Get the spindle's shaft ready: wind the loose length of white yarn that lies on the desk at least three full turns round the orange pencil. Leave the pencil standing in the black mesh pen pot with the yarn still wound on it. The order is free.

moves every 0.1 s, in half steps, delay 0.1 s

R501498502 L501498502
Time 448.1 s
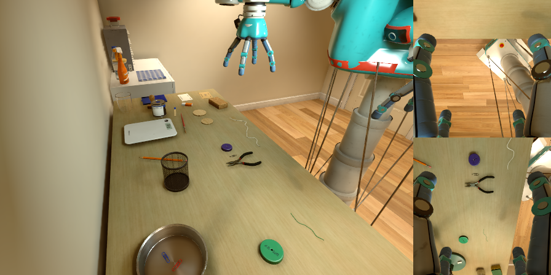C533 R533536411500600500591500458126t500427623i572500623m500572623r428500623e523486483 L607547338500600499410501543126t500573623i573500623m500427623r427500623e677487323

Ri502500499r498500499
Ri509500496r491500496
Ri512500494r488500494
Ri520500488r480500488
hold
Ri513500491r487500491
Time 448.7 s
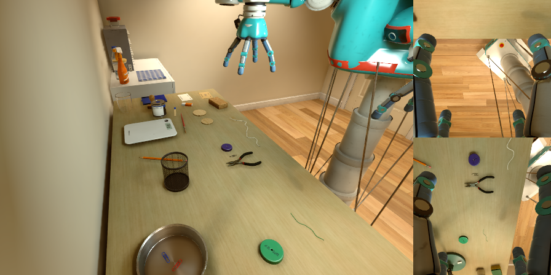C533 R533536411500600500591500458126t500427623i584500618m500572623r416500618e523486483 L607547338500600499410501543126t500573623i573500623m500427623r427500623e677488323

hold
hold
R501500502t500501500m500499500
R509518506500492500500t500509500m500491500
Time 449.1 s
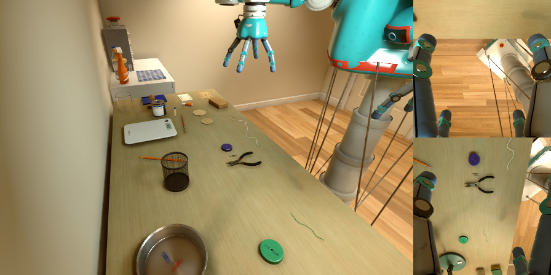C533 R533536411500600500591500458126t500427623i595500610m500572623r405500610e523486483 L607547338500600499410501543126t500573623i573500623m500427623r427500623e677488323

R517542513500484500500t500512500m500488500
R526566519500478500500t500511500m500489500
R532582524498472501500t500509499m500490499
R535590524497470500500t500507500m500490500
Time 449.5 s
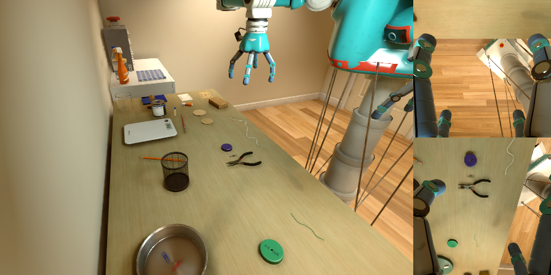C533 R537548414500600501595500470107t500439623i595500610m500560624r405500610e523491484 L607547338500600499410501543126t500573623i573500623m500427623r427500623e677487323

R535590524499470498500t500505500m500489500
R536590523500468500500t500505500m500488500
R536590523498468501500t500506500m500489499
R535590524498470501500t500507500m500489495
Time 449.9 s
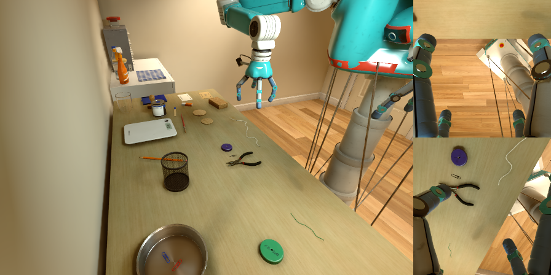C533 R544568419500600500600500493088t500446623i595500610m500548623r405500610e526501488 L607547338500600499410501543126t500573623i573500623m500427623r427500623e677488323

R535590524500470500500t500508500m500488491
R535590524500470500500t500508499m500487489
R533588523500470500500t500508498m500488492
R530578521498474501500t500508495m500489496
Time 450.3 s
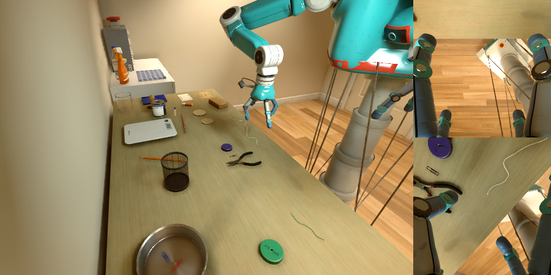C533 R551589424500600500599500516063t500456623i595500610m500533614r405500610e531514490 L607547338500600499410501543126t500573623i573500623m500427623r427500623e677488323

R526566519498478501500t500510492m500489498
R520550515500484500500t500511490m500487499
R514534510500488500500t500511492m500494499
R506516505t500509496m500495500
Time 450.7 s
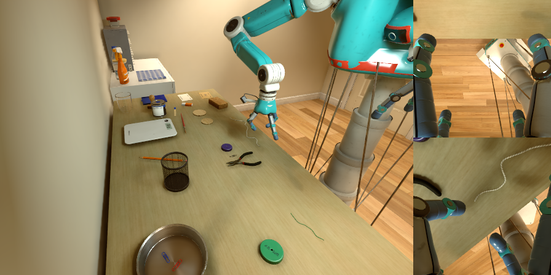C533 R556603428500600500595500530038t500468614i595500610m500520611r405500610e536522492 L607547338500600499410501543126t500573623i573500623m500427623r427500623e677488323

Rt500507499m500497500
Rt500505500m500497500
Rt500505500
Rt500506500
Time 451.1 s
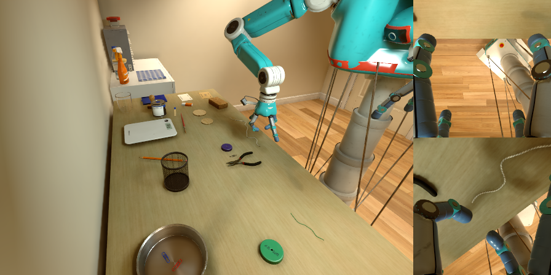C533 R557604428500600500595500532026t500477611i595500610m500516611r405500610e536523492 L607547338500600499410501543126t500573623i573500623m500427623r427500623e677487323

Rt500505500
Rt500505500
R501496502t500501499m500497499
Rt500503497i499500500m500493496r501500500
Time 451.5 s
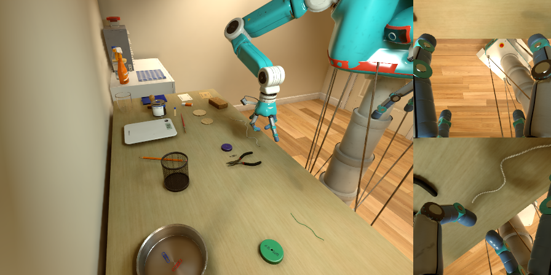C533 R557604428500600500595500532019t500483611i595500610m500516611r405500610e536523492 L607547338500600499410501543126t500573623i573500623m500427623r427500623e677488323

R500496500t500501499i501500499m500498499r499500499
Rt500504498i500500499m500496497r500500499
Rt500501501i502500498m500504502
R499510498500498500500i503500497r497500497
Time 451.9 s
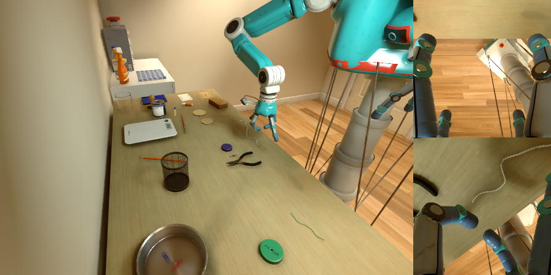C533 R557604428500600500595500532012t500485609i592500612m500511609r408500612e536523492 L607547338500600499410501543126t500573623i573500623m500427623r427500623e677488323

R497528495500494500500t500499502i504500496r498500498
R494546492500490500500r498500498
R492560489500490500500m500501501
R495560489498492501500
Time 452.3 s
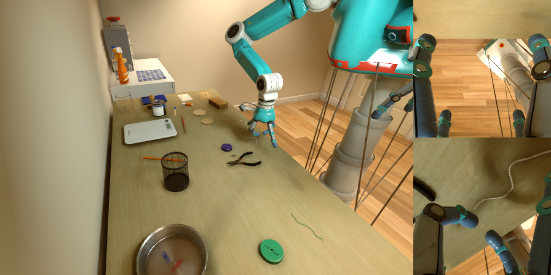C533 R556611427500600500593500536017t500485611i592500612m500515611r409500613e537527491 L607547338500600499410501543126t500573623i573500623m500427623r427500623e677487323

R497550495
R499534498500498500500
R500520500e501508492
R501512502
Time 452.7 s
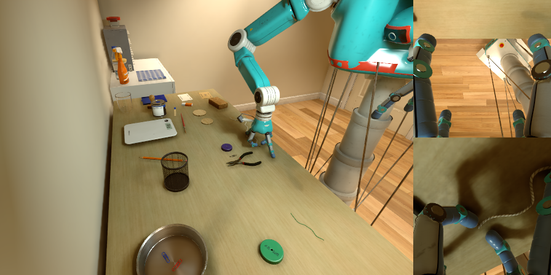C533 R555621425500600500592500539017t500485611i593500612m500515611r410500614e540533488 L607547338500600499410501543126t500573623i573500623m500427623r427500623e677488323

Ri502500498r495500496
Ri503500497r495500496
Rr495500496
Ri503500496r495500496
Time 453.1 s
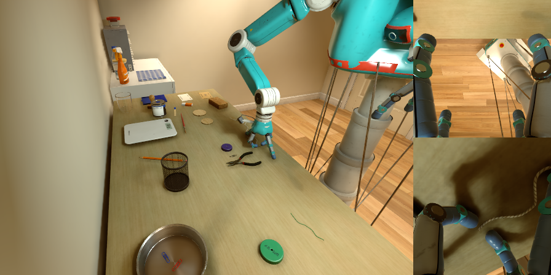C533 R555622425500600501592500539017t500485611i595500610m500515611r406500611e540534487 L607547338500600499410501543126t500573623i573500623m500427623r427500623e677487323

R499502506t500504500i502500498m500495500r498500498
R494500509i501500499
R494498509t500504500
R497498507t500504500m500495500
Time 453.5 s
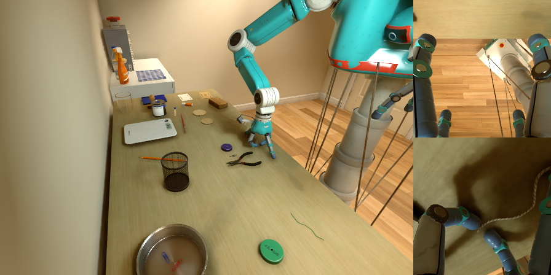C533 R554622426500600501592500539010t500488611i595500610m500512611r405500610e540533487 L607547338500600499410501543126t500573623i573500623m500427623r427500623e677488323

Rt500504500m500495500
R500500503t500504500
Rt500504500m500495500
Rt500504500m500495500
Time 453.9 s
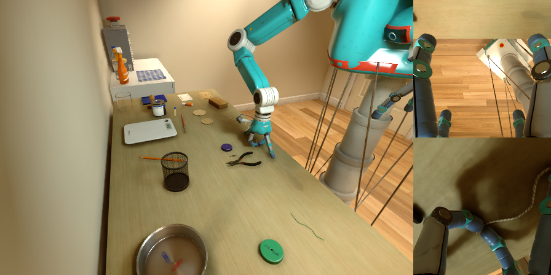C533 R554622426500600501592500539001t500493611i595500610m500507611r406500610e540533487 L607547338500600499410501543126t500573623i573500623m500427623r427500623e677487323

Rt500504500m500495501
Rt500505500m500494502
Rt500505500m500494501
Rt500503498m500496497
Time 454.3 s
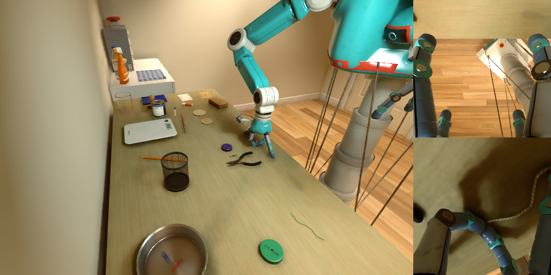C533 R554621426500600500592500539000t500495613i595500610m500504613r406500610e540533488 L608547338500600499410501543126t500573623i573500623m500427623r427500623e677487323

R500502503t500507495i499500500m500491494r500500499
Rt500509492i497500503m500487490r503500502
R501500502i495500504r505500504
Ri493500505r505500504
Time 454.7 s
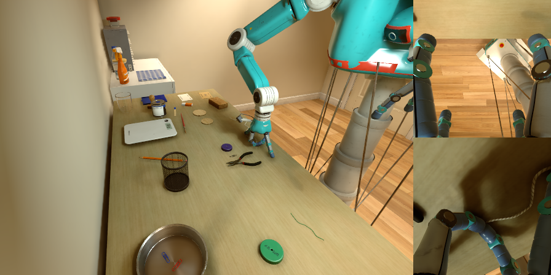C533 R554621426500600500592500539000t500495613i593500611m500504613r409500613e540532488 L607547338500600499410501543126t500573623i573500623m500427623r427500623e677488323

Rr504500503
Ri495500504
Ri495500504
R501498502 L498496501501498502500t500492500i491500500m500509500r509500500
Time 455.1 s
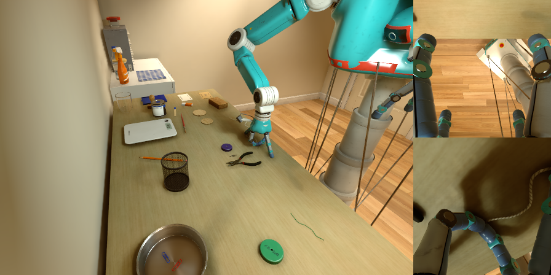C533 R554621426500600500592500539000t500495613i592500612m500504613r412500615e540532488 L607547338500600499410501543126t500573623i573500623m500427623r427500623e677487323

R501494502i494500504r503500502 L495494503506496505500t500488500i488500500m500512500r512500500
R501486502i494500505r503500502 L493492505511492509500t500489500i489500500m500511500r511500500
R500476500 L492490506515488514500t500491499i490500499m500510499r510500499
R499464496499502498500i494500504r502500501 L490488507518488514500t500494500i489500500m500511500r511500500
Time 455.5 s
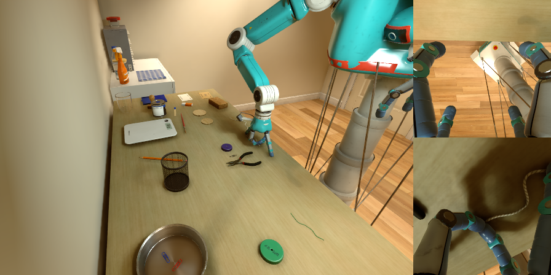C533 R554619426500600500592500539000t500495613i587500616m500504613r415500617e539532488 L606546339495600505408494538109t500561623i561500623m500439623r439500623e679488322

R501450487499508496500r502500501 L489488508519488516500t500495500i489500500m500511500r511500500
R504434478500512493500i497500502r502500501 L489490505519486516500t500495500i488500500m500512500r512500500
R504414468500516493500i498500501r503500502 L489488505519486516500t500494500i488500500m500512500r512500500
R504404465500520490500i498500501r503500502 L490488507519486516500t500492500i488500500m500512500r512500500
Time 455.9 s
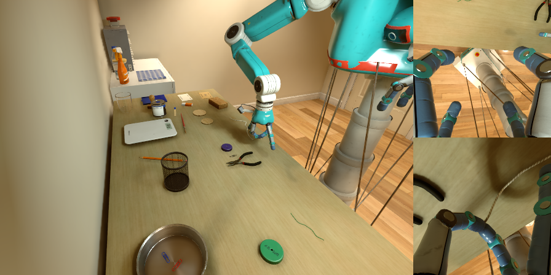C533 R555608423504600500594497533000t500495613i583500619m500504613r417500619e536528488 L603544340482597517406478527089t500554623i548500623m500452623r452500623e683492320

R504402465500520490500 L490490507518486514500t500491500i488500500m500512500r512500500
R504402465500520490500i498500501r501500500e472468478 L489490508518486514500t500491500i488500500m500512500r512500500
R506402464499520488500i498500501r499500499 L489490508519488516500t500492500i488500500m500512500r512500500
R505402462499520488500r499500499 L490488507519488516500t500489500i495500500m500505500r505500500
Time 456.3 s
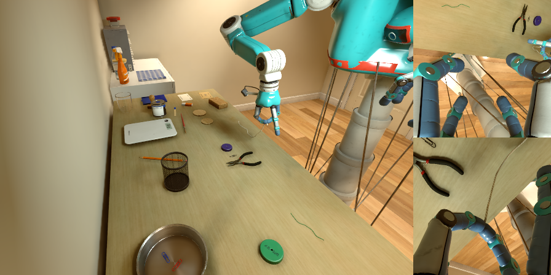C533 R556586415510599498598490518000t500495613i581500620m500504613r420500620e531521485 L600542342469591528407465514066t500544623i535500623m500465623r465500623e688496318

R507402461500520490500i498500501r502500501 L490490507519486516500t500488500i494500500m500506500r506500500
R507404458500520490500 L490488507519486516500t500488500i496500500m500504500r504500500
R509408454501520487500i498500501 L490490507518488514500t500498499i495500499m500505499r505500499
R512412447501522487500r502500501 L489490508518486514500t500491497i483500494m500517494r517500494
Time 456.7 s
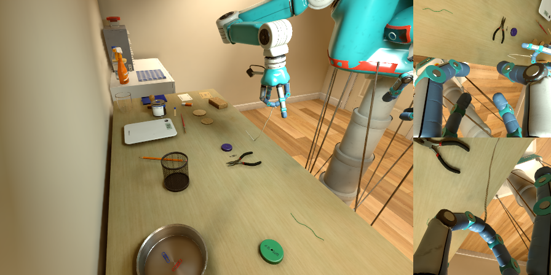C533 R558566405518598495598482503000t500495613i579500621m500504613r421500620e526516478 L598540343456582536412453499046t500531623i528500623m500472623r472500623e692502318

R516416440499522488500 L489490508519486516500t500498499i497500499m500503499r503500499
R520420434499522488500 L490488507519486516500t500489498i488500496m500512496r512500496
R523426429499524488500i499500500r501500500 L490490507519486516500t500501502i507500503m500493503r493500503
R527436424499524488500 L489490508517488517500t500498500i499500500m500501500r501500500
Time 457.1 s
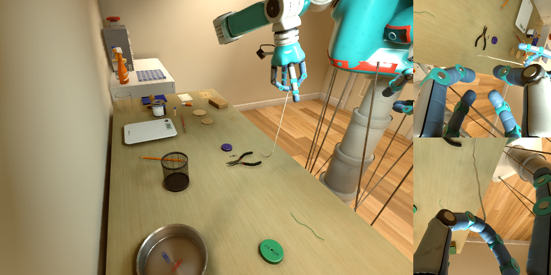C533 R562548392526596491596473487000t500495613i578500621m500504613r422500621e522516463 L595538345443571541419444483030t500525621i518500620m500482620r482500620e696508318

R530444417499522488500i499500500r501500500 L489490508517488517500t500503502i508500503m500492503r492500503
R532450414499522488500i498500501r502500501 L489490508518486514500
R533452412499522488500 L490490507518486514500
R531456419499520488500 L490490510518488514500
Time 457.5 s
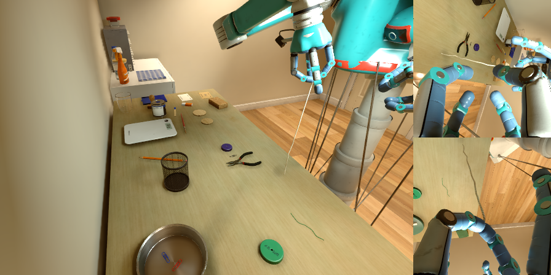C533 R568536373532594486589465471000t500495613i576500622m500504613r424500621e522517442 L592536346431558543428438468038t500527623i524500623m500476623r476500623e700514319

R527462431499518491500 L491492509518488514500
R524468444498516494500 L491492509515490514500i501500500m500499500r499500500
R519474454498512494500 L493492507513492511500
R514480465498510494500 L487494512507494507500
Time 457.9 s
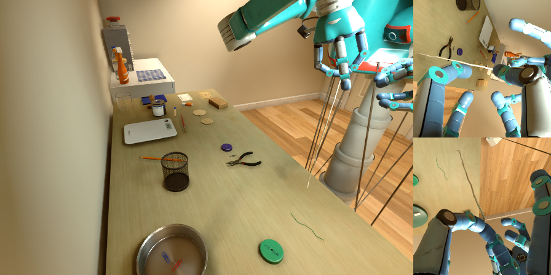C533 R574529359536592482583460460000t500495613i575500622m500504613r425500622e525515426 L590535348422545544438436455039t500527623i526500623m500474623r474500623e702521321

R510486476 L472496520
R505490487499504498500 L463498524
L460498523500500500500
L465498520
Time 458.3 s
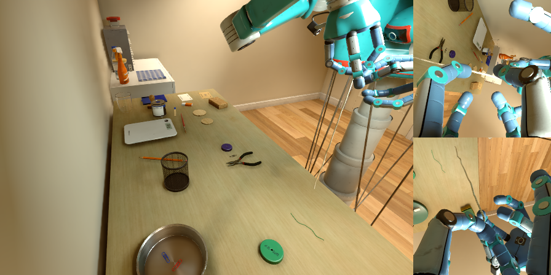C533 R576527354537591480580458457000t500495613i575500622m500504613r425500622e527514420 L583534351420542543440436452040t500527623i526500623m500474623r474500623e698522323

L473498517
L480496514
L488496511
L493498505
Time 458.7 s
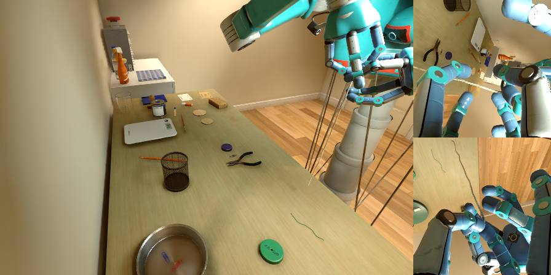C533 R576527354537591480580458457000t500495613i575500622m500504613r425500622e527514420 L578534355420542543440436452040t500527623i526500623m500474623r474500623e691521325

hold
hold
hold
hold
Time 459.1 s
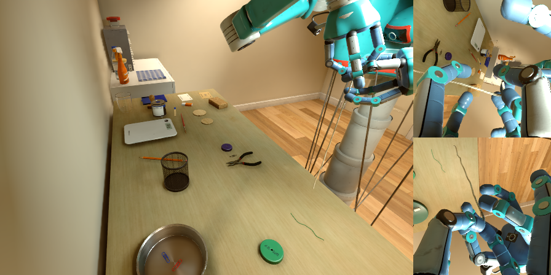C533 R576527354537591480580458457000t500495613i575500622m500504613r425500622e527514420 L577534355420542543440436452040t500527623i526500623m500474623r474500623e691521326

hold
L502494503
hold
hold
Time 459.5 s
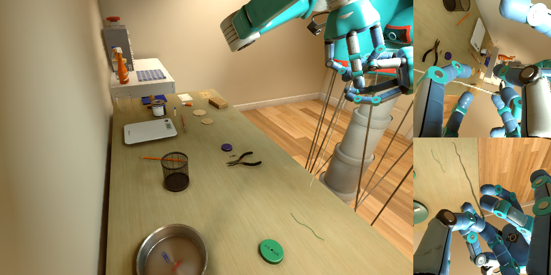C533 R576527354537591480580458457000t500495613i575500622m500504613r425500622e527514420 L577534355420542543440436452040t500527623i526500623m500474623r474500623e691521326

L501498502
hold
hold
hold
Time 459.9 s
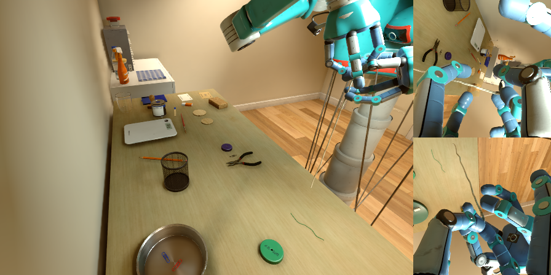C533 R576527354537591480580458457000t500495613i575500622m500504613r425500622e527514420 L577534355420542543440436452040t500527623i526500623m500474623r474500623e691521325

hold
hold
hold
hold
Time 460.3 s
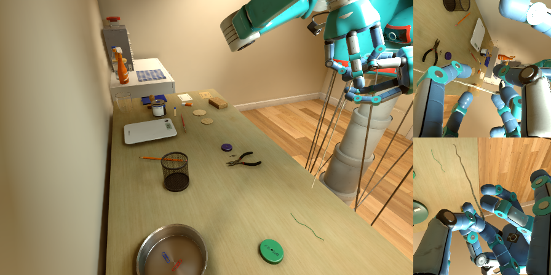C533 R576527354537591480580458457000t500495613i575500622m500504613r425500622e527514420 L577534355420542543440436452040t500527623i526500623m500474623r474500623e691521325

hold
hold
hold
hold
hold
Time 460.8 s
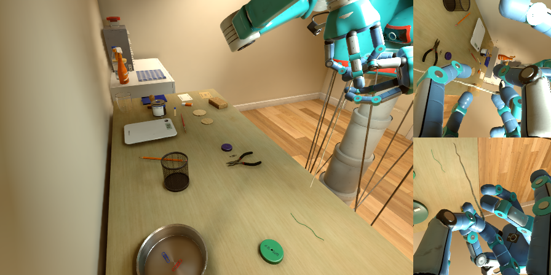C533 R576527354537591480580458457000t500495613i575500622m500504613r425500622e527514420 L577534355420542543440436452040t500527623i526500623m500474623r474500623e691521325

hold
hold
L504498502t500497500i498500500m500502500r502500500
L507498503t500494500i495500500m500505500r505500500
hold
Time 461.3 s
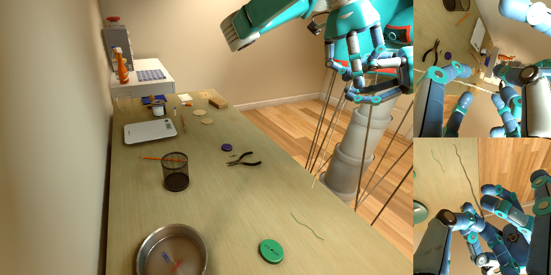C533 R576527354537591480580458457000t500495613i575500622m500504613r425500622e527514420 L577534355420542543440436452039t500526623i526500623m500474623r474500623e691521325

L504496502t500494500i495500500m500505500r505500500
Lt500494500i494500500m500506500r506500500
Lt500494500i495500500m500505500r505500500
Lt500494500i494500500m500506500r506500500
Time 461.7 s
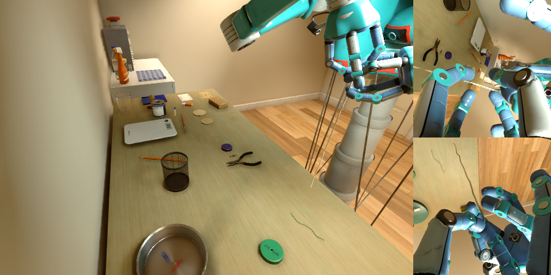C533 R576527354537591480580458457000t500495613i575500622m500504613r425500622e527514420 L578534355420542543440436452026t500519624i521500623m500479623r479500623e692521325

Lt500494500i494500500m500506500r506500500
Lt500494500i494500500m500506500r506500500
L501498502t500494500i494500500m500506500r506500500
Lt500494499i494500499m500506499r506500499
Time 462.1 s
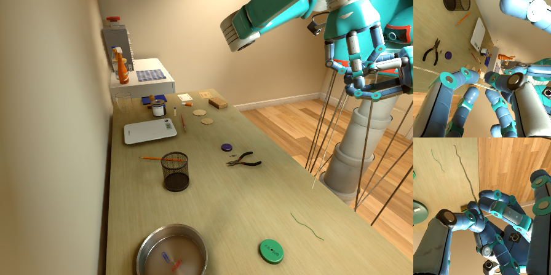C533 R576527354537591480580458457000t500495613i575500622m500504613r425500622e527514420 L578534355420542543440436452013t500512624i514500624m500486624r486500624e692521325

Lt500494499i494500499m500506499r506500499
Lt500494500i494500500m500506500r506500500
Lt500495500i495500500m500505500r505500500
Lt500494499i494500499m500506499r506500499
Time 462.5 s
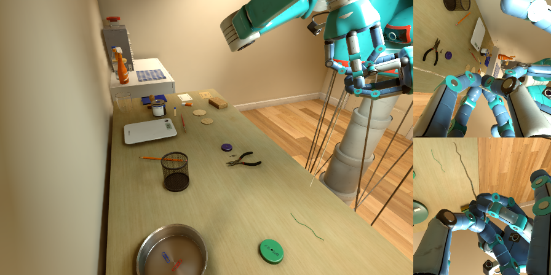C533 R576527354537591480580458457000t500495613i575500622m500504613r425500622e527514420 L578534355420542543440436452002t500507624i509500624m500491624r491500624e692521325

Lt500493499i491500501m500509501r509500501
L501500502i491500500m500509500
L501504502t500495498i490500499m500510499r510500499
Lt500489494i484500493m500515493r516500493
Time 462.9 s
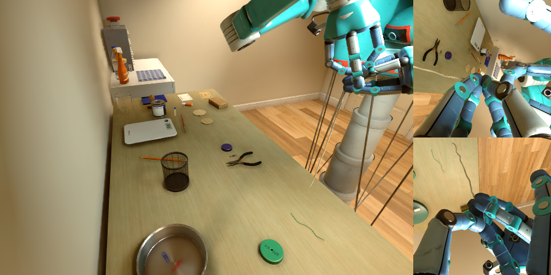C533 R576527354537591480580458457000t500495613i575500622m500503613r425500622e527514420 L578534355420542543440436452000t500505626i508500628m500493628r492500628e692521325

Lt500484490i477500488m500523488r523500488
Lt500481489i473500485m500527485r527500485
R501496502 Lt500482489
hold
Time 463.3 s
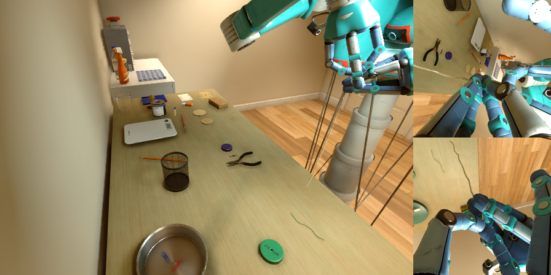C533 R576527354537591480580458457000t500495613i575500622m500503613r425500622e527514420 L578535355420542543440436452000t500505626i506500628m500495627r494500628e692521325

hold
hold
hold
hold
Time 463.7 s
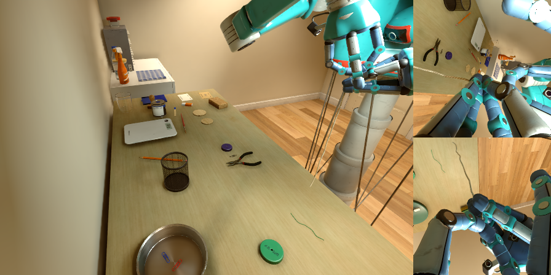C533 R576527354537591480580458457000t500495613i575500622m500503613r425500622e527514420 L578535355420542543440436452000t500505626i506500628m500495627r494500628e692521325

hold
hold
hold
hold
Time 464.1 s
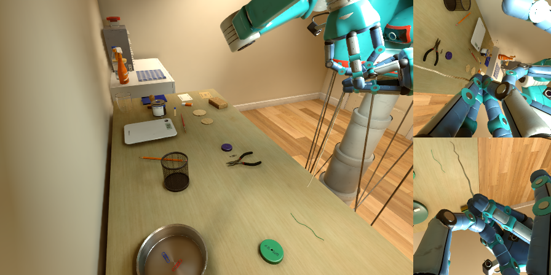C533 R576527354537591480580458457000t500495613i575500622m500503613r425500622e527514420 L578535355420542543440436452000t500505626i506500628m500495627r494500628e692521325

hold
hold
hold
hold
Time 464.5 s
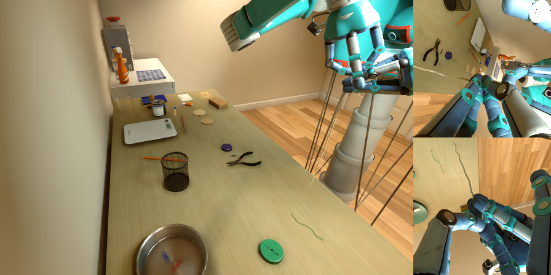C533 R576527354537591480580458457000t500495613i575500622m500503613r425500622e527514420 L578535355420542543440436452000t500505626i506500628m500495627r494500628e692521325

hold
hold
hold
hold
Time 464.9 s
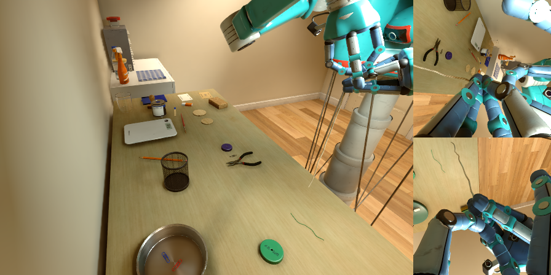C533 R576527354537591480580458457000t500495613i575500622m500503613r425500622e527514420 L578535355420542543440436452000t500505626i506500628m500495627r494500628e692521325

hold
hold
hold
hold
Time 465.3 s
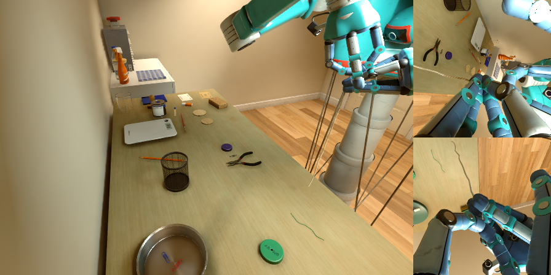C533 R576527354537591480580458457000t500495613i575500622m500503613r425500622e527514420 L578535355420542543440436452000t500505626i506500628m500495627r494500628e692521325

Ri501500499m500488491r499500499
Rt500503495i507500496m500495494r493500496
Rt500495498i516500490m500505497r488500494
Rt500491499i516500491m500511498r484500490
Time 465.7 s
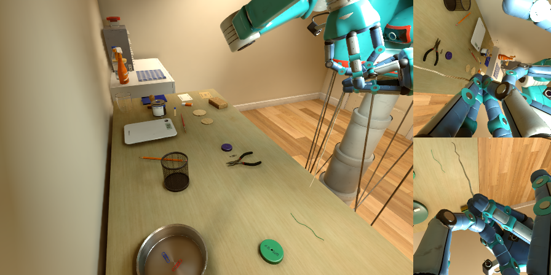C533 R576527354537591480580458457000t500495613i576500621m500503613r424500621e527514420 L578535355420542543440436452000t500505626i506500628m500495627r494500628e692521325

Rt500490499i512500492m500512499r485500490
Rt500494500i508500494r490500492
Ri506500495m500504500r493500494
Rr497500497
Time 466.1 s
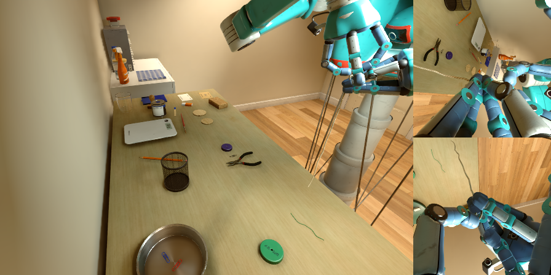C533 R576527354537591480580458457015t500485611i592500612m500513611r407500612e527514420 L578535355420542543440436452000t500505626i506500628m500495627r494500628e692522325

Rr499500499
Rr499500499
Rr497500497
Rr497500497
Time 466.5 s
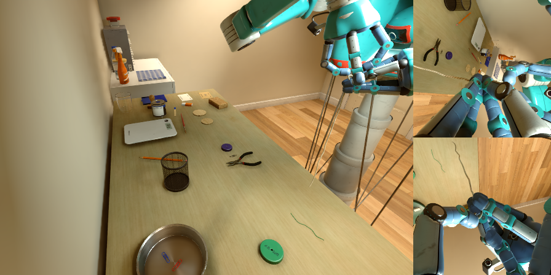C533 R576527354537591480580458457016t500485611i597500608m500514611r406500610e527514420 L578535355420542543440436452000t500505626i506500628m500495627r494500628e692522325

hold
hold
hold
hold
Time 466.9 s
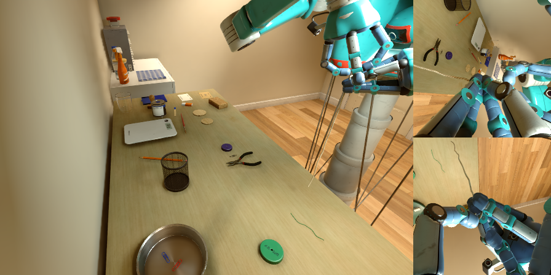C533 R576527354537591480580458457016t500485611i597500608m500514611r406500610e527514420 L578535355420542543440436452000t500505626i506500628m500495627r494500628e692521325

R487488509
R470480519e481478526
R450484530502502503500e469464547
R436490538503504505500
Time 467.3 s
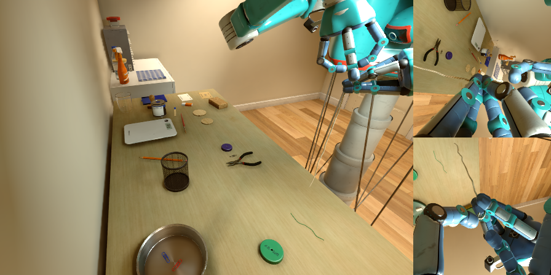C533 R573525356537591480580458457016t500485611i597500608m500514611r406500610e525512423 L578535355420542543440436452000t500505626i506500628m500495627r494500628e692522325

R429498541503506505500
R430504540505506504500
R441506535505506504500
R455504527503504505500
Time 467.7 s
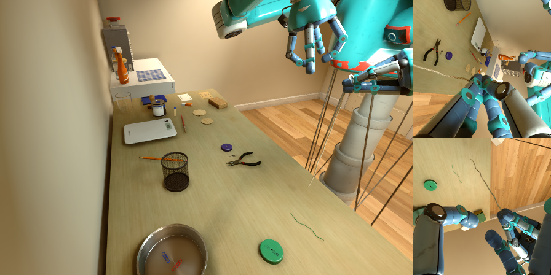C533 R558525364534592481579461453016t500485611i597500608m500514611r406500610e520507436 L578535355420542543440436452000t500505626i506500628m500495627r494500628e692522325

R476500515
hold
hold
hold
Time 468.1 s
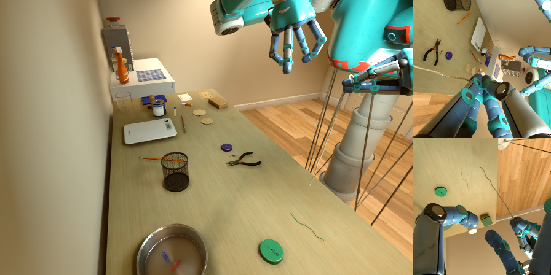C533 R552525367531593482579464451016t500485611i597500608m500514611r406500610e519506441 L578535355420542543440436452000t500505626i506500628m500495627r494500628e692522325

hold
hold
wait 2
Rr498500498
Rt500493506i496500503m500507506r501500501
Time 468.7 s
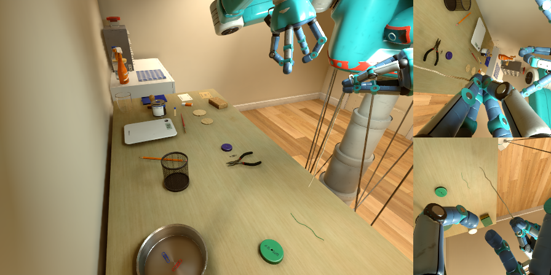C533 R552525367531593482579464451016t500485611i597500608m500514611r406500610e519506440 L578535355420542543440436452000t500505626i506500628m500495627r494500628e692522325

Rt500479512i489500508m500525514r509500506
Rt500459514i481500513m500542515r516500511
Rt500453507i480500512m500550507r519500511
R500498503500502500500t500465501m500536500
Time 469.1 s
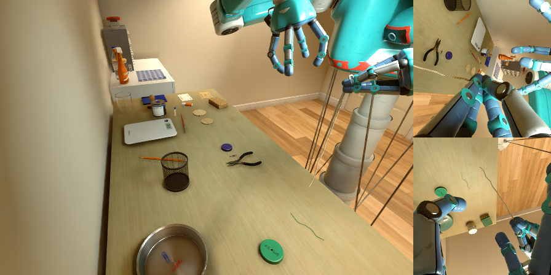C533 R552525367531593482579464451071t500458625i585500617m500542626r416500618e519506440 L578535355420542543440436452000t500505626i506500628m500495627r494500628e692522325

Rt500478497m500522496r509500504
R501496502
hold
hold
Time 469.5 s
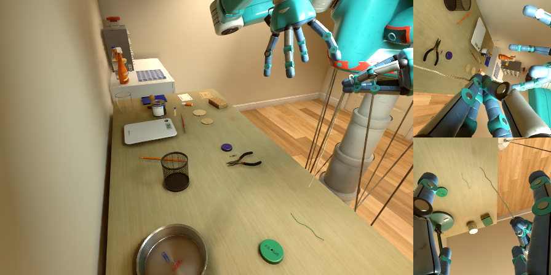C533 R552525367531593482579464450126t500428624i574500623m500571623r427500623e518506441 L578535355420542543440436452000t500505626i506500628m500495627r494500628e692522325

R484514509501502502500t500504500i495500500m500496500r505500500
R465530520503504505500t500512500i487500500m500488500r512500500
R445546530506508508500t500512500r512500500
R434556535506510508500t500510499i489500499m500489499r511500499
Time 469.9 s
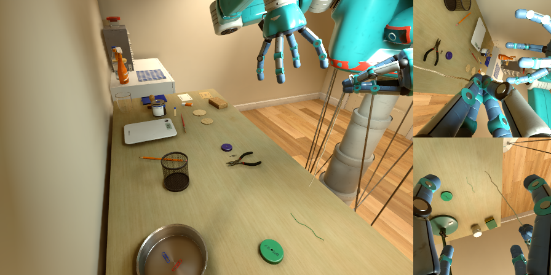C533 R546530370529594483578467448116t500435624i565500624m500564624r435500624e518506444 L578535355420542543440436452000t500505626i506500628m500495627r494500628e692522325

R429562538509512509500t500506500i489500500m500489500r511500500
R427564540509512509500t500505500i488500500m500489500r511500500e504508546
R428564537507510510500t500505500i487500500m500488500r512500500e506512540
R428564537507510510500t500506500i488500500m500488500r511500500
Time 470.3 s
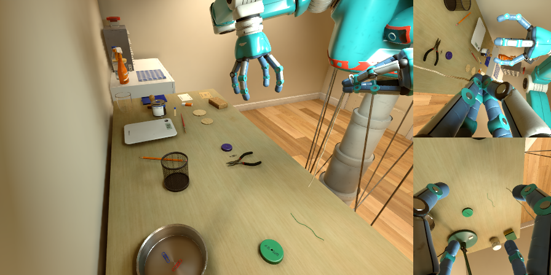C533 R531544377522597486575474440095t500444624i552500623m500552623r448500623e518507455 L578535355420542543440436452000t500505626i506500628m500495627r494500628e692522325

R430562536507510510500t500507500i488500500m500488500r511500500
R430562536508512511500t500508500i488500500m500488500r512500500
R430564536508512511500t500509500i488500500m500488500r512500500
R431566537507510510500t500509500i488500500m500488500r512500500
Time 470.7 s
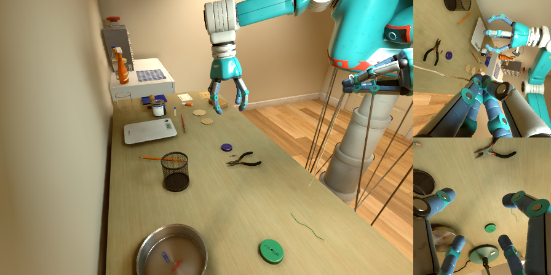C533 R515558385513599490572484432073t500452623i538500623m500538623r461500623e519509461 L578535355420542543440436452000t500505626i506500628m500495627r494500628e692521325

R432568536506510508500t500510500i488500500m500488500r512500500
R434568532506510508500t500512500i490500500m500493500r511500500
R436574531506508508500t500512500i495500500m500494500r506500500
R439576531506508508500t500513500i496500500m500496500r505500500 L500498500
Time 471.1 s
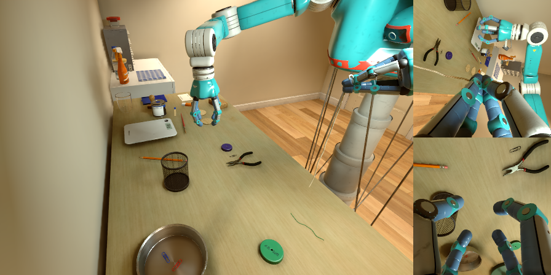C533 R500574392507600494567491426049t500465624i526500623m500527623r473500624e521512463 L578535355420542543440436452000t500505626i506500628m500495627r494500628e692521325

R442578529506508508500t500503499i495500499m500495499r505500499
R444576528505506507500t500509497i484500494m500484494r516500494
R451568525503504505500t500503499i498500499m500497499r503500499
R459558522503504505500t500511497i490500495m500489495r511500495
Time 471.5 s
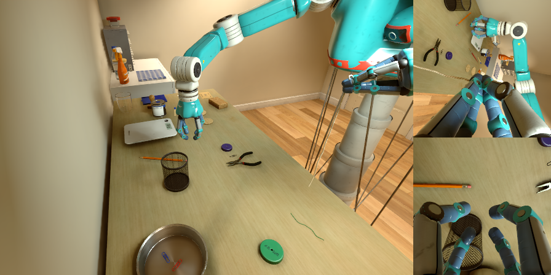C533 R487591399503600498564497423030t500474622i517500621m500518621r483500621e523518460 L578535355420542543440436452000t500505626i506500628m500495627r494500628e692521325

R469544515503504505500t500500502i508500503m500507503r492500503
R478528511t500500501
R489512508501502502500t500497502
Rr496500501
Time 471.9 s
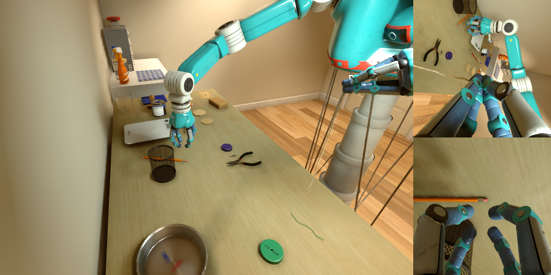C533 R481600402501600500562500421030t500477623i521500622m500520623r479500623e524523455 L578535355420542543440436452000t500505626i506500628m500495627r494500628e692521325

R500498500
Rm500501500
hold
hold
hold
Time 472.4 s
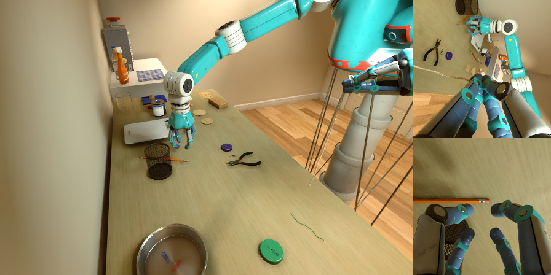C533 R480600402500600500562500421033t500477623i523500623m500523623r477500623e524523454 L578535355420542543440436452000t500505626i506500628m500495627r494500628e692521325

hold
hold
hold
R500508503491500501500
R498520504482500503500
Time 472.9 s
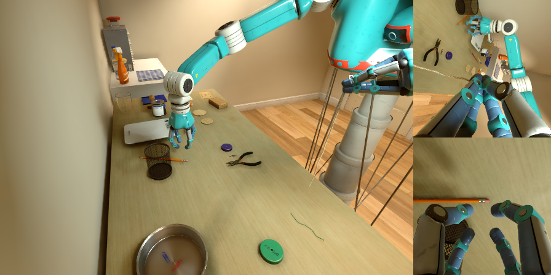C533 R480601402500600500562499421033t500477623i523500623m500523623r477500623e524523454 L578535355420542543440436452000t500505626i506500628m500495627r494500628e692521325

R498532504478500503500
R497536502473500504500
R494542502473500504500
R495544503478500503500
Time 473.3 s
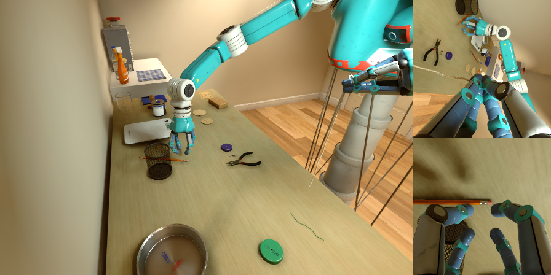C533 R479608402497598482562488422033t500477623i523500623m500523623r477500623e527527459 L578535355420542543440436452000t500505626i506500628m500495627r494500628e692521325

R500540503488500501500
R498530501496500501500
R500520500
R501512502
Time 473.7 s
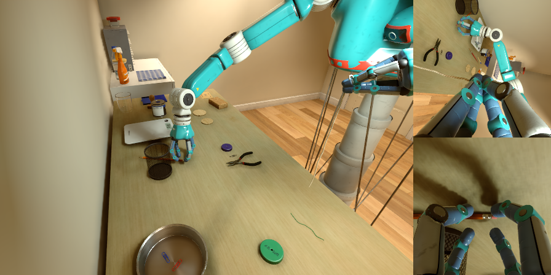C533 R479617402497597475562482423033t500477623i523500623m500523623r477500623e530532458 L578535355420542543440436452000t500505626i506500628m500495627r494500628e692521325

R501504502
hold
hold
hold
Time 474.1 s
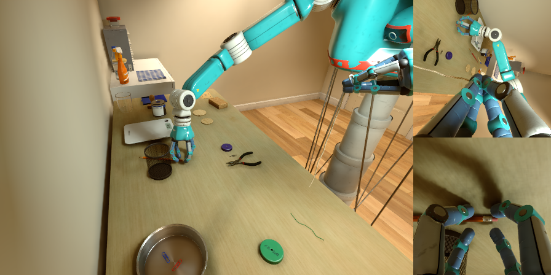C533 R479617402496597475562482423032t500478623i523500623m500523623r477500623e530532457 L578535355420542543440436452000t500505626i506500628m500495627r494500628e692521325

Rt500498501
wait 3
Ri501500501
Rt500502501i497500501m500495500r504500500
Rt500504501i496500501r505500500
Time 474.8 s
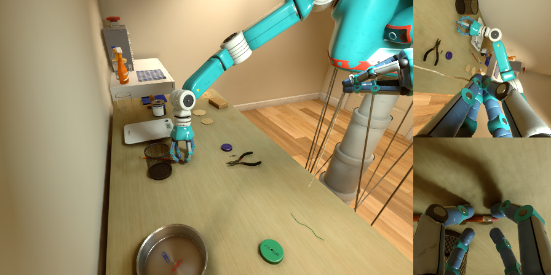C533 R479617402496597475562482423032t500478623i523500623m500523623r477500623e530532457 L578535355420542543440436452000t500505626i506500628m500495627r494500628e692521325

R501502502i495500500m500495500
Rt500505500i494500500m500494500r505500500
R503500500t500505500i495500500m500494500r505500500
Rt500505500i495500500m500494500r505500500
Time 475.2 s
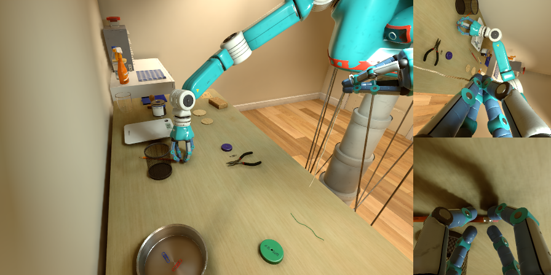C533 R478617402496597475562482423021t500483623i517500623m500517624r482500623e530532457 L578535355420542543440436452000t500505626i506500628m500495627r494500628e692521325

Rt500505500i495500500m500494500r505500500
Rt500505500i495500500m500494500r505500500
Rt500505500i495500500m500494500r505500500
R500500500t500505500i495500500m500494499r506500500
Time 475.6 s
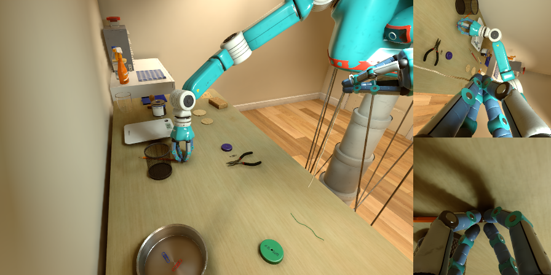C533 R479617402497597475562482423008t500489623i512500623m500511624r488500623e530532457 L578535355420542543440436452000t500505626i506500628m500495627r494500628e692521325

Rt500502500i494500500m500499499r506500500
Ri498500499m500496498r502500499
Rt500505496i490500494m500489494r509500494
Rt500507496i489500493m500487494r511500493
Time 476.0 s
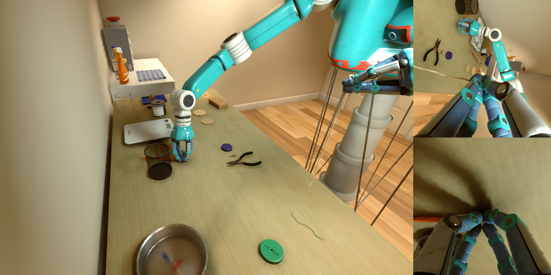C533 R479617402496597475562482423005t500491624i510500624m500510624r490500624e530532457 L578535355420542543440436452000t500505626i506500628m500495627r494500628e692521325

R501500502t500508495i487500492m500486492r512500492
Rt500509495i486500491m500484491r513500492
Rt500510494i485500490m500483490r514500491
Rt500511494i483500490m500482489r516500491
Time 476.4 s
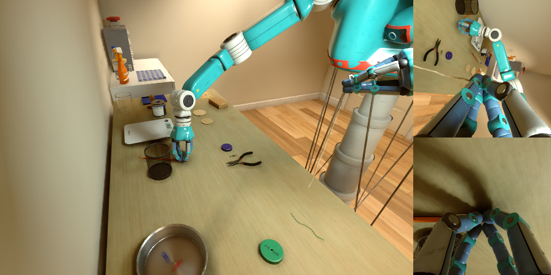C533 R479617402497597474562482424004t500491623i510500624m500509624r491500623e530532457 L578535355420542543440436452000t500505626i506500628m500495627r494500628e692521325

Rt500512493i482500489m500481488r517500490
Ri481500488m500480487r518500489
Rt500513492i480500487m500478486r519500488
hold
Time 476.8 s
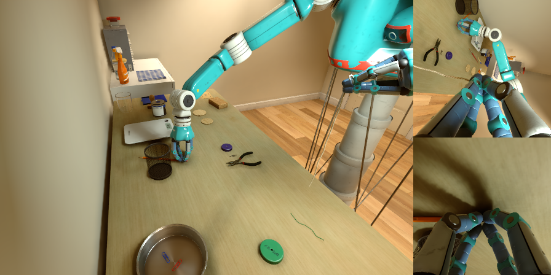C533 R479617402496597474562482424004t500492623i510500624m500509624r491500623e530532457 L578535355420542543440436452000t500505626i506500628m500495627r494500628e692521325

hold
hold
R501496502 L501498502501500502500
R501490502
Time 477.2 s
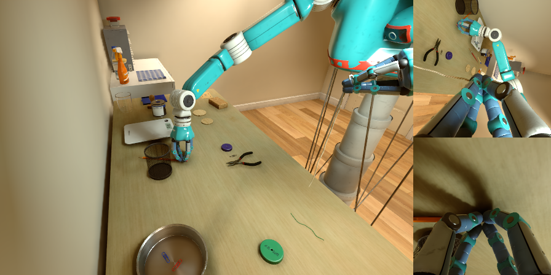C533 R479617402496597474562482423004t500492623i510500624m500509624r491500623e530532457 L578535355420542543440436452000t500505626i506500628m500495627r494500628e692521325

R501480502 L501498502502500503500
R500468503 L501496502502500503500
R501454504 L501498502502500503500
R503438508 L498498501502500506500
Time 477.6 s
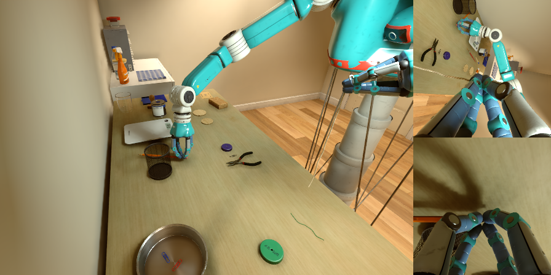C533 R479612402496597475562482423004t500492623i510500624m500509624r491500623e529531460 L578535355419540544441435451000t500505626i506500628m500495627r494500628e692523326

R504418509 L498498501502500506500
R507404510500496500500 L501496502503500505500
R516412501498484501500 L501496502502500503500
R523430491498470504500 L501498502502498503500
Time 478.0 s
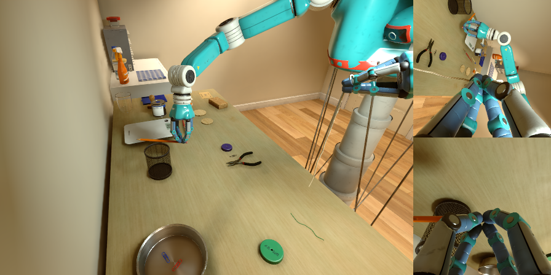C533 R480595403496597475564483425004t500492623i510500624m500509624r491500623e526521469 L578535355418536545444434450000t500505626i506500628m500495627r494500628e693525327

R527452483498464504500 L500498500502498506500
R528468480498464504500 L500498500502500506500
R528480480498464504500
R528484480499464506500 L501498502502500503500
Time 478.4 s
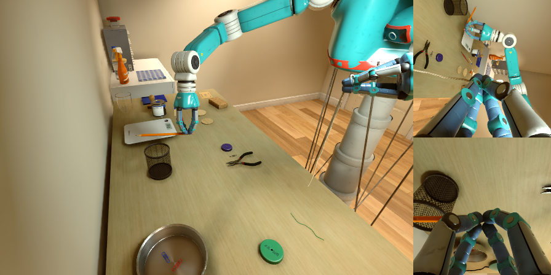C533 R486586399500596473582484444004t500492623i510500624m500509624r491500623e524515473 L578535355417532545446433449000t500505626i506500628m500495627r494500628e693527328

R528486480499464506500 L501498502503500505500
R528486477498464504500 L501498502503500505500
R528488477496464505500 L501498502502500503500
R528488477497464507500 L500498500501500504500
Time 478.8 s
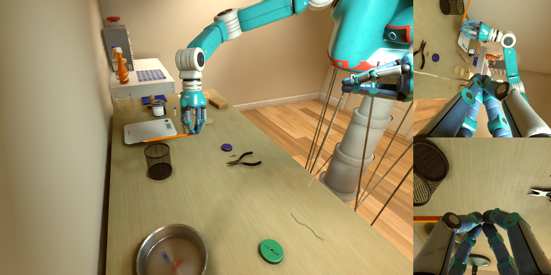C533 R492583394504596472594487469004t500492623i510500624m500509624r491500623e523514471 L578535355416529546448433447000t500505626i506500628m500495627r494500628e694529329

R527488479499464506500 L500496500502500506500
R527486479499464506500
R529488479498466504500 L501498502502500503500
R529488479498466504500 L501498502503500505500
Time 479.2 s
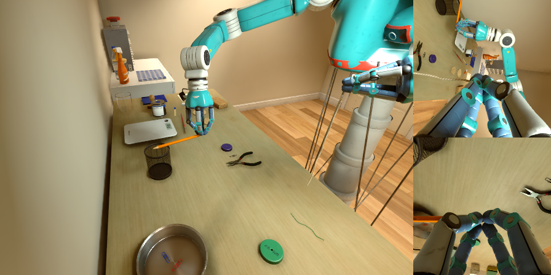C533 R497581390507596472600491495004t500492623i510500624m500509624r491500623e523514469 L578534355415526546450432447000t500505626i506500628m500495627r494500628e694531330

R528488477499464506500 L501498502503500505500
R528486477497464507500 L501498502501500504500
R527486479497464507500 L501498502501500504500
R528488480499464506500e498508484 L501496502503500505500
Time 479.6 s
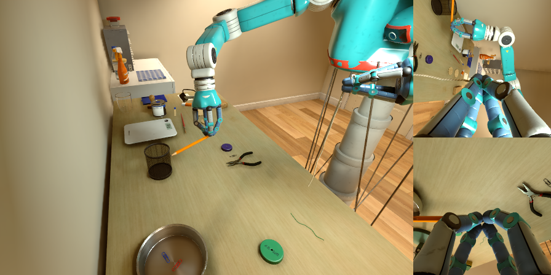C533 R504579385510596473598496521004t500492623i510500624m500509624r491500623e522514466 L578535355414522546453431446000t500505626i506500628m500495627r494500628e695533331

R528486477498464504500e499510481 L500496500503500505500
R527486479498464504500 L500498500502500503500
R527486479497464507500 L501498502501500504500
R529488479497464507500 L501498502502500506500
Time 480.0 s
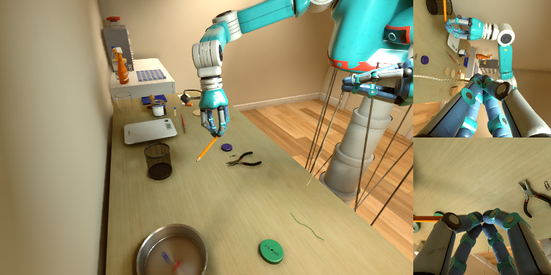C533 R509577380514596476588500547004t500492623i510500624m500509624r491500623e522515463 L578534355414519547455431444000t500505626i506500628m500495627r494500628e695535333

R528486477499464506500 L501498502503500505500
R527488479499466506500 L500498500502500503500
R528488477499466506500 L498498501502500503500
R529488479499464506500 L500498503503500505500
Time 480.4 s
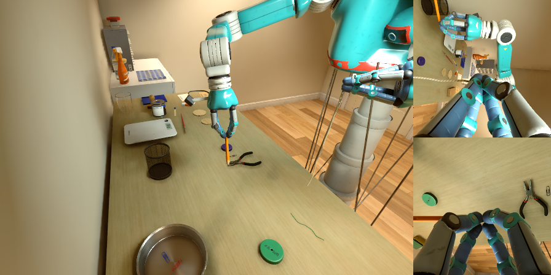C533 R515575375515596478573504569004t500492623i510500624m500509624r491500623e521515458 L578534355413515547457430443000t500505626i506500628m500495627r494500628e695537335

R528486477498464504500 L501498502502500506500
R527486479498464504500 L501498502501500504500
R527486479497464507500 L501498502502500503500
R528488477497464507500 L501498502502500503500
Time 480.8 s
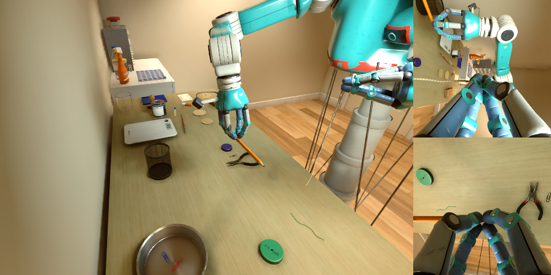C533 R521572370517597482551507586004t500492623i510500624m500509624r491500623e521516452 L577534355413511547459430442000t500505626i506500628m500495627r494500628e695539337

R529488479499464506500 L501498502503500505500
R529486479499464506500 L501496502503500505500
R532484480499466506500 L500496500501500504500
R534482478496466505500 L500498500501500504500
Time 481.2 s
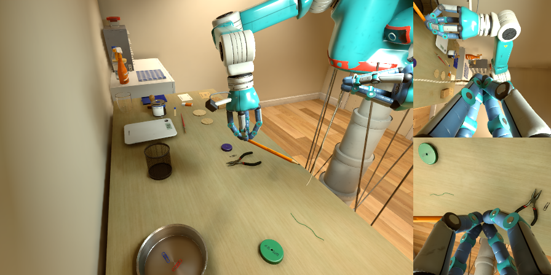C533 R528570365517597485526510596004t500492623i510500624m500509624r491500623e521516446 L577534355412507548462430440000t500505626i506500628m500495627r494500628e695541338

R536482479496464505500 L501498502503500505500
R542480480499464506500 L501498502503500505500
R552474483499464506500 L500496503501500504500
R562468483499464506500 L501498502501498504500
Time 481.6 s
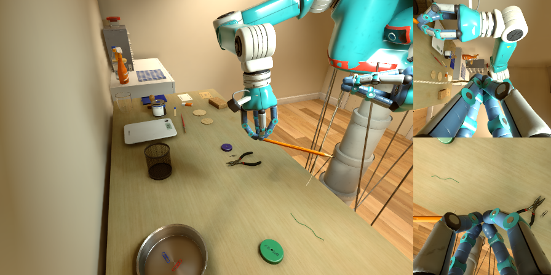C533 R536567361517598489499512599004t500492623i510500624m500509624r491500623e522515440 L577534355412504548464429439000t500505626i506500628m500495627r494500628e694543341

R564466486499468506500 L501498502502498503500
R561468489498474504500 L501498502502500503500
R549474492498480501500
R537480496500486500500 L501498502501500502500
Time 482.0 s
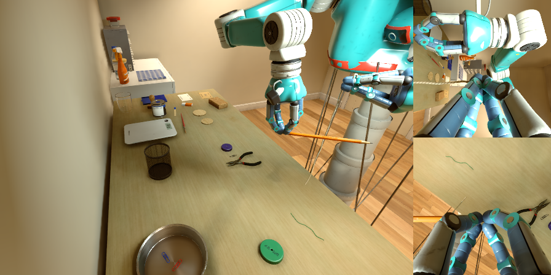C533 R549560357515598491477513596004t500492623i510500624m500509624r491500623e522514433 L577534355412501547466429438000t500505626i506500628m500495627r494500628e694544342

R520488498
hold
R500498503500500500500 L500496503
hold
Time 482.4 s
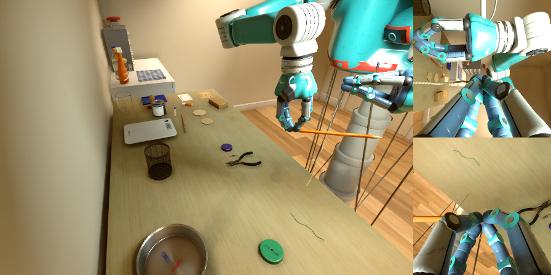C533 R553559357516598492473512595004t500492623i510500624m500509624r491500623e523514430 L577534355412500547466429438000t500505626i506500628m500495627r494500628e694545343

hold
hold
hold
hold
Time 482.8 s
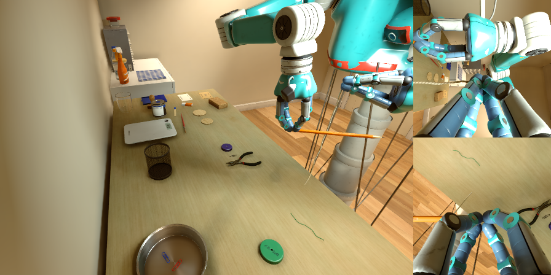C533 R553559357516598492472512595004t500492623i510500624m500509624r491500623e523514430 L577534355412500547466429438000t500505626i506500628m500495627r494500628e694544343

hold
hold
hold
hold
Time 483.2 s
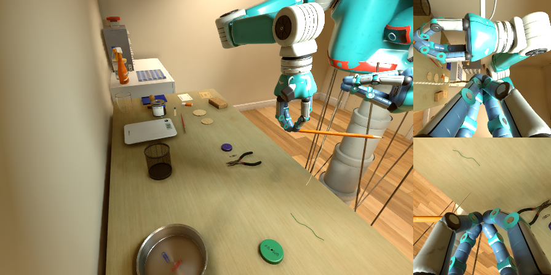C533 R552559357516598492473512595004t500492623i510500624m500509624r491500623e523514430 L577534355412500547466429438000t500505626i506500628m500495627r494500628e694544343

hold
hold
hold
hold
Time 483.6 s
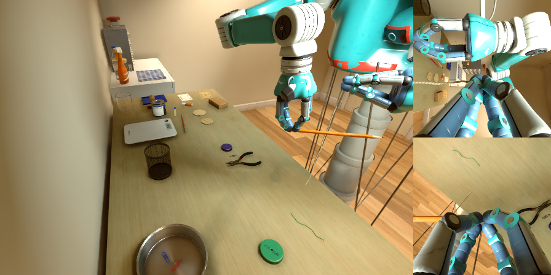C533 R552559357516598492473512595004t500492623i510500624m500509624r491500623e523514430 L577534355412500547466429438000t500505626i506500628m500495627r494500628e694544343

hold
R519500533 L483494470
R534500564t500515491i477500485m500476484r522500486 L467494440t500479487i468500481m500530481r531500481
R531478574t500516490i476500484m500475483r522500485 L466514436t500478486i467500479m500532480r533500479
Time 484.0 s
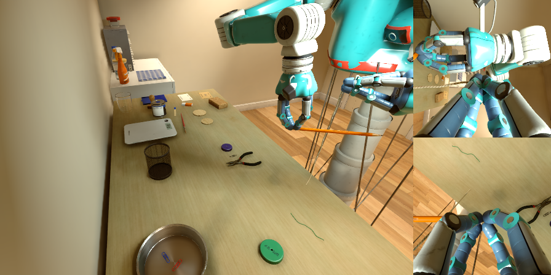C533 R555559361516598492472512595004t500492623i510500624m500509624r491500623e523514432 L575534350412500547467429438000t500505626i506500628m500495627r494500628e693543342

R523450563 L477544443
R508428539 L495568462
R493420515e491466504 L510578486m500532480
R477424485500500500500 L523574515
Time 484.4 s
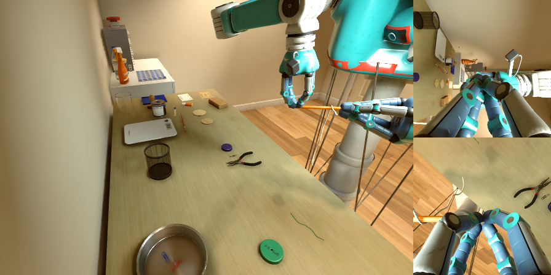C533 R558548372515598491473513595004t500492623i510500624m500509624r491500623e519509441 L571545340412500548466429438000t500505626i506500628m500495627r494500628e684539344

R466438463 L533558540
R461462442 L542534559
R462490429501500502500 L541504571
R468524432 L533472570
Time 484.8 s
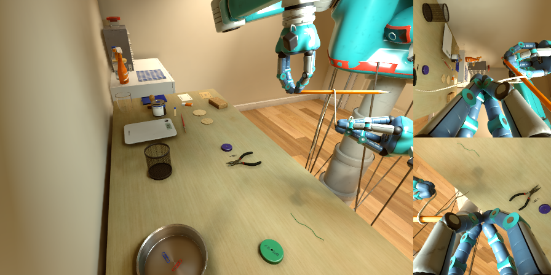C533 R551537363516598492473513595004t500492623i510500624m500509624r491500623e519504435 L579556349412500547466429438000t500505626i506500628m500495627r494500628e691548350

R479548444 L522446558
R496568466 L507426537
R513576491 L492418513e493478470
R527570520 L477422485
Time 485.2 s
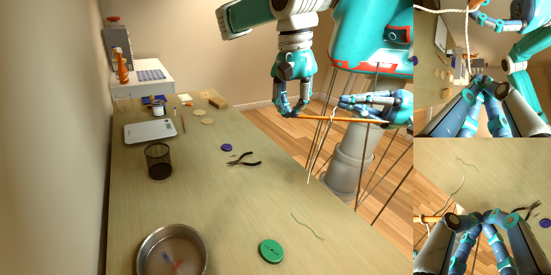C533 R548549353515599492472512595004t500492623i510500624m500509624r491500623e522508426 L582544359412500547466429438000t500505626i506500628m500495627r494500628e699551349

R534554544 L465438461
R540528563 L461466442
R540500573499500498500 L462494434
R532468568 L471524435
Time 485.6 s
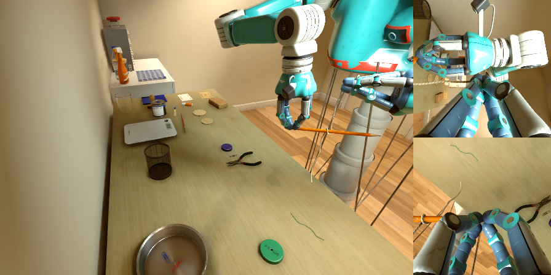C533 R555559362515599492473512595004t500492623i510500624m500509624r491500623e523514433 L574534350412500547466429438000t500505626i506500628m500495627r494500628e692543343

R521444556 L480550448
R504426534 L499568471
R490420510 L513576493
R475428479 L527570520
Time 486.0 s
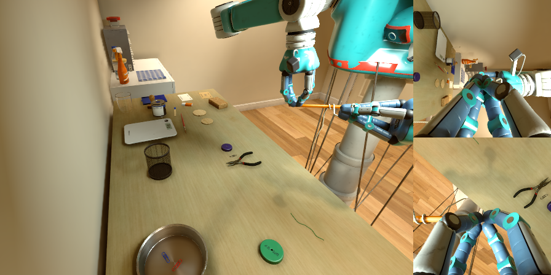C533 R558547372515598491473513595004t500492623i510500624m500509624r491500623e519508441 L572546340412500548466429438000t500505626i506500628m500495627r494500628e684540345

R464444457 L534552544
R461470439 L540524560
R464498432 L539496568
R473530438 L529466565
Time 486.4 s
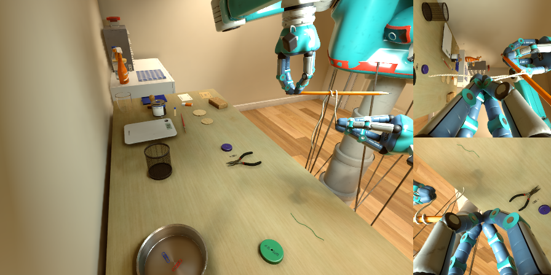C533 R550538362516598492473513595004t500492623i510500624m500509624r491500623e519503434 L579555350412500547466429438000t500505626i506500628m500495627r494500628e691548350

R482554451 L518442553
R497568475 L503426532e510492480
R513572501 L487422507
R527564527498500501500 L475430479
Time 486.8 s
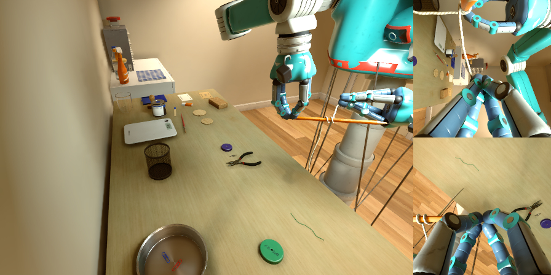C533 R548550353516598492473512595004t500492623i510500624m500509624r491500623e522508427 L581543359412500547466429438000t500505626i506500628m500495627r494500628e699551349

R535546546 L467448457
R536518560e495518548 L464476442
R534492569 L465502437
R525464563 L475530444
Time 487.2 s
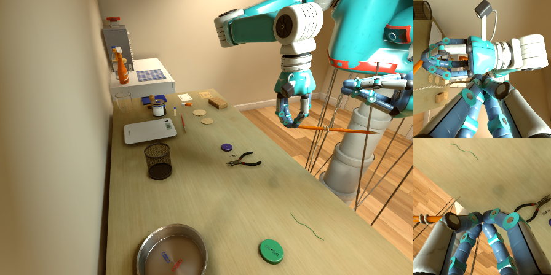C533 R555558363515598492472512595004t500492623i510500624m500509624r491500623e522514434 L574535349412500547466429438000t500505626i506500628m500495627r494500628e691543343

R513442550 L487550458
R499430526 L502564479
R486428500 L516568501
R473438475 L527560525
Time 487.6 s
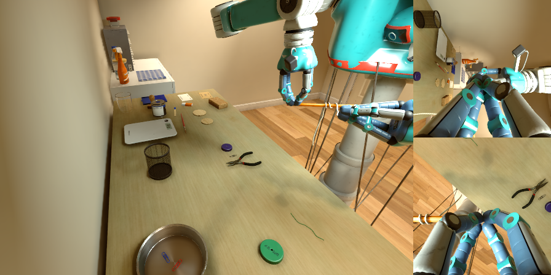C533 R556546372515598491472513595004t500492623i510500624m500509624r491500623e519508441 L572547341412500548466429438000t500505626i506500628m500495627r494500628e684541345

R466456456 L534540544
R465480444 L535514556
R468506442 L533490560
R477532450 L522464555
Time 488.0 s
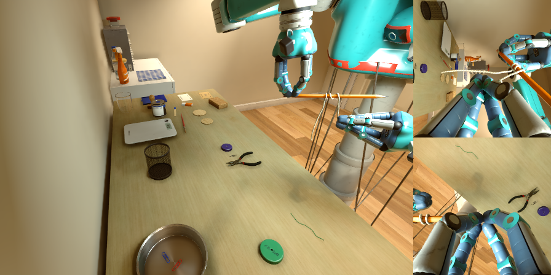C533 R549539362516598492472512595004t500492623i510500624m500509624r491500623e519504434 L579554351412500547466429438000t500505626i506500628m500495627r494500628e692549351

R488552462 L513444542
R501562484 L498432521e503490483
R513562505 L487432499e484480477
R524552530 L477442477
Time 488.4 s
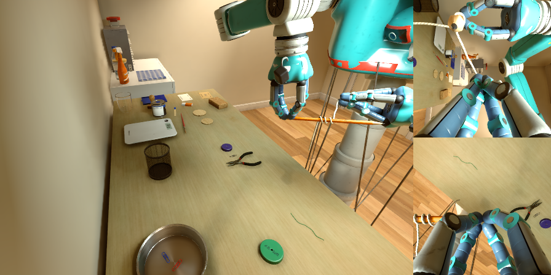C533 R547551355516598492472512595004t500492623i510500624m500509624r491500623e522509429 L580542358412500547466429438000t500505626i506500628m500495627r494500628e698550349

R531534547 L471462459
R531508557 L468484449
R526486560 L472506447
R517464552 L482530454
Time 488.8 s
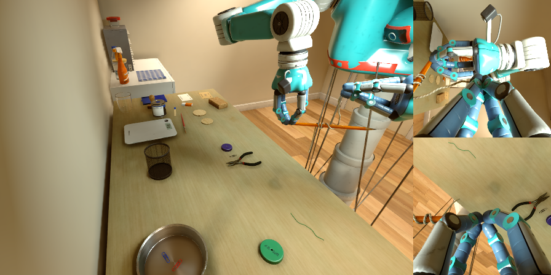C533 R553557365515598491472512595004t500492623i510500624m500509624r491500623e521512436 L574536348412500547466429438000t500505626i506500628m500495627r494500628e691544344

R507448537 L492548469
R494440516 L505556487
R483440497 L515556507
R475452476 L524544527
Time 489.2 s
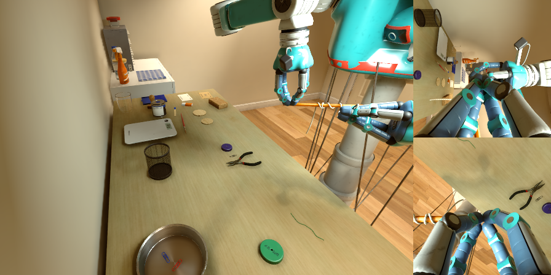C533 R553546371515598491472513595004t500492623i510500624m500509624r491500623e519507442 L573547343412500548466429438000t500505626i506500628m500495627r494500628e686542346

R469466460 L529530541
R469490453 L529506548
R473510453 L526486550
R483532463 L517464544
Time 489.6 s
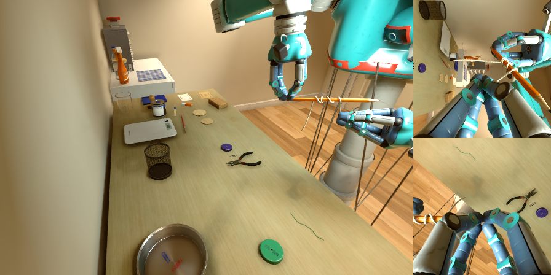C533 R547542362516598492472512595004t500492623i510500624m500509624r491500623e519504436 L579552351412500547466429438000t500505626i506500628m500495627r494500628e692549351

R491544474 L508452531
R503550493 L497446512
R513548511 L487444495
R518538529 L479456478
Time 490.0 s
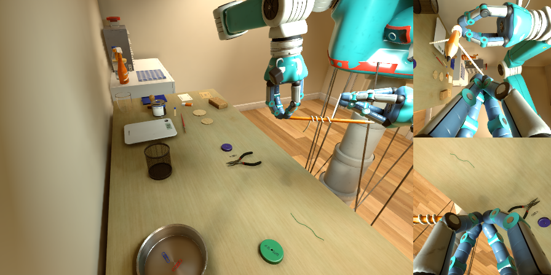C533 R546552358516598492472512595004t500492623i510500624m500509624r491500623e521508432 L579542356412500547466429438000t500505626i506500628m500495627r494500628e696550348

R523524543 L474472464
R522502548 L475492459
R518484546 L480510458
R511468539 L488528467
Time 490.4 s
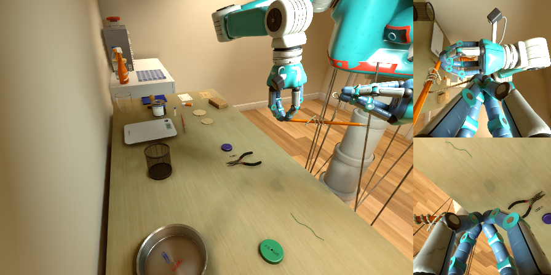C533 R550556367515598491472513595004t500492623i510500624m500509624r491500623e520511439 L574538348412500547466429438000t500505626i506500628m500495627r494500628e690544345

R503456528 L497540478
R491452509 L507544495
R484454492 L515540511
R478466479 L520530525
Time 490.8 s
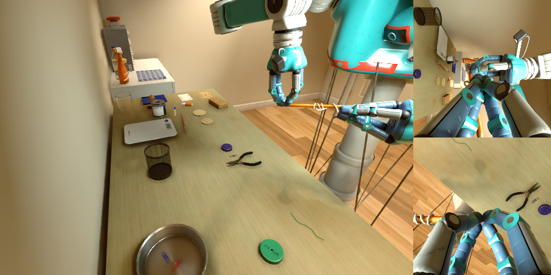C533 R550547371515598491472513595004t500492623i510500624m500509624r491500623e518506443 L574547345412500548466429438000t500505626i506500628m500495627r494500628e687544347

R476478473 L522518531
R486490480 L515506524
hold
hold
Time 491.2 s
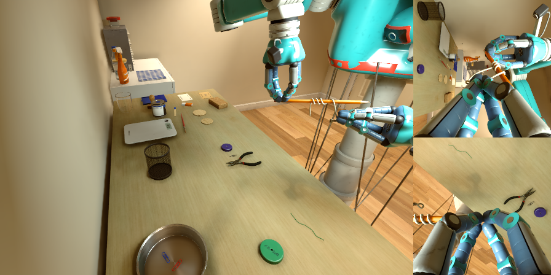C533 R546543366516598492472513595004t500492623i510500624m500509624r491500623e518504439 L577551349412500547466429438000t500505626i506500628m500495627r494500628e692548349

hold
hold
hold
hold
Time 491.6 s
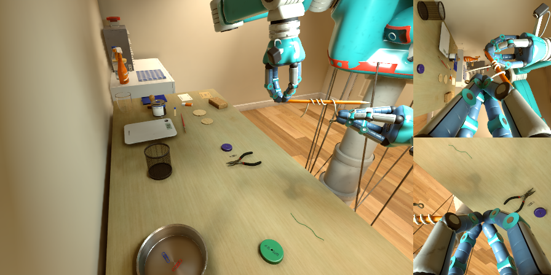C533 R546543366515598492472513595004t500492623i510500624m500509624r491500623e518504439 L577551349412500547466429438000t500505626i506500628m500495627r494500628e692548349

hold
hold
hold
hold
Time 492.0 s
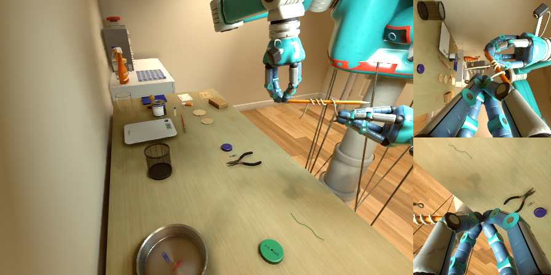C533 R546543366515598492472513595004t500492623i510500624m500509624r491500623e518504439 L577551349412500547466429438000t500505626i506500628m500495627r494500628e692548349

hold
hold
hold
hold
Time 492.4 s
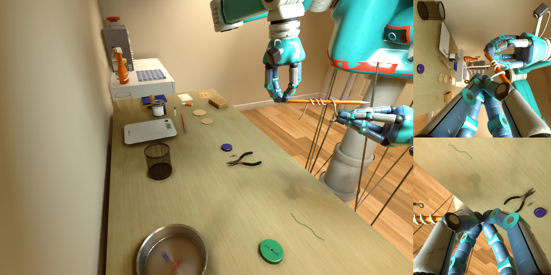C533 R546544366515598492472513595004t500492623i510500624m500509624r491500623e518504439 L577551349412500547466429438000t500505626i506500628m500495627r494500628e692548349

hold
hold
hold
hold
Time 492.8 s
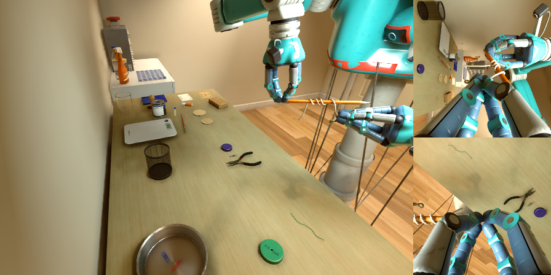C533 R546544366515598492472513595004t500492623i510500624m500509624r491500623e518504439 L577551349412500547466429438000t500505626i506500628m500495627r494500628e692548349

hold
hold
hold
hold
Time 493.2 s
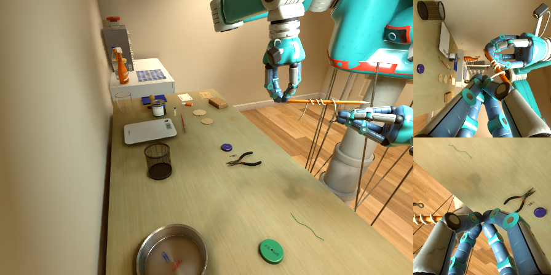C533 R546543366515598492472513595004t500492623i510500624m500509624r491500623e518504439 L577551349412500547466429438000t500505626i506500628m500495627r494500628e692548349

hold
hold
hold
hold
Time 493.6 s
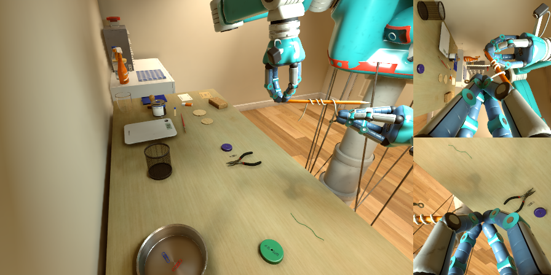C533 R546544366515598492472513595004t500492623i510500624m500509624r491500623e518504439 L577551349412500547466429438000t500505626i506500628m500495627r494500628e692548349

hold
hold
hold
hold
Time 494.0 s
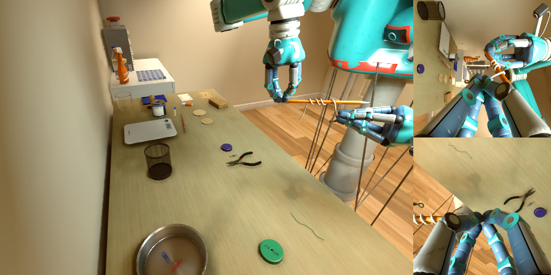C533 R546544366515598492472513595004t500492623i510500624m500509624r491500623e518504439 L577551349412500547466429438000t500505626i506500628m500495627r494500628e692548349

hold
hold
hold
hold
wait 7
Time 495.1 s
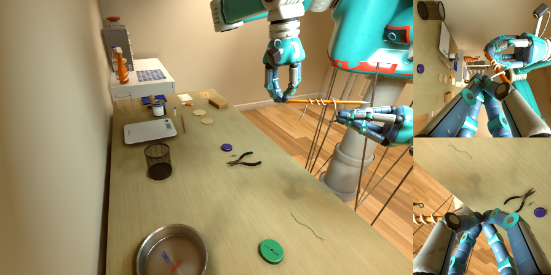C533 R546544366515598492472513595004t500492623i510500624m500509624r491500623e518504439 L577551349412500547466429438000t500505626i506500628m500495627r494500628e692548349

hold
Lt500483489i473500484m500525485r527500484
Lt500498495i492500493m500508493r508500492
Lt500512498i512500498m500488497r490500496
Lt500516498i515500497m500485496r485500497
Lt500516499i521500497m500479496r482500498
Lt500509500i514500496m500485497r489500499
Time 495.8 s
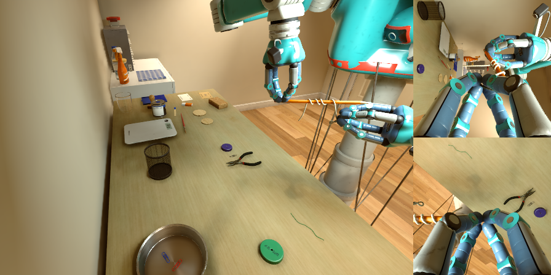C533 R546544366515598492472513595004t500492623i510500624m500509624r491500623e518504439 L577551349412500547466429438009t500513623i512500625m500490625r489500624e692548349

Li505500498m500493499r495500499
Li499500499m500500501r500500499
Li498500501m500502501
hold
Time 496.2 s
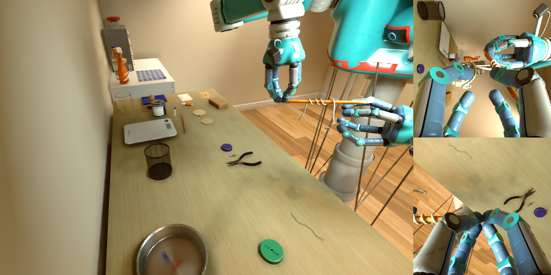C533 R546544366515598492472513595004t500492623i510500624m500509624r491500623e518504439 L577551349412500547466429438031t500522623i523500622m500477622r479500623e692548349

hold
Li499500500
hold
hold
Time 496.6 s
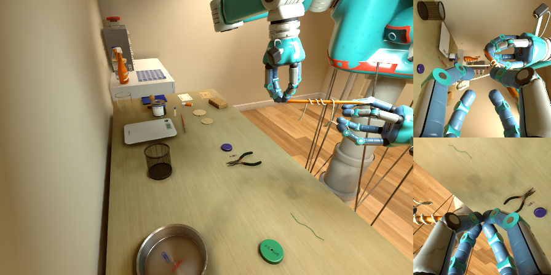C533 R546544366515598492472513595004t500492623i510500624m500509624r491500623e518504439 L577551349412500547466429438030t500522623i522500623m500479623r479500623e692548349

hold
hold
hold
hold
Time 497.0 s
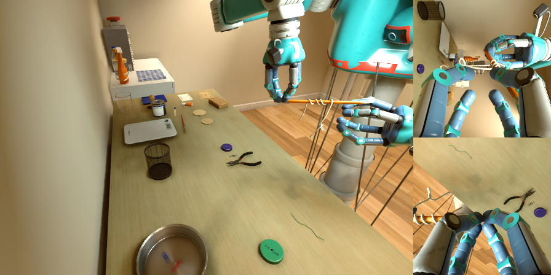C533 R546544366515598492472513595004t500492623i510500624m500509624r491500623e518504439 L577551349412500547466429438030t500522623i521500623m500479623r479500623e692548349

hold
hold
hold
hold
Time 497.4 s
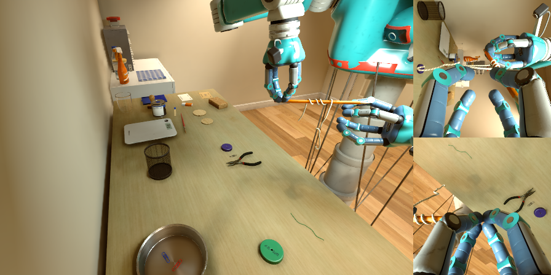C533 R546544366515598492472513595004t500492623i510500624m500509624r491500623e518504439 L577551349412500547466429438030t500522623i521500623m500479623r479500623e692548349

hold
hold
hold
hold
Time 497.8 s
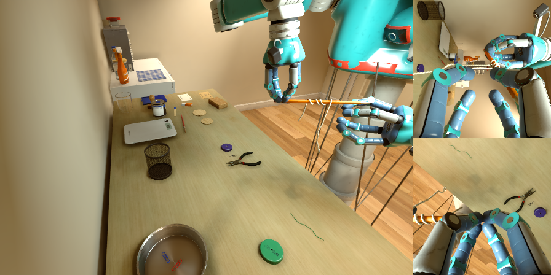C533 R546544366515598492472513595004t500492623i510500624m500509624r491500623e518504439 L577551349412500547466429438030t500522623i521500623m500479623r479500623e692548349

hold
hold
hold
hold
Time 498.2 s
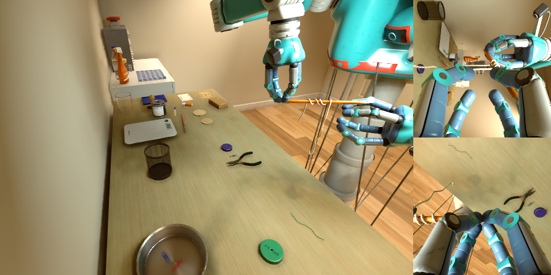C533 R546543366515598492472513595004t500492623i510500624m500509624r491500623e518504439 L577551349412500547466429438030t500522623i521500623m500479623r479500623e692548349

hold
hold
hold
hold
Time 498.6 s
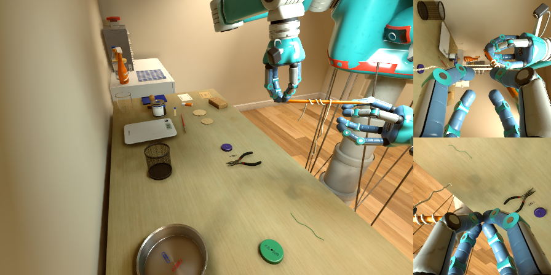C533 R546544366515598492472513595004t500492623i510500624m500509624r491500623e518504439 L577551349412500547466429438030t500522623i521500623m500479623r479500623e692548349

hold
hold
hold
hold
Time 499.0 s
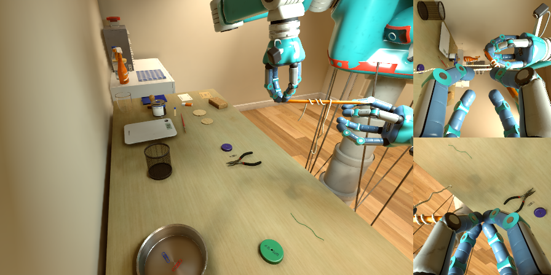C533 R546544366515598492472513595004t500492623i510500624m500509624r491500623e518504439 L577551349412500547466429438030t500522623i521500623m500479623r479500623e692548349

hold
hold
hold
hold
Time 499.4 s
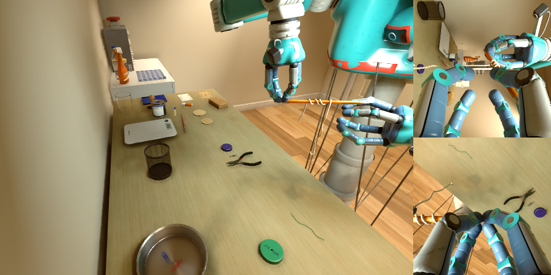C533 R546544366515598492472513595004t500492623i510500624m500509624r491500623e518504439 L577551349412500547466429438030t500522623i521500623m500479623r479500623e692548349

hold
hold
hold
R480502514500504503500 L506498498
R457508529497510507500 L509498496
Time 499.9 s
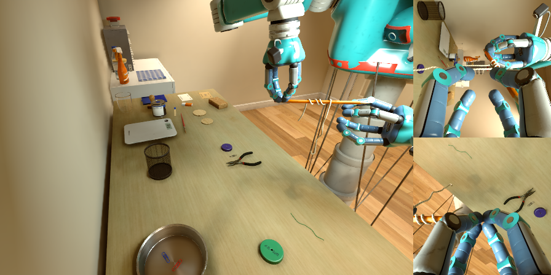C533 R546544366515598491473513595004t500492623i510500624m500509624r491500623e518504439 L577551349412500547466429438030t500522623i521500623m500479623r479500623e692548349

R434514545495514511500e493488566 L514500495
R422520556495516511500e495482580 L515500494
R418522564495518511500e499472584 L519500492
R419522565494518512500e504468581 L519500492
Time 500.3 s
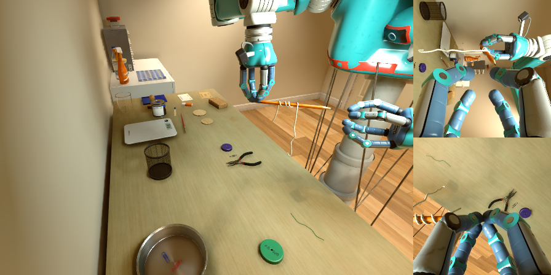C533 R531548376507599487482514597004t500492623i510500624m500509624r491500623e517501452 L580551348412500547466429438030t500522623i521500623m500479623r479500623e694549349

R420524567495518513500 L519500492
R420526567497518512500 L519500492
R420524567495516511500 L519500492
R418524568495516511500 L519500492e511506505
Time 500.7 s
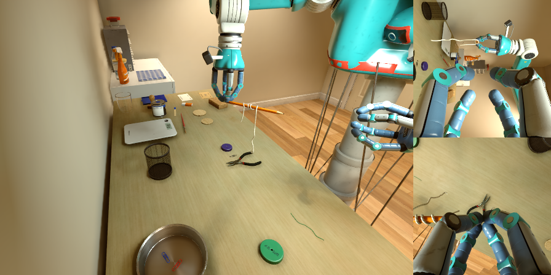C533 R513553390496599484494516599004t500492623i510500624m500509624r491500623e518493469 L584552346412500547466429438030t500522623i521500623m500479623r479500623e697550348

R421524569495518513500 L517498493
R423526567495518513500 L517498493
R422526566495518511500 L517498490
R422526566495518511500 L517498490
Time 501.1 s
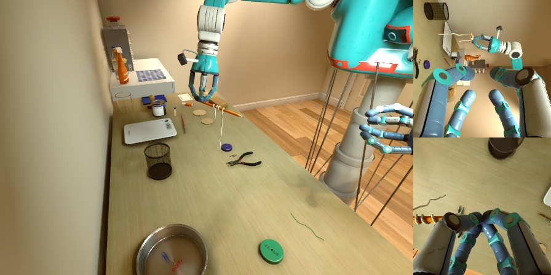C533 R495559404485597481505520598004t500492623i510500624m500509624r491500623e521483479 L588552344412500547466429438030t500522623i521500623m500479623r479500623e700551348

R420526567497518512500 L519498492
R419524565497516512500 L519496492
R417524559497516512500 L517494493
R414526554494518512500 L517494493
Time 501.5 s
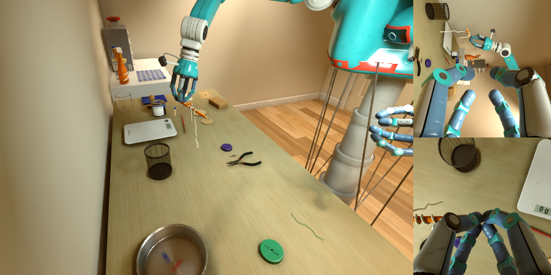C533 R477565418474595481516524596004t500492623i510500624m500509624r491500623e523479482 L592552342412500547466429438030t500522623i521500623m500479623r479500623e703551348

R408526543494518512500 L517494490
R406524533497518512500 L519494492
R414520520497516512500 L515494494
R426518513497512510500 L513494493
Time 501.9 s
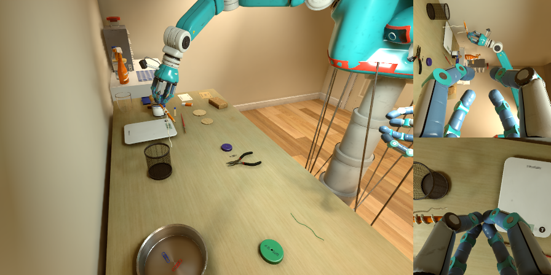C533 R457571427464591481526529592004t500492623i510500624m500509624r491500623e523488483 L595551340412500547466430438030t500522623i521500623m500479623r479500623e707551347

R443512509499510508500 L509494496
R460508506499506506500 L508496497
R480502502498504504500
R494500502
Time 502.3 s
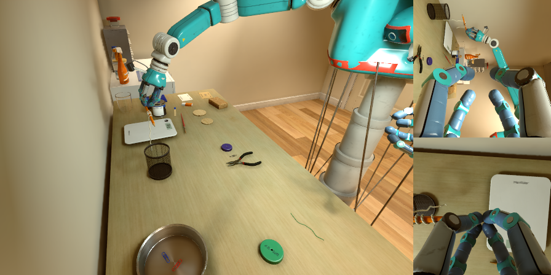C533 R445574428459589482530532590004t500492623i510500624m500509624r491500623e522498478 L597551339412500547466430438030t500522623i521500623m500479623r479500623e708551346

hold
hold
hold
hold
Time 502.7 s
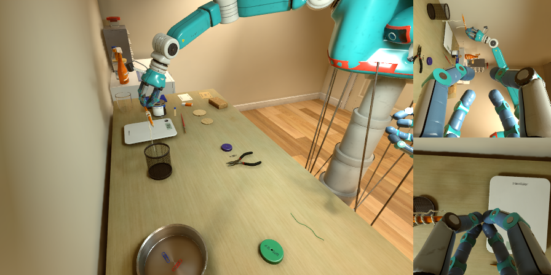C533 R445574429458589482531532589004t500492623i510500624m500509624r491500623e522499478 L597551339412500547466430438030t500522623i521500623m500479623r479500623e708551346

hold
hold
hold
hold
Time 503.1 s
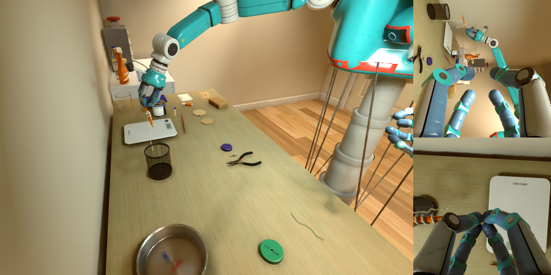C533 R445574429458589482531532589004t500492623i510500624m500509624r491500623e522499478 L597551339412500547466430438030t500522623i521500623m500479623r479500623e708551346

hold
hold
hold
hold
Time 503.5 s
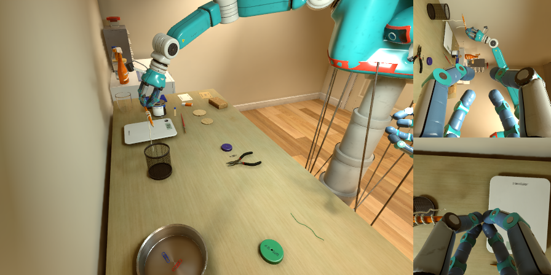C533 R445574429458589482531532589004t500492623i510500624m500509624r491500623e522499478 L597551339412500548466430438030t500522623i521500623m500479623r479500623e708551346

hold
R504512499504502502500
R510530497507504507500
R515548494514508512500
R518550487520508515500
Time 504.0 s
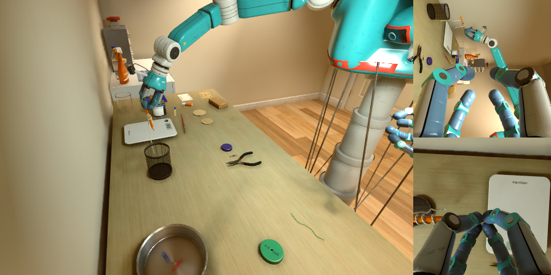C533 R446577428456589486531530590004t500492623i510500624m500509624r491500623e522501477 L597551339412500547466430438030t500522623i521500623m500479623r479500623e708551346

R519532474525506514500
R516506467528504515500
R514488461529502513500
R513482459533500511500
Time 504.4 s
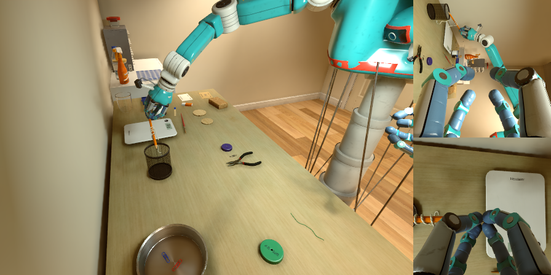C533 R449584424446584503533518593004t500492623i510500624m500509624r491500623e521507471 L597551339412500547466430438030t500522623i521500623m500479623r479500623e708551346

R513484459533500511500
R514486461533500511500
R513486463533500511500
R513488466534500513500
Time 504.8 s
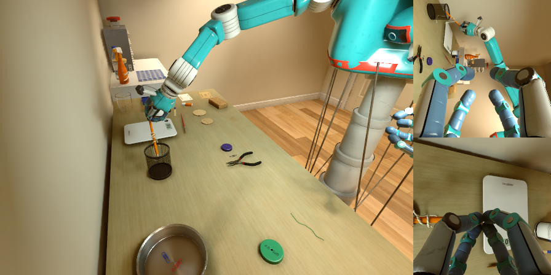C533 R452581416440577523533498594004t500492623i510500624m500509624r491500623e520511459 L597551339412500547466430438030t500522623i521500623m500479623r479500623e708551346

R512492465531500512500
R512498465533500511500
R513504463533500511500e513518419
R515510462533498511500e518516411
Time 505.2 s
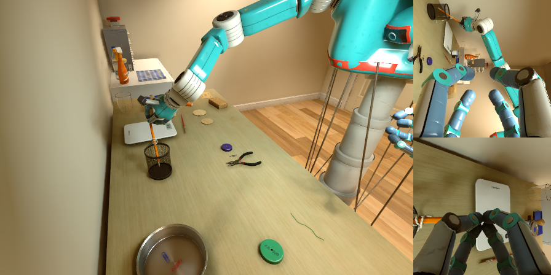C533 R454580408434564540534478591004t500492623i510500624m500509624r491500623e522517445 L597551339412500547466430438030t500522623i521500623m500479623r479500623e708551346

R511512467527500510500e523514419
R509512474520500508500e526516430
R506510481513500505500e523514447
R505506487510500503500e518510460
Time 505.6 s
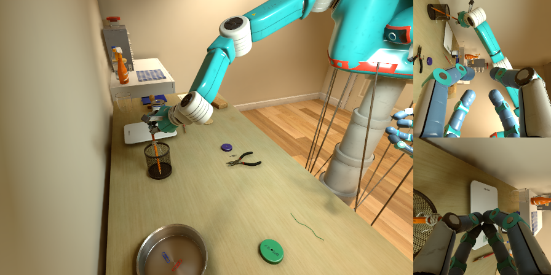C533 R457582401430550551536462585004t500492623i510500624m500509624r491500623e526520428 L597551338412500547466430438030t500522623i521500623m500479623r479500623e708551346

R505502494507500503500
R503500498
hold
hold
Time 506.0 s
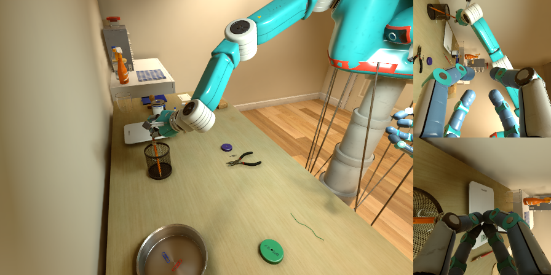C533 R457583400429546554537459583004t500492623i510500624m500509624r491500623e529521423 L597551339412500547466430438030t500522623i521500623m500479623r479500623e708552346

hold
hold
hold
hold
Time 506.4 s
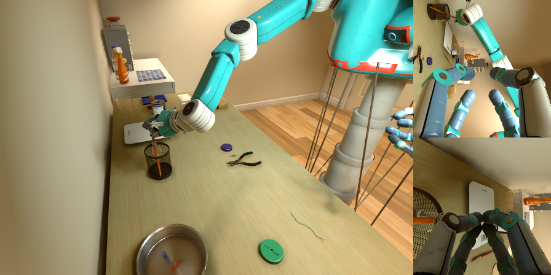C533 R457583399429546554537459583004t500492623i510500624m500509624r491500623e529521423 L597551339412500547466430438030t500522623i521500623m500479623r479500623e708552346

Rt500510493i483500488m500482487r517500489
Rt500499498i496500496m500496495r503500496
Rt500491500i507500499m500508498r493500499
Rt500489501i509500500m500510499r490500500
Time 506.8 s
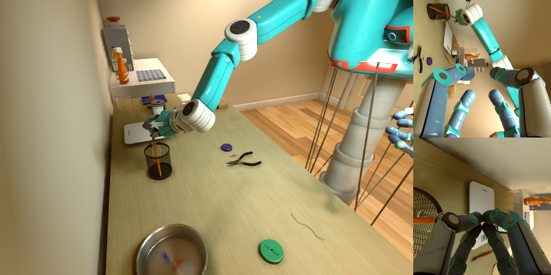C533 R457583399429546554537459583004t500491622i510500623m500509624r491500623e529521423 L597551339412500547466430438030t500522623i521500623m500479623r479500623e708552346

Rt500489502i510500501m500511501r489500502
Rt500495501i506500501m500506501r494500501
Rt500499500i502500500
Rt500501500
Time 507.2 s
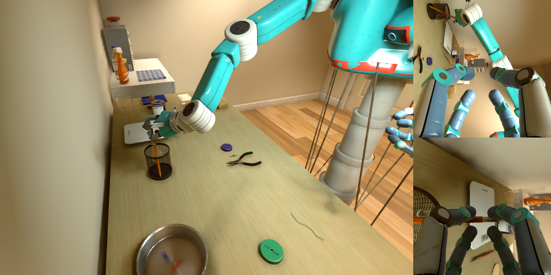C533 R457584399429546554537459583025t500480623i519500623m500519623r481500623e529521423 L597551339412500547466430438030t500522623i521500623m500479623r479500623e708552346

hold
hold
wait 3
R516482488
R533466477e486468505
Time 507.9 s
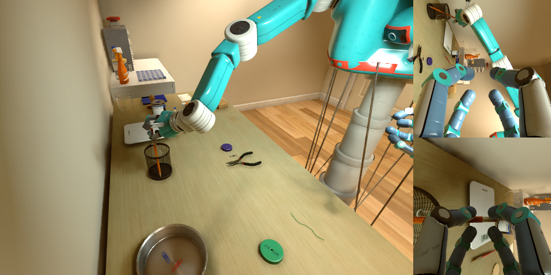C533 R458583399429546554537459583024t500481623i519500623m500519623r481500623e529521423 L597551339412500547466430438030t500522623i521500623m500479623r479500623e708552346

R544444469e477446499
R550428467e476434497
R545426470e482440498
R537434476e488454497
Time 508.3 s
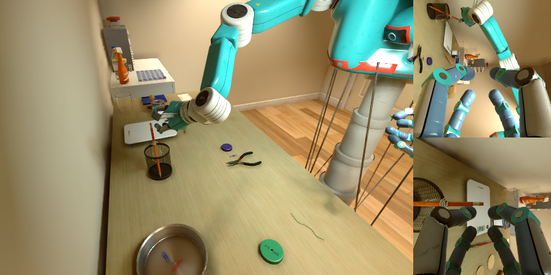C533 R467571392429546553536459584024t500481623i519500623m500519623r481500623e524511423 L597551339412500548466430438030t500522623i521500623m500479623r479500623e708552346

R526448481
R518462487
R511478495
hold
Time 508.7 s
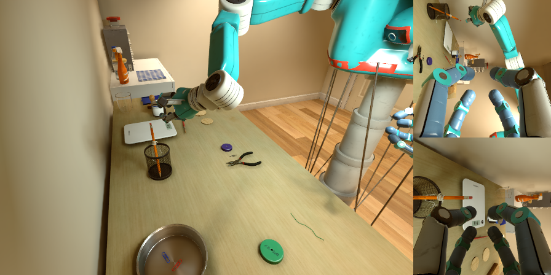C533 R472561388429546554536459584024t500481623i519500623m500519623r481500623e522504423 L597551339412500547466430438030t500522623i521500623m500479623r479500623e708552346

hold
hold
hold
hold
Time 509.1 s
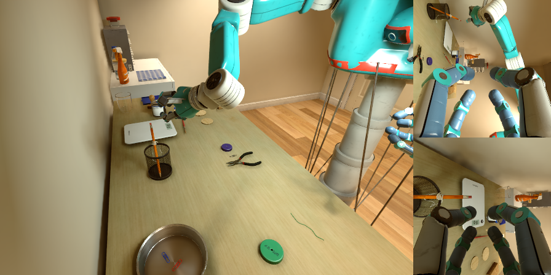C533 R472561388429546554537459583024t500481623i519500623m500519623r481500623e522503423 L597551339412500547466430438030t500522623i521500623m500479623r479500623e708552346

hold
hold
hold
hold
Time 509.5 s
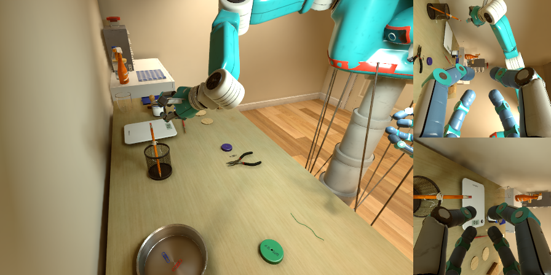C533 R472561388429546554537459583024t500481623i519500623m500519623r481500623e522503423 L597551339412500547466430438030t500522623i521500623m500479623r479500623e708552346

done
